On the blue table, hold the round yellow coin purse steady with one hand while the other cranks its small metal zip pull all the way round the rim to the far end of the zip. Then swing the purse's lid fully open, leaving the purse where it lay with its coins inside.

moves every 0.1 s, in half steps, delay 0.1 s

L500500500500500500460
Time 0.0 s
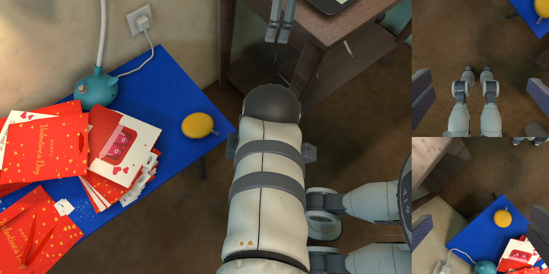C565 R537621379500600500486500401120e548536319 L518635296500600500514500599120e514560231

R496506500499492496500 L500504504503498501460
R490518497496480491500 L497510510508494503460
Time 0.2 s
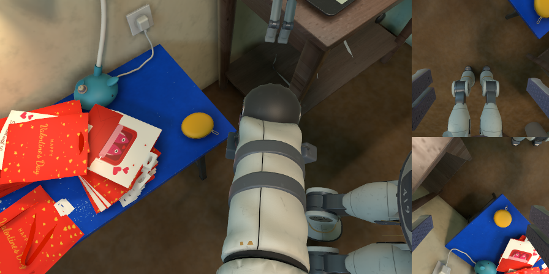C565 R537621379500600500487500401120e548536319 L518636297500600501514499599120e514560231

R483532496492464486500 L494518517516490507500
R474544495489450483500 L493526525521486509500
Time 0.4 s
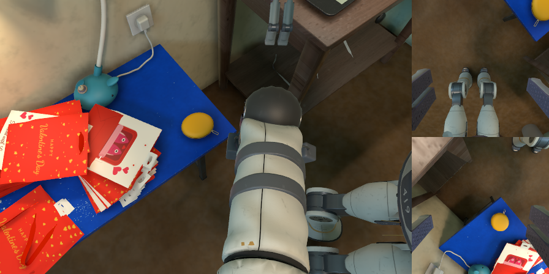C565 R535624379505600498499498400120e546537321 L518637298497600505511495599114e514560231

R470550490487440484500e468528532 L492528529526484511460
R470552488484436487500e469530530 L492530529528482510460
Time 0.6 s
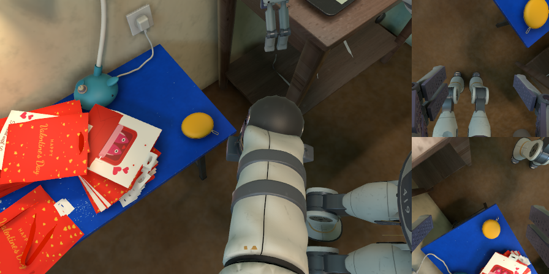C565 R532629378513599495519492402120e543540324 L517640301493599513505487599074e513561230

R471550486483436490500 L493528526528482510460
R471550486482436492500 L495528526527484509460
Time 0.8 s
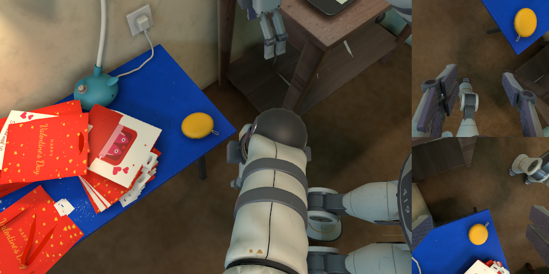C565 R529635377519598492541485410120e540543328 L516644304488597522499478598039e513562230

R472548483481438497500 L495526526529484508461
R473546481480438499500 L494528524529484508500
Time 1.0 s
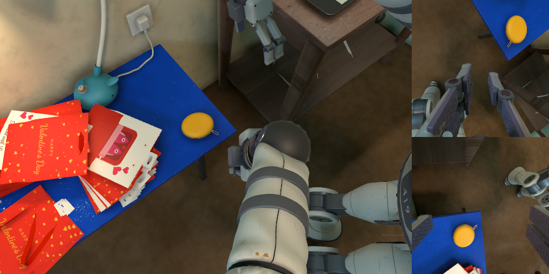C565 R527638375523597491555479419120e538544329 L515646306485595528496471596019e513563230

R473544481479438502500e486520523 L494526524528484506500
R472544479481436506500 L494526524528484506500
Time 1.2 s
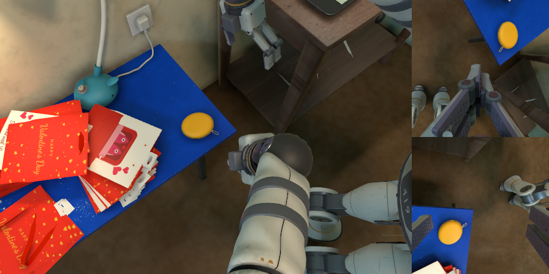C565 R523644373526596488575472440120e536548334 L515649309480590538490459591000e511567229

R474544478481438507500 L496526521530486505500
R475544475482438509500 L497526520530486505500
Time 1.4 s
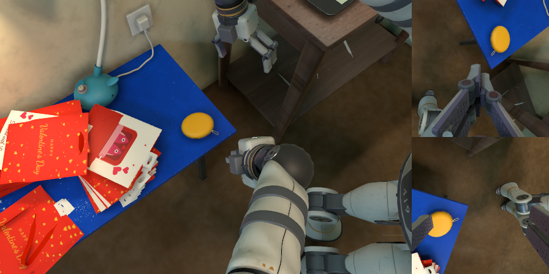C565 R521648371527596488585471455120e535549335 L514651311477587543488453587000e511569228

R475542475483436511500 L496526521530486505500
R474540474486436512500e494512511 L496524521530486505500
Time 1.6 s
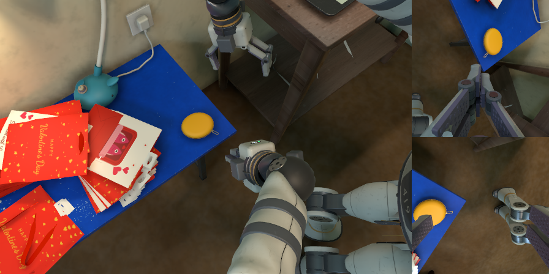C565 R518653368527596488594472483120e534551338 L514654313472580553484442580000e508579226

R476538473486436512500e494512507 L497524519530486505500
R476538471486436514500e494512507 L496522517529486503500
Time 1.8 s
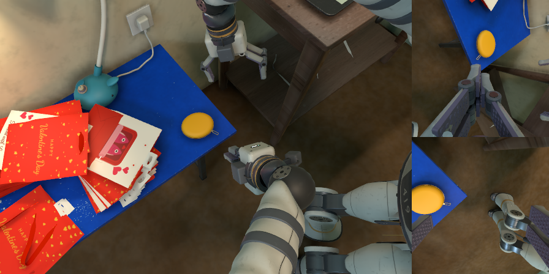C565 R516657365525596489597475507120e533552339 L514657315468574559481434573000e508587224

R478538472487438516500 L496522517529488503500
R477536470489438515500 L496522517529488503500
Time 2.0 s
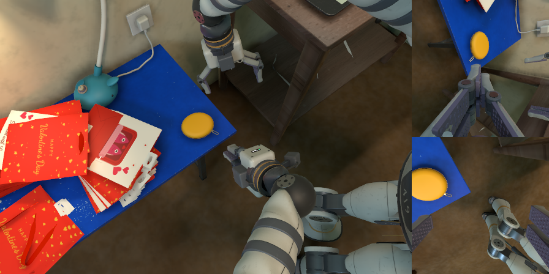C565 R513661362523597490594481530120e533554340 L513659317465568565479427565000e508595222

R479536470491436516500 L496524517530488505500
R478534468494436517500e503502529 L495522515529488503500
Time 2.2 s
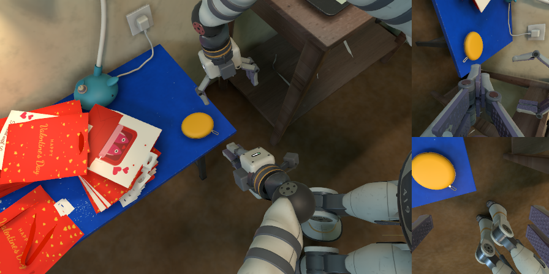C565 R511665359520598491585487551120e532555341 L513661319461561570477421556000e510604221

R481532469494436517500e508498542 L496522512529490503500
R478532468495436519500e506504543 L498520512529492503500
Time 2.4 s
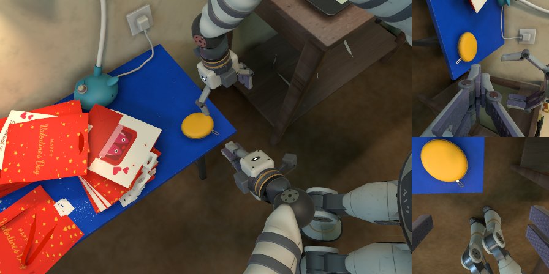C565 R509669356516599494571493570120e533555345 L512664321458553574476415547000e512612219

R482528471498446516500e504506531 L497518510525492503500
R486520475499458513500e502506521 L499514507519494503500
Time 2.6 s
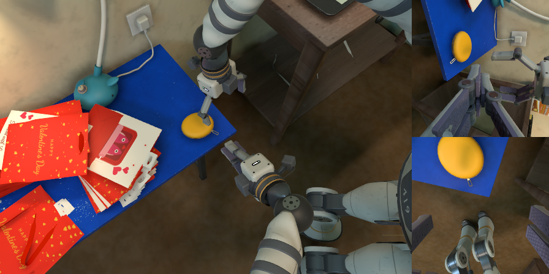C565 R507672352511599496555497583120e533556348 L512666322456546577476411539000e515619217

R492512486499474509500e501504513 L498510505512496502500
R497506493
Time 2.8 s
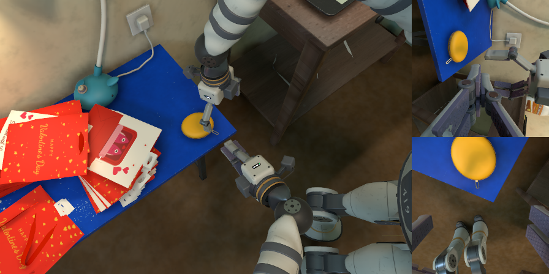C565 R506673351508600496546499589120e533556349 L512667322454542578476409535000e516622217

hold
hold
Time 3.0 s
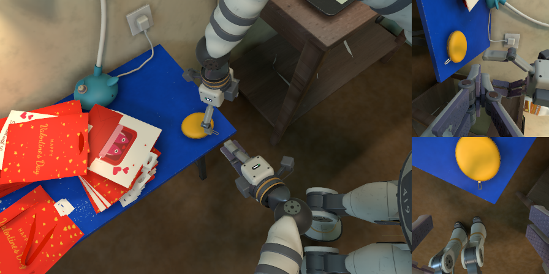C565 R506673350508600496545500589120e533556350 L512667322454542578476409534000e517622217

hold
R501502502 L502502499
R503514501e500514517 L502512499e495506504
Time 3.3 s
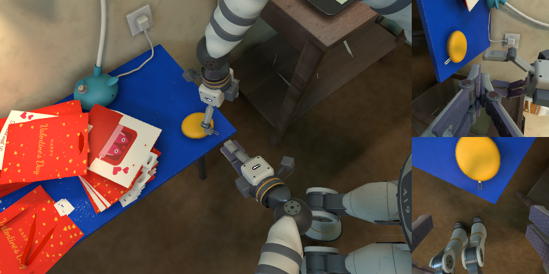C565 R506674350508600496545500589120e533556350 L512667322454542578476409534000e517622217

R504530500499500498500e501530530 L502530499e487514510
R504546500e501546534 L503546501e484526513
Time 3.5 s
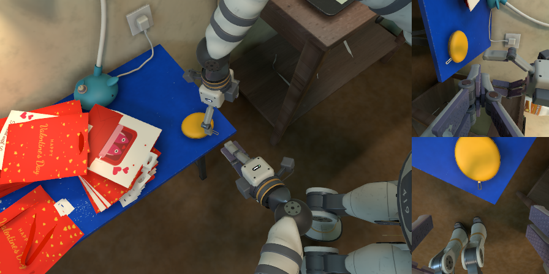C565 R507677351508600496545500589120e533559352 L512670322454542578476409534000e516624217

R500554500e497554531 L503554501e484534515
R499556498e498554527 L500554500e488536513
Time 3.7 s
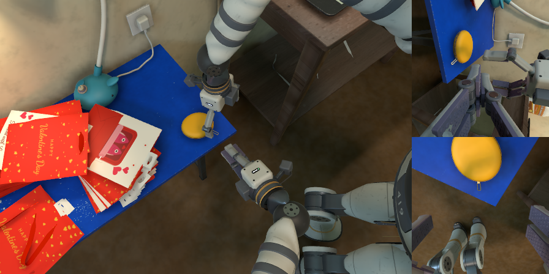C565 R507682350509600496545500589120e533565356 L513675322454542579476409534000e514627219

R500546500e499546520 L498546501500500500500e488534509
R500540500e500542517 L498542501e488532509
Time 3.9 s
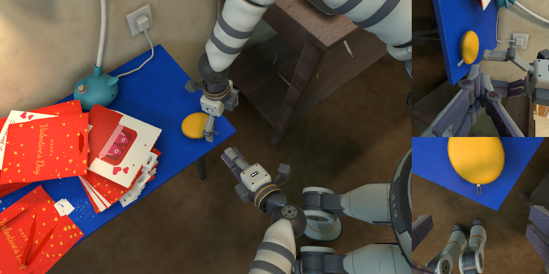C565 R507687350509600496545500589120e532570358 L513681322454542579476409534000e513631220

R498540501e500540515 L500540500e488532509
R498540501e500542515 L498538501e488532509
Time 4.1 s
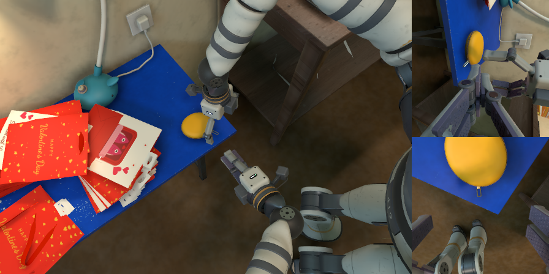C565 R507692350509600496545500589120e532574359 L513685322454542579476409534000e512635221

R498536501e502538516 L498536501e488530509
R498528501501500502500e505532517 L498528501e485524510
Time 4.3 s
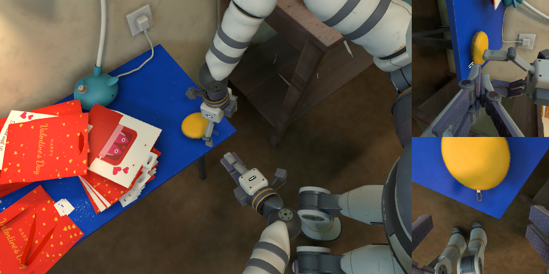C565 R507695351509600496545500589120e532578361 L512689322454542579476409534000e511638222

Re507518517 L497514499501500502500e488508509
hold
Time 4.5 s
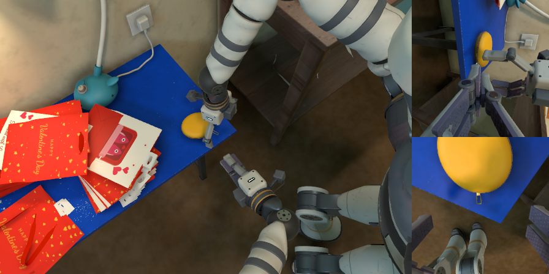C565 R506697351508600496545500589120e533581363 L512690322454541579476409534000e509639222

hold
hold
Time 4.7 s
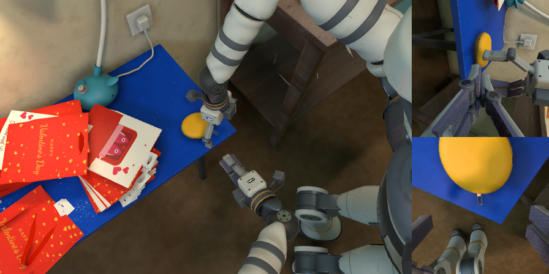C565 R506697351508600496545500589120e533580363 L512690322454541579477409534000e509639223

hold
R500500500
R499500498500500500460
R500500496501500502460
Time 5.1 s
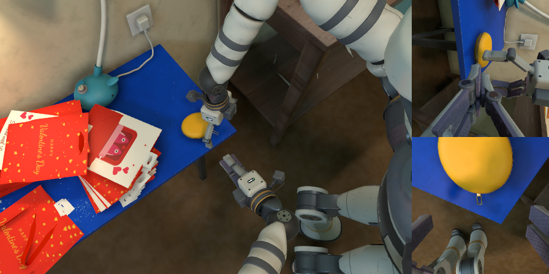C565 R506697351508600496545500589120e533580363 L512690322454541579476409534000e509639223

R502504495501500502460
R501508497
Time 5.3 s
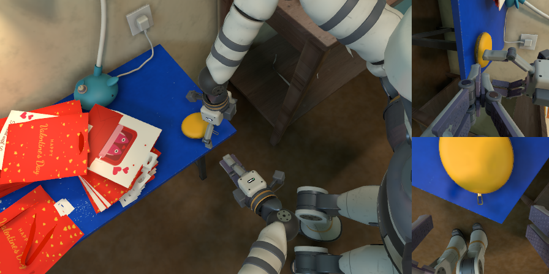C565 R506697350507600497545500589120e533580362 L512690322454541579476409534000e509639223

R502514499
R500516500500500500460
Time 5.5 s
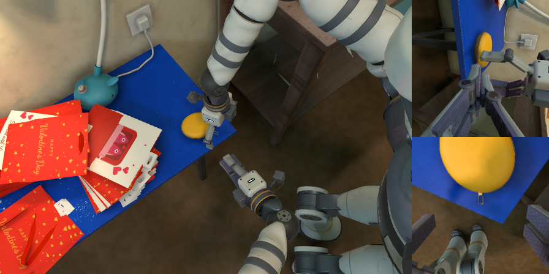C565 R506698350507600497545500589095e532581362 L512690322454541579476409534000e509639223

R500520500500500500460
R500522500500500500460
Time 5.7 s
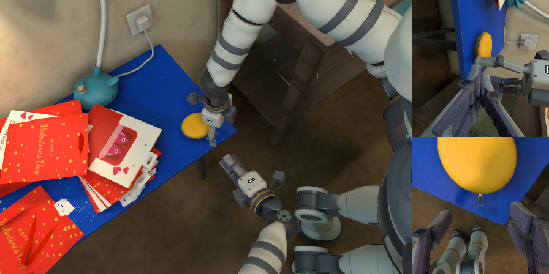C565 R507700350507600497545500589080e531583362 L512690322454541579476409534000e509639223

R500522500500500500460
R500520500500502500460
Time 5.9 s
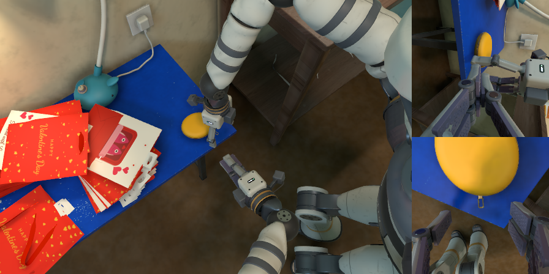C565 R507702350507600497545500589078e530584361 L512690322454541579476409534000e509639223

R500514500500502500460
R500506500500500500478
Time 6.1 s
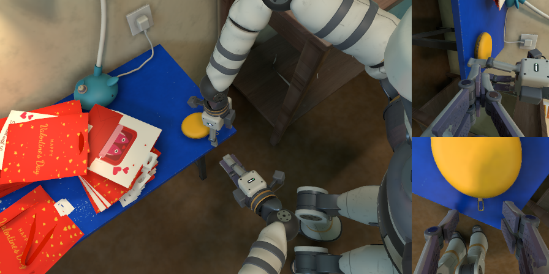C565 R506704350507600496546500589040e530586361 L512690322454541579476409534000e509639223

hold
hold
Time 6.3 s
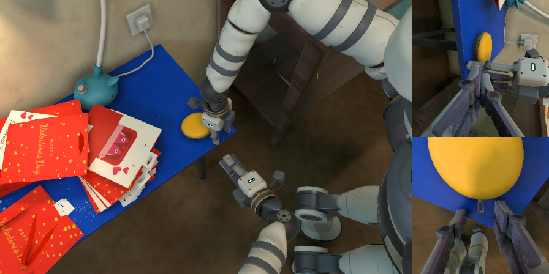C565 R506704350507600497545500589027e530586361 L512690322454541579476409534000e509639223

R500500500500500500474
hold
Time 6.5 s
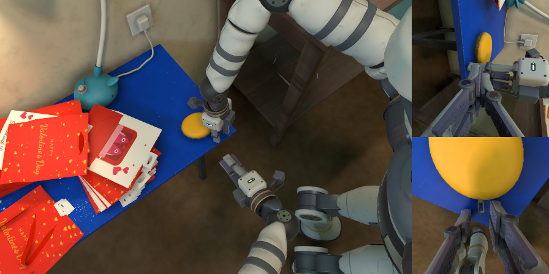C565 R506704350507600497545500589023e530586361 L512690322454541579476409534000e509639223

hold
hold
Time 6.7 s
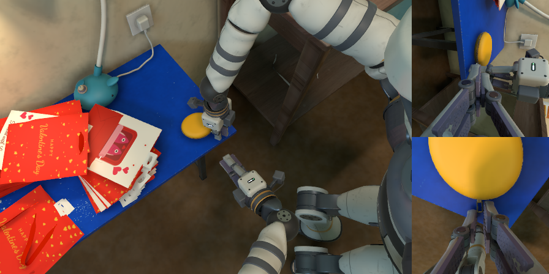C565 R506704350507600497545500589008e530586361 L512690322454541579476409534000e509639223

hold
hold
R497500493500512500500 L501498502
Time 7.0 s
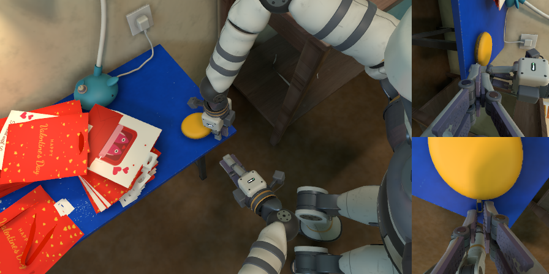C565 R506704350507600497545500589008e530586361 L512690322454541579476409534000e509639223

R494500485500526500500
R487500477500542500500
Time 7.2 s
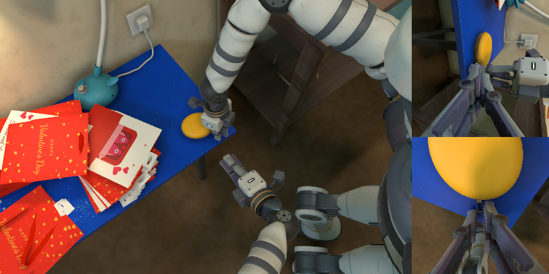C565 R506704348507600496553500585008e529586360 L512690322454541579476409534000e509639223

R478500472500554500500 L501500502
R474498472500560500500 L501500504
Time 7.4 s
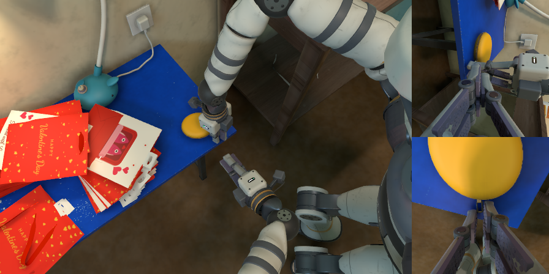C565 R504704346506600495568499574008e528586357 L512690323454541579476409534000e509639223

R472498472501562502500 L501500504500502500500
R470500478499560503500 L501498502
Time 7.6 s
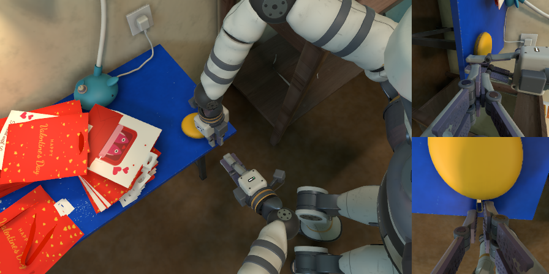C565 R501704343505600494582499557008e527586354 L512690323454541579477409534000e509639223

R467500481498562501500 L500498504
R464500484500560500500 L492500523
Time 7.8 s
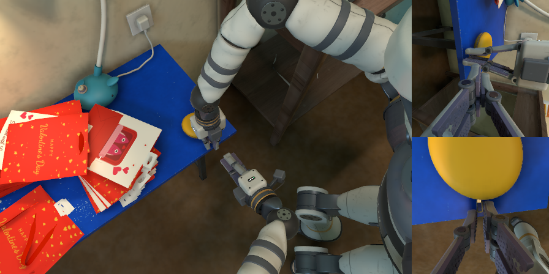C565 R498704341503600493593500538008e526587352 L512690323455541579477409534000e509638224

R461500488500562500500 L483504543
R461500494501562502500 L475506557
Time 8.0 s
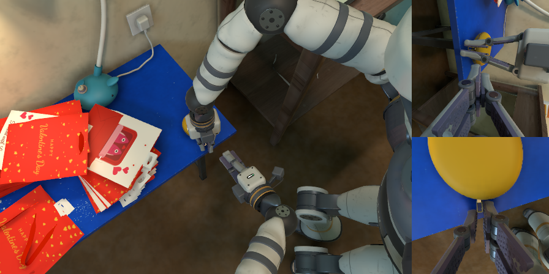C565 R494704339502600492599499516008e525588350 L511690328455541579477409534000e509638227

R462500498501560502500 L476506559
R462500502501560502500 L475504557
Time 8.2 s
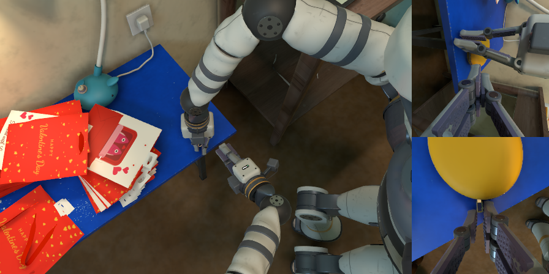C565 R490704339500600492600500495008e525589348 L508691334455541579477409534000e510638232

R461500505500560500500 L475504557
R465500510500556500500 L477506556
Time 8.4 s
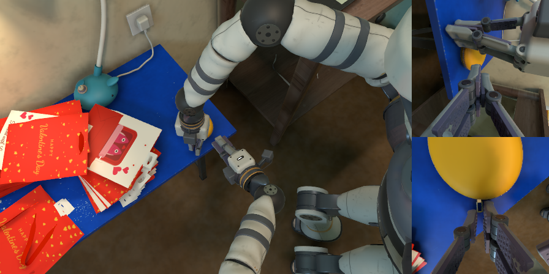C565 R486704339499600492596499473008e524590346 L505691339455541579477409534000e510638237

R471502509501548502500 L477506556
R483502507501530502500 L474510560
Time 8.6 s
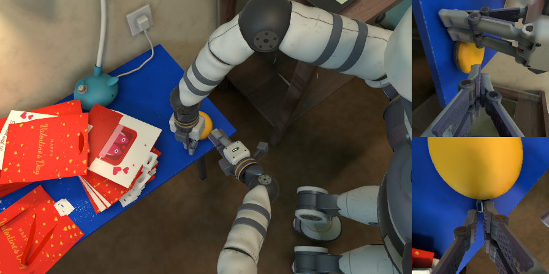C565 R483704340497600493590499456008e523591345 L503692345455541579477409534000e511638242

L474514560
R498500501 L481518549
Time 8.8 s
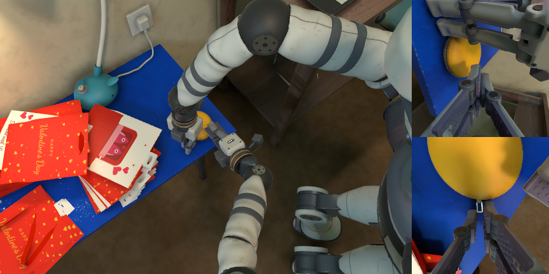C565 R482704341497600493587500451008e523592344 L500694352455541579477409534000e513639247

L488518530
L493520516
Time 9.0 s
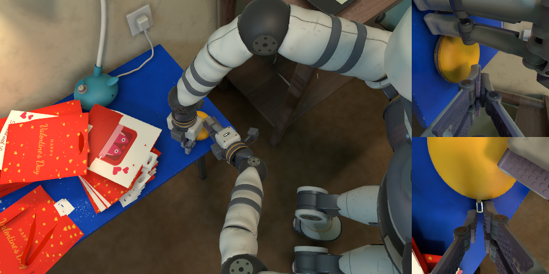C565 R482704341496600493588500452008e523592344 L499695355455541579477409534000e515640251

L496522506
L498520501
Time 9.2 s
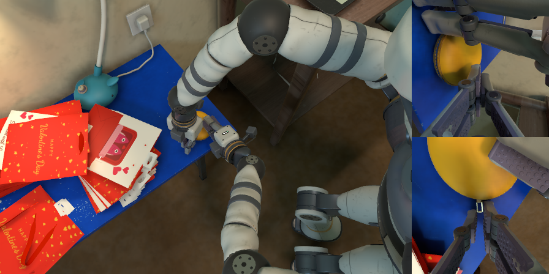C565 R482704341496600493588500452008e523592344 L498697356455541579477409534000e516642252

L500518500
hold
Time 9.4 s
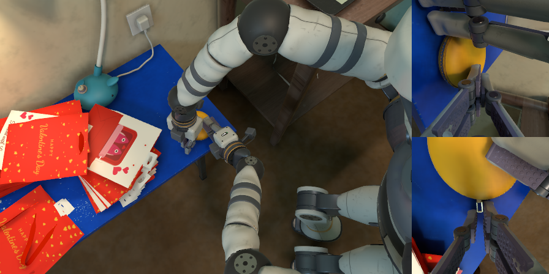C565 R482704341496600493588500452008e523592344 L498699356455541579477409534000e517643252

L502506499499500498500
hold
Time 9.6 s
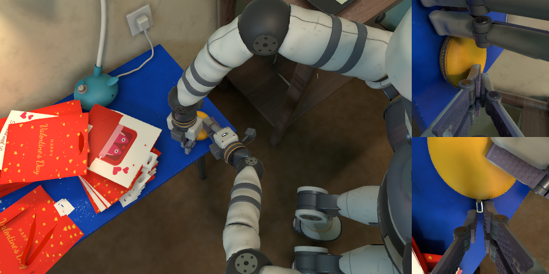C565 R482704341496600493588500452008e523592344 L498699356455541579477409534000e517643252

hold
R493500503500512500500 L502508499
R484500509500528500500
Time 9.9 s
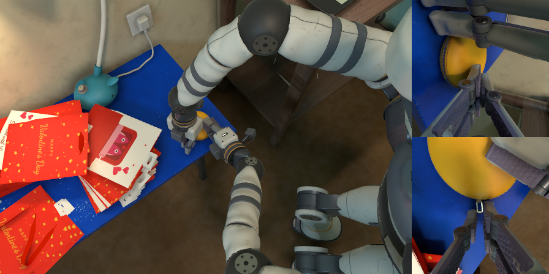C565 R482704341496600493587500451008e523592344 L498699356455541579477409534000e517643252

R474500517500546500500
R468500523500558500500 L500508500
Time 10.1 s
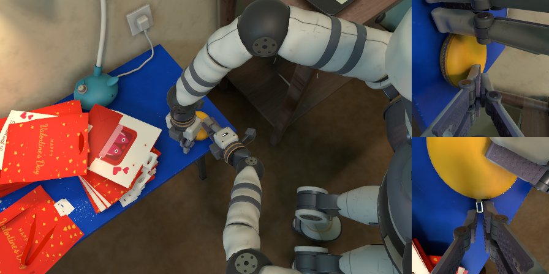C565 R480704342496600493581499441008e523593343 L498699356454541579477409534000e517643252

R467500530501566502500
R471500535501568502500
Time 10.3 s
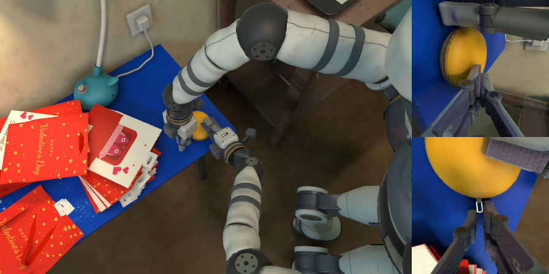C565 R478704344495600494570499429008e522594343 L498699356454540579477409534000e517643252

R476500537503568501500
R480500540503568501500e494516485
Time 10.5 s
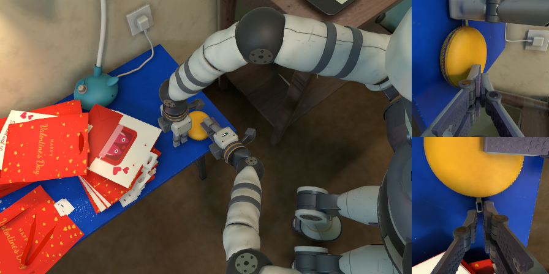C565 R474704348494600495545499411008e522597342 L498699356455540579477409534000e517643252

R485500543503568501500e495514487
R490500545503566501500e498512494
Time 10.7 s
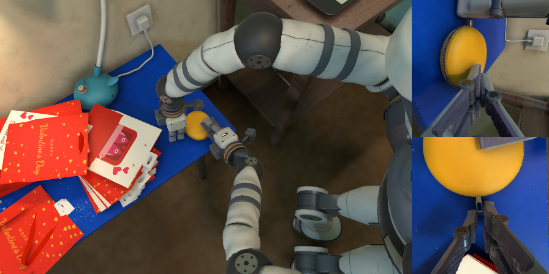C565 R472704352493600498522499403008e521598341 L498699356455540579477409534000e517643252

R496500545502566499500e497514497
R503500544502566499500
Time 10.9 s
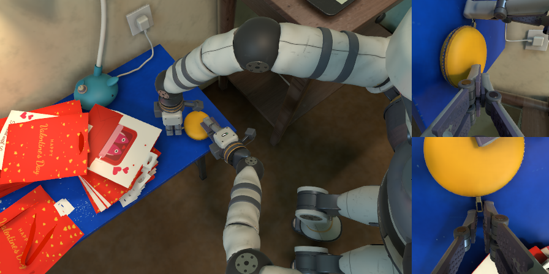C565 R471704356492600500499500400008e521600341 L498699356455540579477409534000e517643252

R509502544502566499500
R513502544502568499500
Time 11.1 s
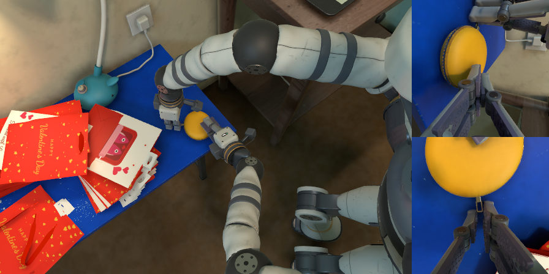C565 R471704360493600501481499402008e521600341 L498699356455540579477409534000e517643252

R518500540500566500500
R524500538502566499500
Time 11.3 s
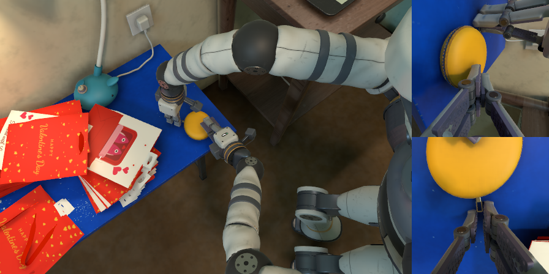C565 R473704365493600503452500412008e521601341 L498699356455540579477409534000e517643252

R529500536502568499500
R534502532501566497500
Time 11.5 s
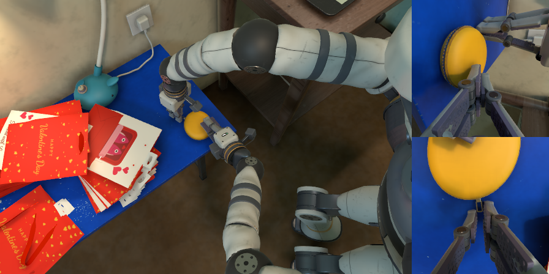C565 R475704369494600505433499426008e521600341 L498699356455540579477409534000e517643252

R536500526499568498500
R539500521499566498500
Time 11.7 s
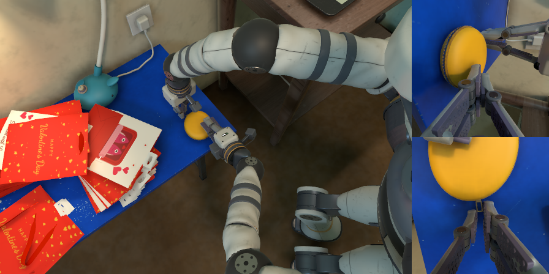C565 R478704373495600506417499445008e521600341 L498699356455541579477409534000e517643252

R543500515499566498500
R545500510501566497500
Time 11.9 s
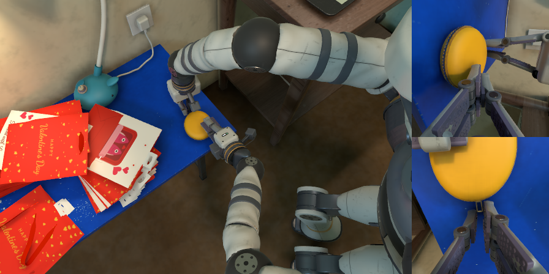C565 R482704375496600507406499467008e521599341 L498699356455541579477409534000e517643252

R545500504499566498500
R545500499499566498500e497498477
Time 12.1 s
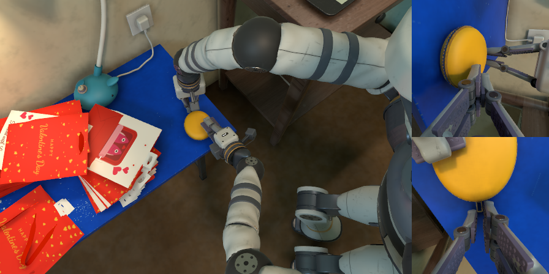C565 R487704376498600508401499490008e521597339 L498699356455541579477409534000e517643252

R546500492499566496500
R544500487499566496500
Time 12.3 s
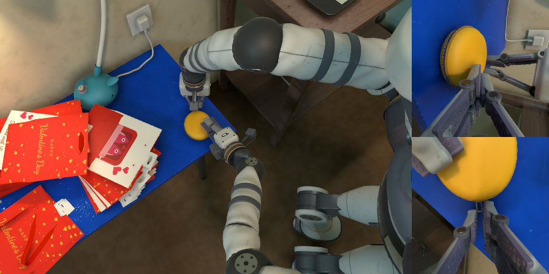C565 R491704377500600508401499514008e521597337 L498699356455541579477409534000e517643252

R542500481499566498500
R540500477497566499500
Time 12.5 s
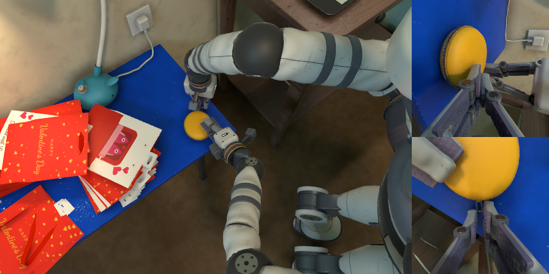C565 R496704376502600508407499537008e521596334 L498699356454541579477409534000e517643252

R538500472497568499500
R532500468497566499500e503488486
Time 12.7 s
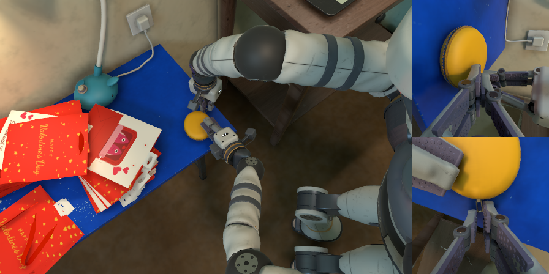C565 R500704374504600507419499558008e521595332 L498699356454541579477409534000e517643252

R523500471499552498500e504484494
R514500477497536499500e503486503
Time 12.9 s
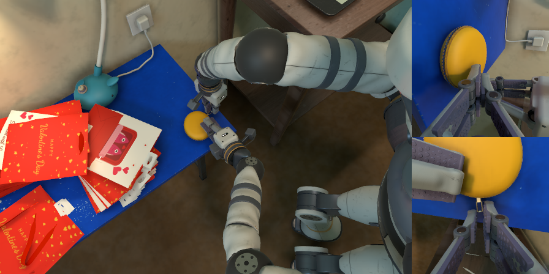C565 R503704371505600506435499576008e522594331 L498699356454541579477409534000e517643252

R507500484497518499500e502490506
Re501494504
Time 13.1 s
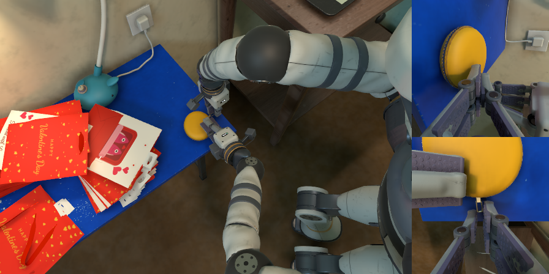C565 R504704369506600506444499583008e522593331 L498699356454541579477409534000e517643252

hold
hold
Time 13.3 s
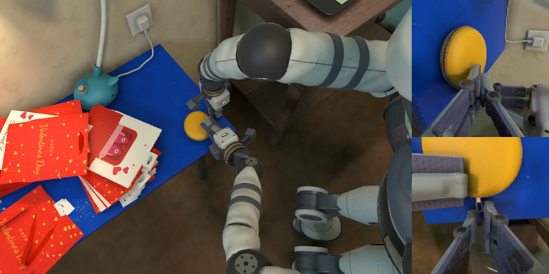C565 R505704369506600505445499583008e522593332 L498699356454541579477409534000e517643252

L503506501
L503504501
L503500501
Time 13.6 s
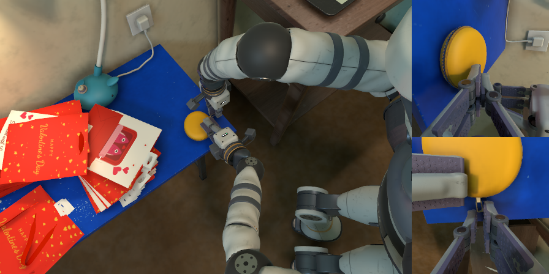C565 R505704369507600505445499583008e522593332 L498699356454541579477409534000e517643252

L503496501
R496500500498488501500 L500488496
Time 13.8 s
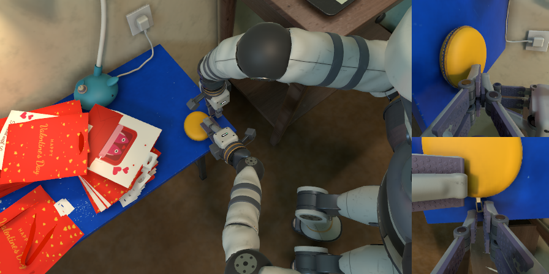C565 R504704369507600505444500583008e522593332 L498699356455541579476409534000e517643252

R492498507498478501500 L496478484
R483498517500462500500 L489470461
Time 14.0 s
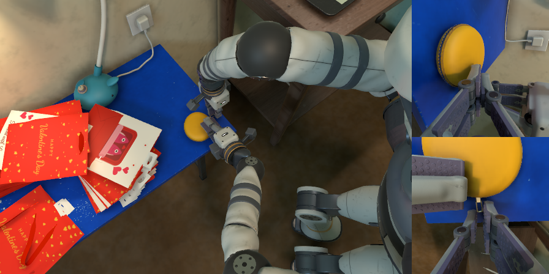C565 R504704369506600505439500579008e522592333 L498697355455541579476409534000e515641250

R475498523500448500500 L484464439
R468500523500438500500 L481468421
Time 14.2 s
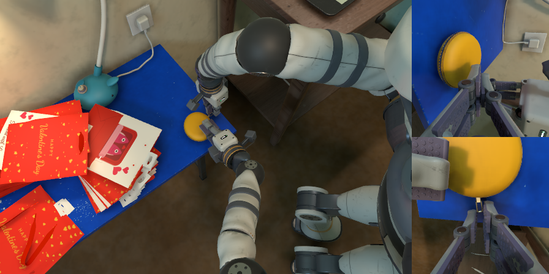C565 R501704372506600506426500567008e522593335 L497693349455541579476409534000e512638244

R465500520500438500500 L480476413500500500540
R464500517501440502500 L478482408500500500540
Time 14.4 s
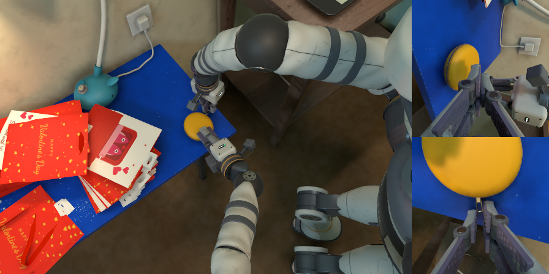C565 R498704374505600507412501548008e522594338 L495690340455542579476409534000e509635236

R464500512501440502500 L477482404500500500540
R464500508501440502500 L477484399502500499540
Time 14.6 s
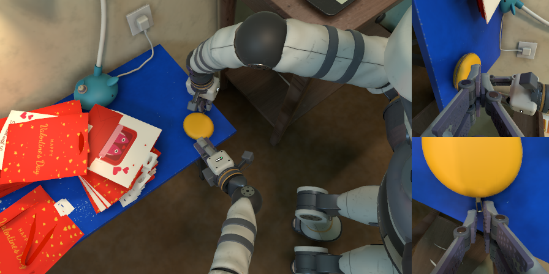C565 R494704375503600507404500529008e522594340 L493688330455542579476409534000e507632226

R464500506500444500500 L477484399502500499540
R464500501498446501500 L477484399501502502540
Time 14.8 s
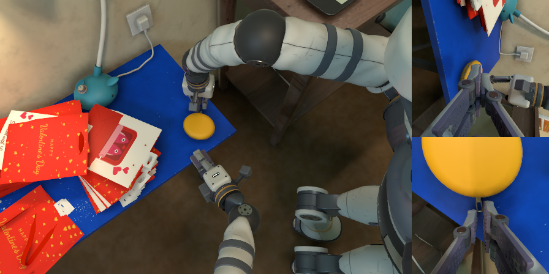C565 R490704376501600508400501508008e522595341 L491687319455541579476409534000e507630216

R466500496499448503500 L478486401501502502540
R465498494501448502500 L479486405500500500540
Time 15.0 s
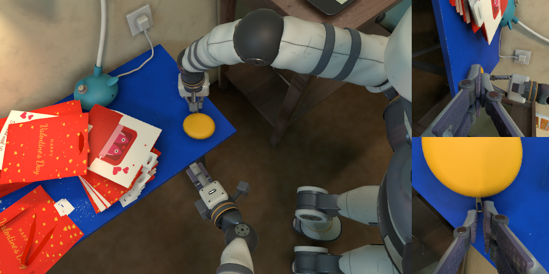C565 R487704376500600507401500489008e522596343 L489685309455541579477409534000e509628205

R466498490501448502500 L483488419500500500540
R467500487500444500500 L489494451500500500535
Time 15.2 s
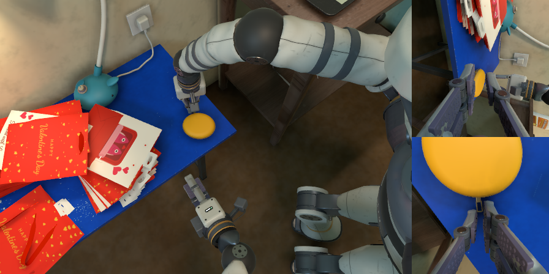C565 R483704375498600508404500471008e522597344 L487684301455541579476409534039e511625197

R467502483498444501500 L494498481
R473502485498452501500
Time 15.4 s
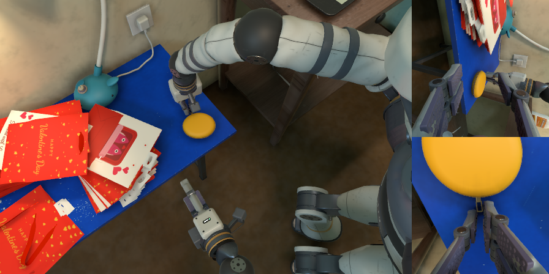C565 R480704373497600507412501452008e522598344 L487684298455541579476409534050e512625195

R480500488500466500514
R491500493501482502500
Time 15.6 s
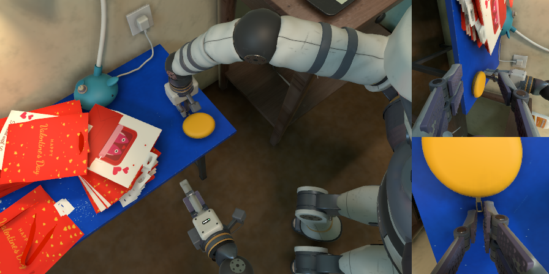C565 R478704372496600506419500441008e522599345 L487683298455541579476409534051e512625194

hold
hold
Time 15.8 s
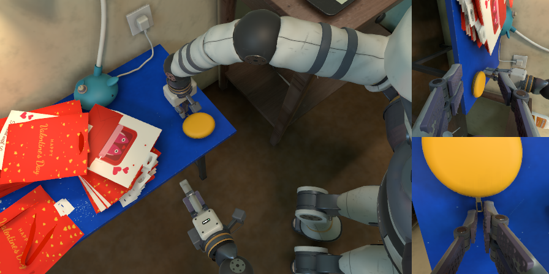C565 R478704371495600506421500439008e522598345 L486683298455541579476409534050e512625195

hold
hold
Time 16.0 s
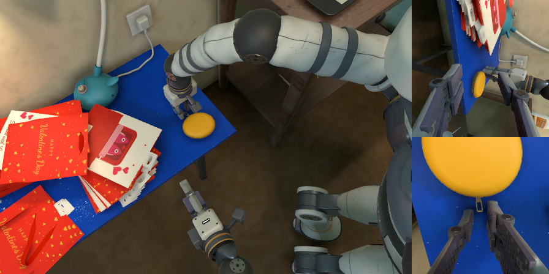C565 R478704371495600506421500439022e522598345 L486683298455541579476409534050e512625195

hold
hold
R500482500
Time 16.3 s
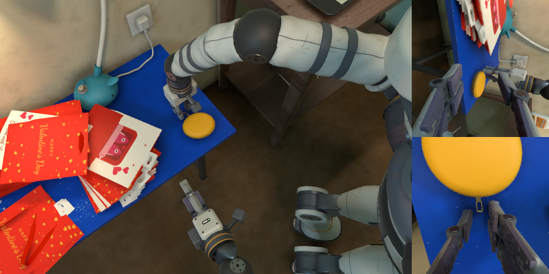C565 R478704371495600506421500439022e522598345 L487683298455541579476409534050e512625195

R500464500501498497500
R503454497510480492500
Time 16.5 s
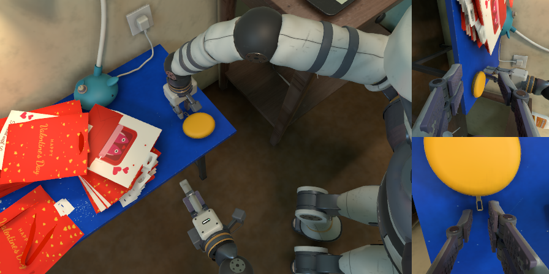C565 R478701371495600507421500439022e522596345 L487683298455541579476409534050e512625195

R508458493517460484509
R509472490520448481500e498490447
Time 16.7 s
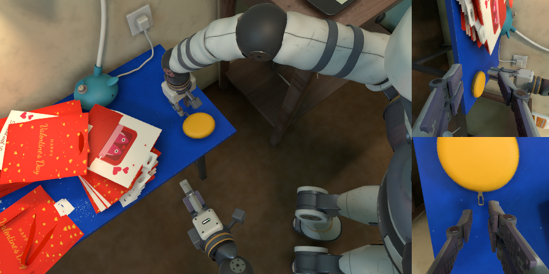C565 R478696371498599512430507429022e522593341 L486683298455541579476409534050e512625195

R509484490522444478521
R509492490521444477500
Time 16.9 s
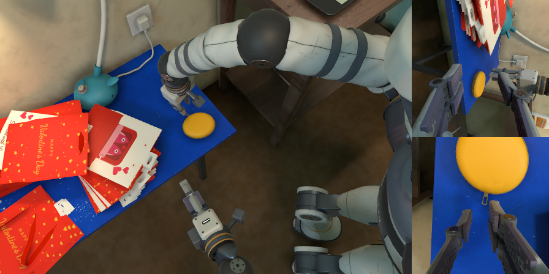C565 R479694370502598519446517418040e522593335 L487684298455541579476409534050e512625195

R509494490520444475515
R507496491518444475500
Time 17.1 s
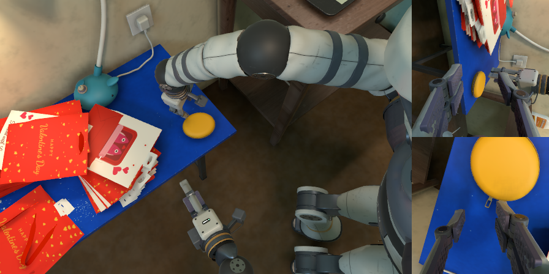C565 R480694369506596527465527410053e522593331 L487683298455541579476409534050e512625195

R508496493516444476513
R510496492516444474500e502498484
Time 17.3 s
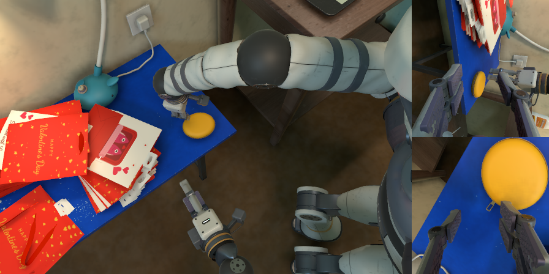C565 R481693368508594534487535407065e522594327 L487684298455541579476409534050e512625195

R509496490516444474513e501494493
R509498490516444474500e501494497
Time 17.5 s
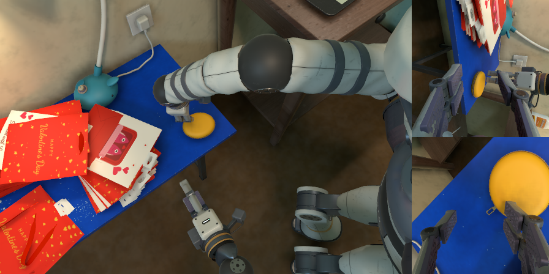C565 R482693367509591541508540409077e522593327 L487684298455541579476409534050e512625194

R507498491516444474513e501494502 L500500500
R509500490515446473500e500498500
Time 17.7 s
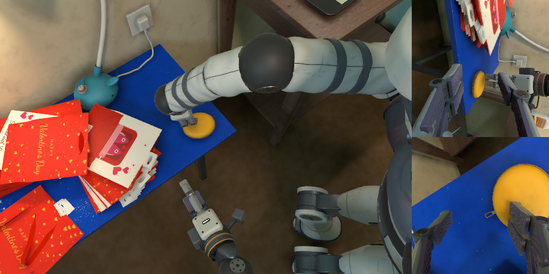C565 R483693366508587548530544415088e523593327 L487684298455541579476409534050e512625195

R507496491515446473513e499498503
R509500490516446470500e499502503
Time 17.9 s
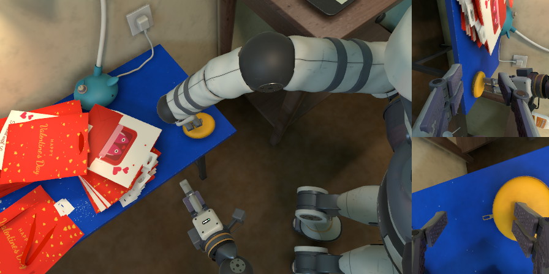C565 R484692365507584554550544425099e523592327 L487684298455541579476409534050e512625195

R507500491517446472513e500500504
R507500491519446471500e498504505
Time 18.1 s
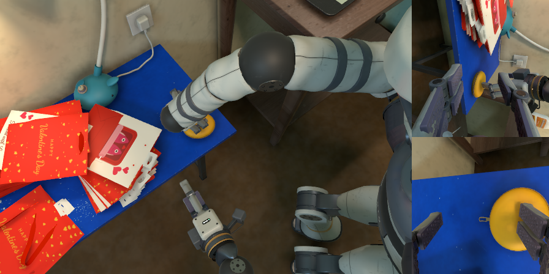C565 R484692364504580560568542440110e523592327 L487684298455541579476409534050e512625194

R507500491519448471503e498504512
R507502491519448471500e497508508
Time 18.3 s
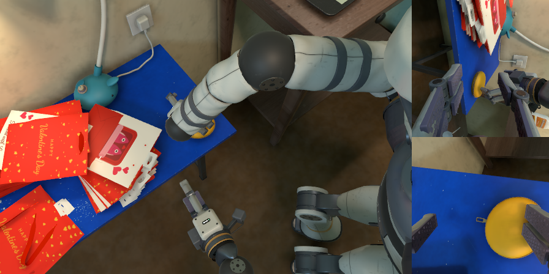C565 R485692363500575566582537457113e522593328 L487684298455541579476409534051e512625194

R506502489520450470500e500506500
R508502488522448470500e497512503
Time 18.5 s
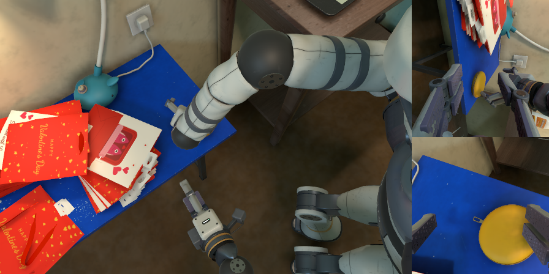C565 R486693362495571570592531475113e522593328 L487684298455541579476409534051e512625194

R509502490525450471500e496516500
R507504491527452470500e496520500
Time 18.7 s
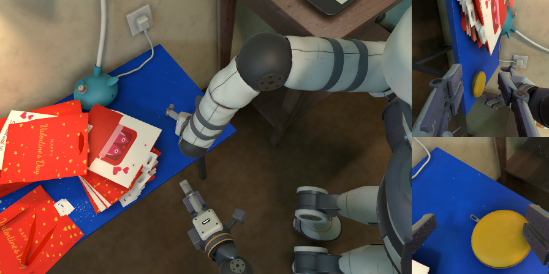C565 R487693361489566575597522495113e522595328 L486684298455541579476409534051e512625194

R508506488529452471500e494530500
R508508488531454470500e495534498
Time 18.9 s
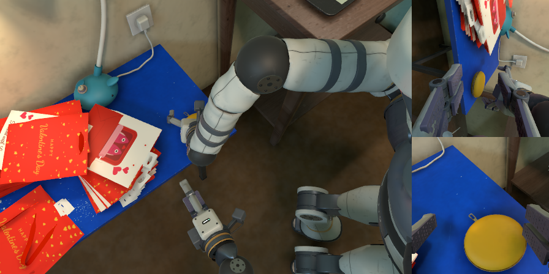C565 R487693360483559579598511513113e521597328 L487684298455541579476409534050e512625195

R508504488532456472500e494534502
R506504489530464477500e496534500
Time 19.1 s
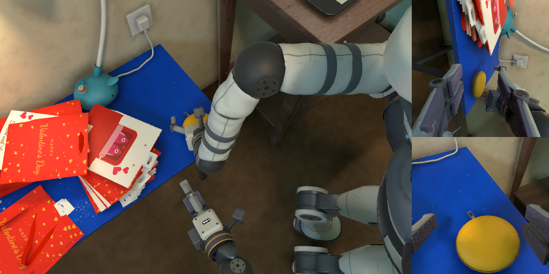C565 R488693358475552582595499530113e521601328 L487684298455541579476409534050e512625194

R506504493524476484500e497530493
R503502497514486492500
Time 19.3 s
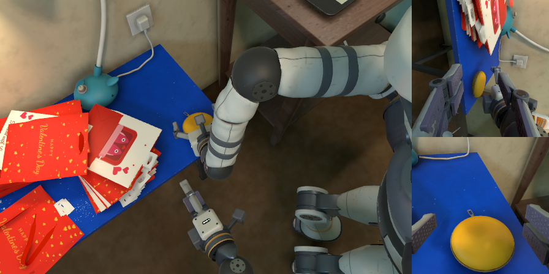C565 R489694357470546583592490539113e520604328 L486683298455541579476409534050e512625195

hold
hold
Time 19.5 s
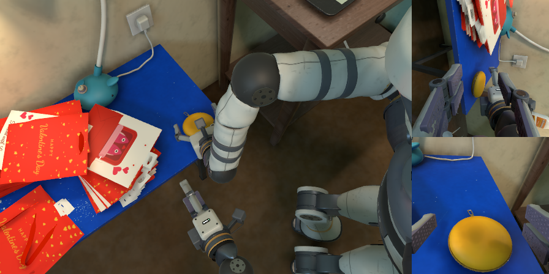C565 R489694357468545584591488541113e520604327 L487684298455541579476409534051e512625195

hold
R504518500500496500500e498514512
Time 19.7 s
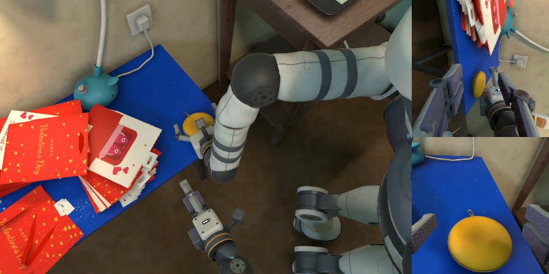C565 R489694357468545584591488541113e520604327 L487684298455541579476409534051e512625195

R507532501500490500500e496534517
R504534500e497534514
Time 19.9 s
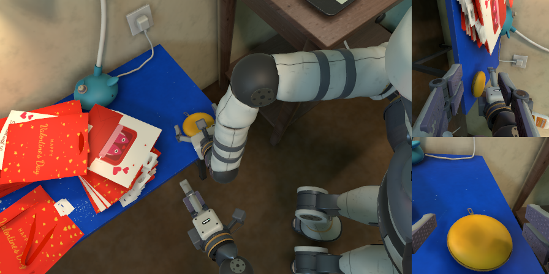C565 R490697358466545583589488543113e520607329 L487684298455541579476409534050e512625195

R502524499
R500514500
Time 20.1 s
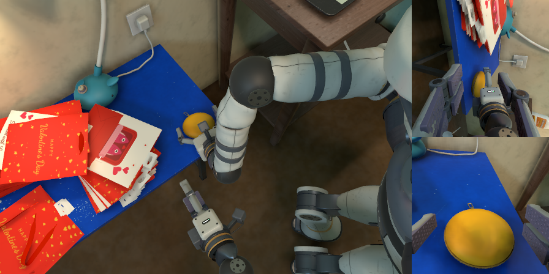C565 R490700357465545582589488544113e520610329 L487684298455541579476409534050e512625194

hold
hold
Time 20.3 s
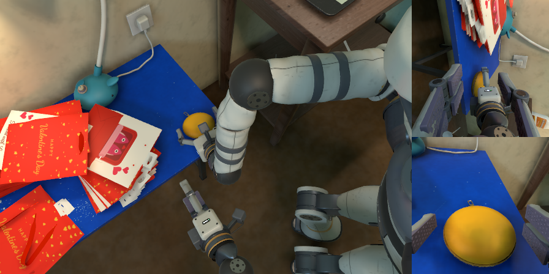C565 R490701358465545582589488544113e520611329 L487684298455541579476409534050e512625194

R502500499500500500477
hold
R500502500
hold
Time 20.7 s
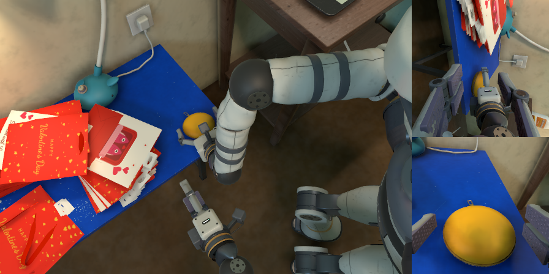C565 R490701358465545582589488544113e520611329 L487684298455541579476409534050e512625195

hold
hold
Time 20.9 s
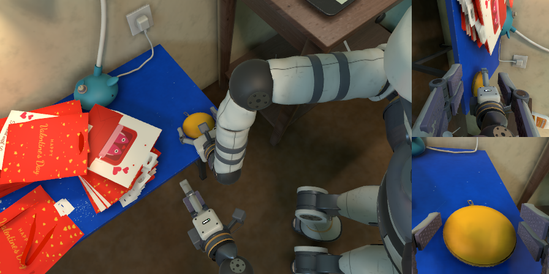C565 R490701358465545582589488544097e520611329 L487684298455541579476409534050e512625195

hold
hold
hold
R500500500500500500504
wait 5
R500496500492500497500
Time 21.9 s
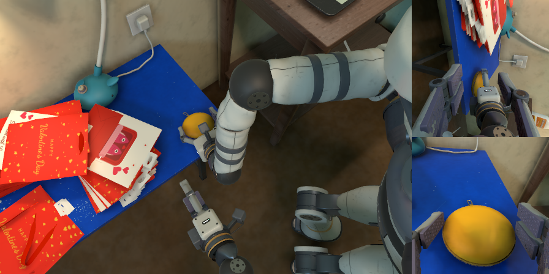C565 R490701358465545582589488544097e520611329 L487684298455541579476409534050e512625195

R499492503483500494500
R497488508471500492500
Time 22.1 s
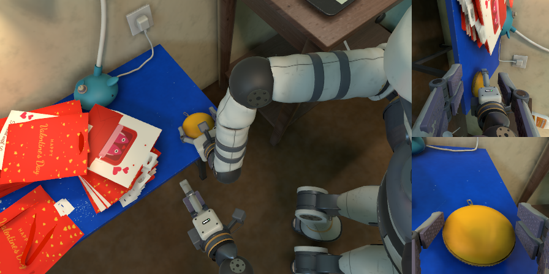C565 R490700358466550580589489545097e520607331 L487684298455541579476409534050e512625195

R496486510466500490500
R496486512461502490500
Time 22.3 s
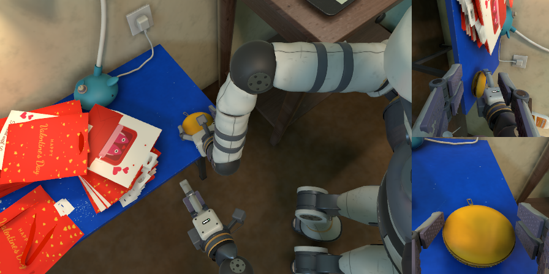C565 R489699358467557575588491546097e520605334 L487684298455541579476409534050e512625194

R498486512461502490500e521442580
R496488512460502490500e526450582
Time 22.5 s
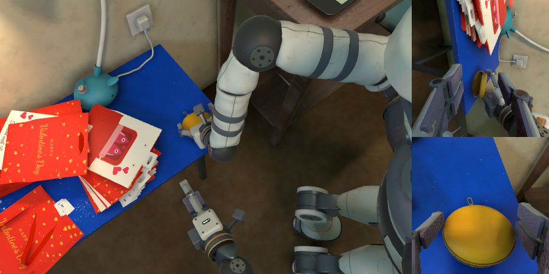C565 R489698360470568567588493547097e521598341 L487684298455541579476409534050e512625194

R494488513460502490500e532460584
R494490513461504490500e534470579
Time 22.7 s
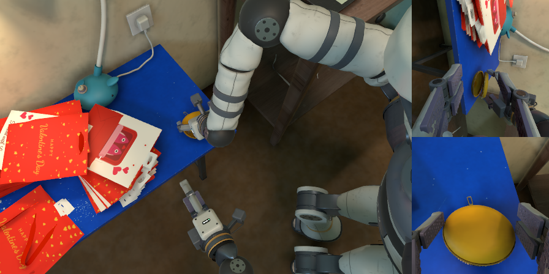C565 R489696361474580554588498547097e525591353 L487683298455541579476409534050e512625194

R495492515461504490500
R495492515460502490500
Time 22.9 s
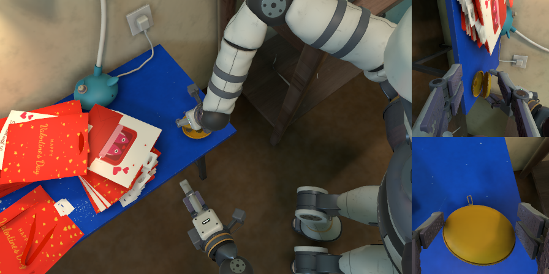C565 R488695362478587543589500546097e529588361 L487684298455541579476409534050e512625194

R493492516460502492500
R495494515460502492500
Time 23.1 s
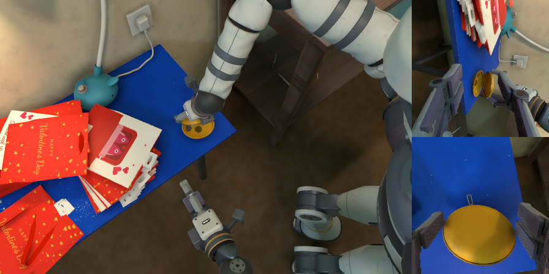C565 R488695364481593530589504545097e533587369 L487684298455541579476409534050e512625194

R496494517460502492500
R496496517460502492500
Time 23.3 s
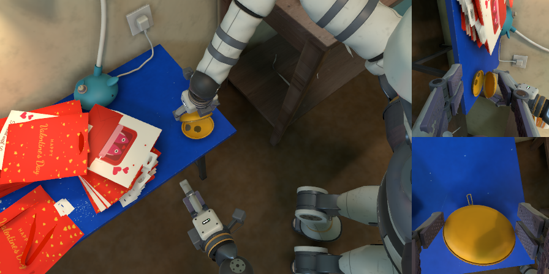C565 R487694365483596521590506544097e535588372 L487684298455541579476409534050e512625194

R496498517460500490500
R496502517462500491500
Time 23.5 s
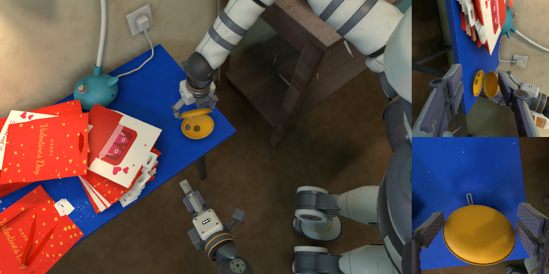C565 R487694367488599503590510542097e542592383 L487684298455541579476409534050e512625194

R497502519460500492500
R497504519460500492500
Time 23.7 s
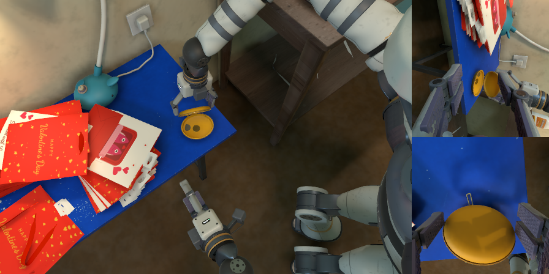C565 R486694369491599490591512540097e545598388 L487684298455541579476409534050e512625194

R498504516460500492500
R498504516462500491500
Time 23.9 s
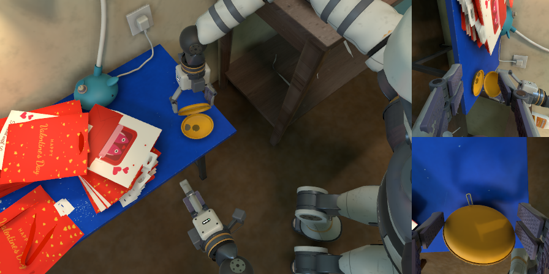C565 R486694370494597476591515538097e547604391 L487684298455541579476409534050e512625194

R497506514460500492500
R497508514462500491500
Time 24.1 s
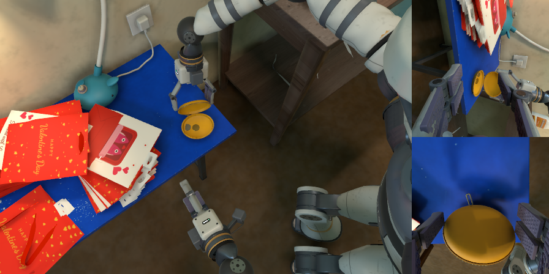C565 R486694372497593462592517536097e547609391 L487684298455541579476409534050e512625194

R497510514463500493500
R496508512467500494500
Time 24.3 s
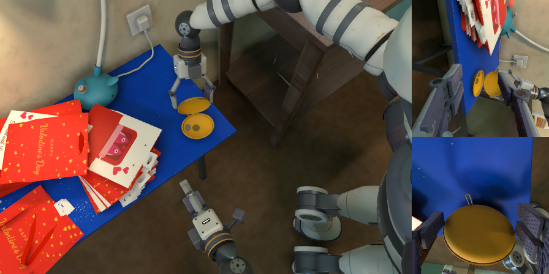C565 R485695374500587450592519533097e545616389 L487684298455541579476409534050e512625195

R497508508472500494523
R499506503
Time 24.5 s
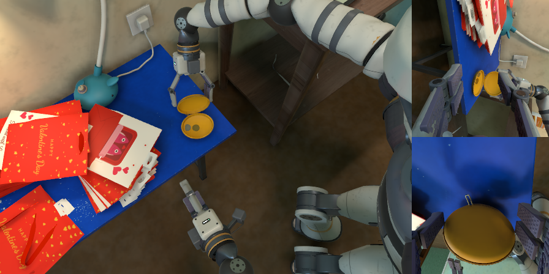C565 R485696375502581441593520531097e542622385 L487684298455541579476409534050e512625195

R500506500495500498500
hold
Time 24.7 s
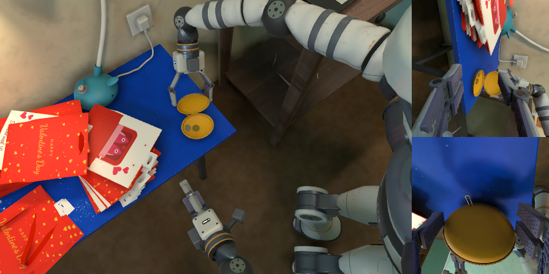C565 R485696375502579439593521530105e540625384 L487684298455541579476409534050e512625195

hold
hold
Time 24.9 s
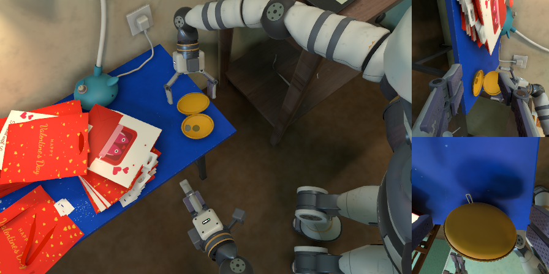C565 R485696375502579439593520530120e540625383 L487684298455541579476409534050e512625194

hold
hold
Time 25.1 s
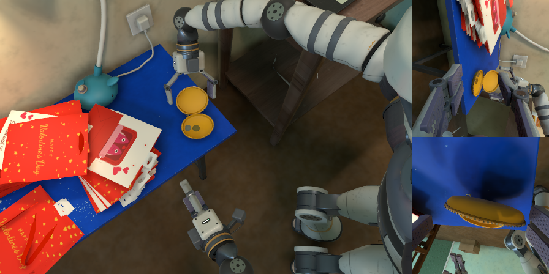C565 R485696375502579439593520530120e540625383 L487684298455541579476409534050e512625194

hold
hold
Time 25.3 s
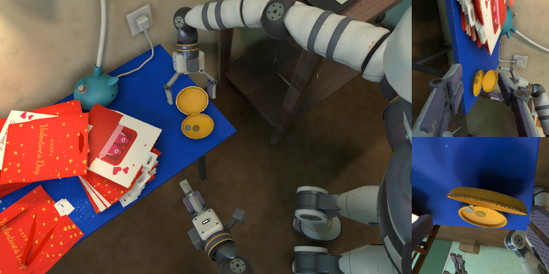C565 R485696375503579439593520530120e540625383 L487684298455541579476409534050e512625194

R502486499
R504470499
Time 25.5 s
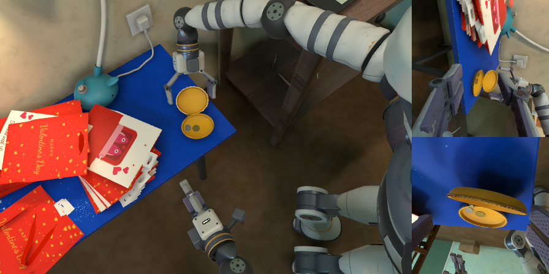C565 R485695375503580439593520530120e541624384 L487684298455541579476409534050e512625194

R507450497
R510434494
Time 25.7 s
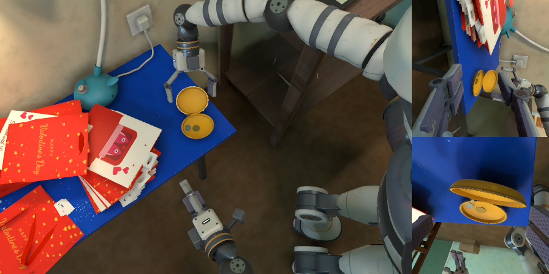C565 R486691374502580440593520530120e543620387 L487684298455541579476409534050e512625194

R512426487
R513428480
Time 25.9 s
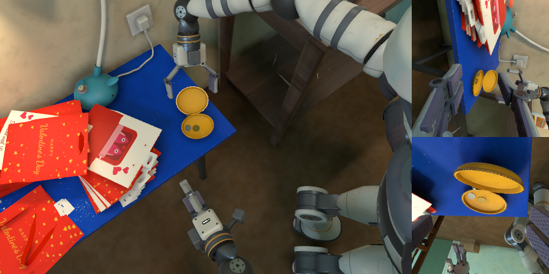C565 R487684373502580440593520530120e546613391 L487684298455541579476409534050e512625194

R515432473
R514438471
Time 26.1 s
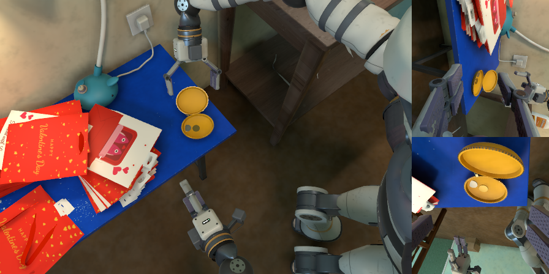C565 R488677371502580440593520530120e550608393 L487684298455541579476409534050e512625194

R509460479
R503482490
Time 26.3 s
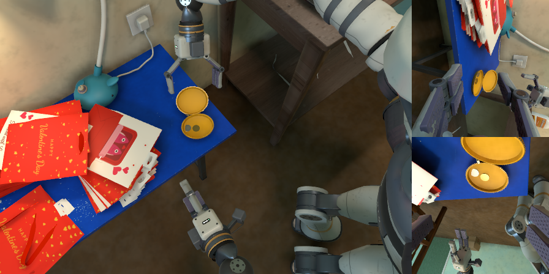C565 R489672368502580440593520530120e552605395 L487684298455541579476409534050e512625194

hold
hold
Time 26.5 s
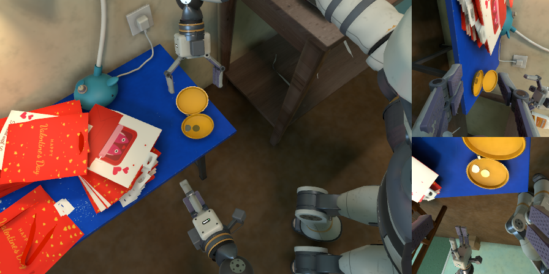C565 R489671368502580440593520530120e552605395 L487684298455541579476409534050e512625194

hold
hold
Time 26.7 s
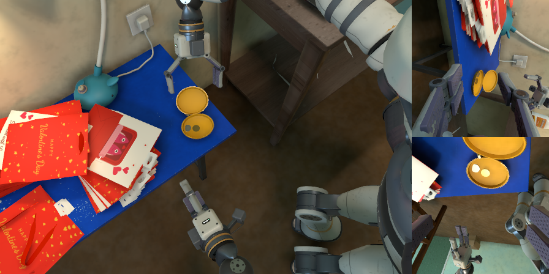C565 R489671368502580440593520530120e552605394 L487684298455541579476409534050e512625194

hold
hold
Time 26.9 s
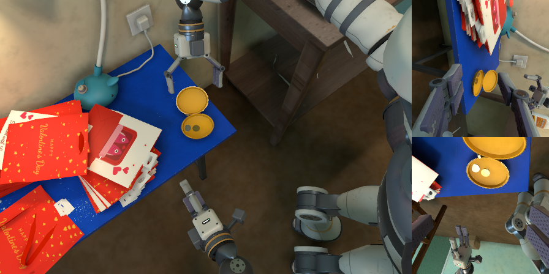C565 R489671368503580439593520530120e552605394 L487684298455541579476409534050e512625194

hold
hold
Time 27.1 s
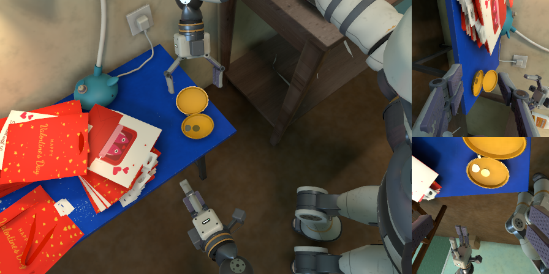C565 R489671368503580439593520530120e552605394 L487684298455541579476409534050e512625194

hold
hold
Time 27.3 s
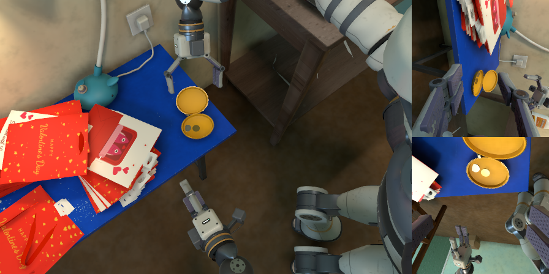C565 R489671368503580439593520530120e552605394 L487684298455541579476409534050e512625194

done
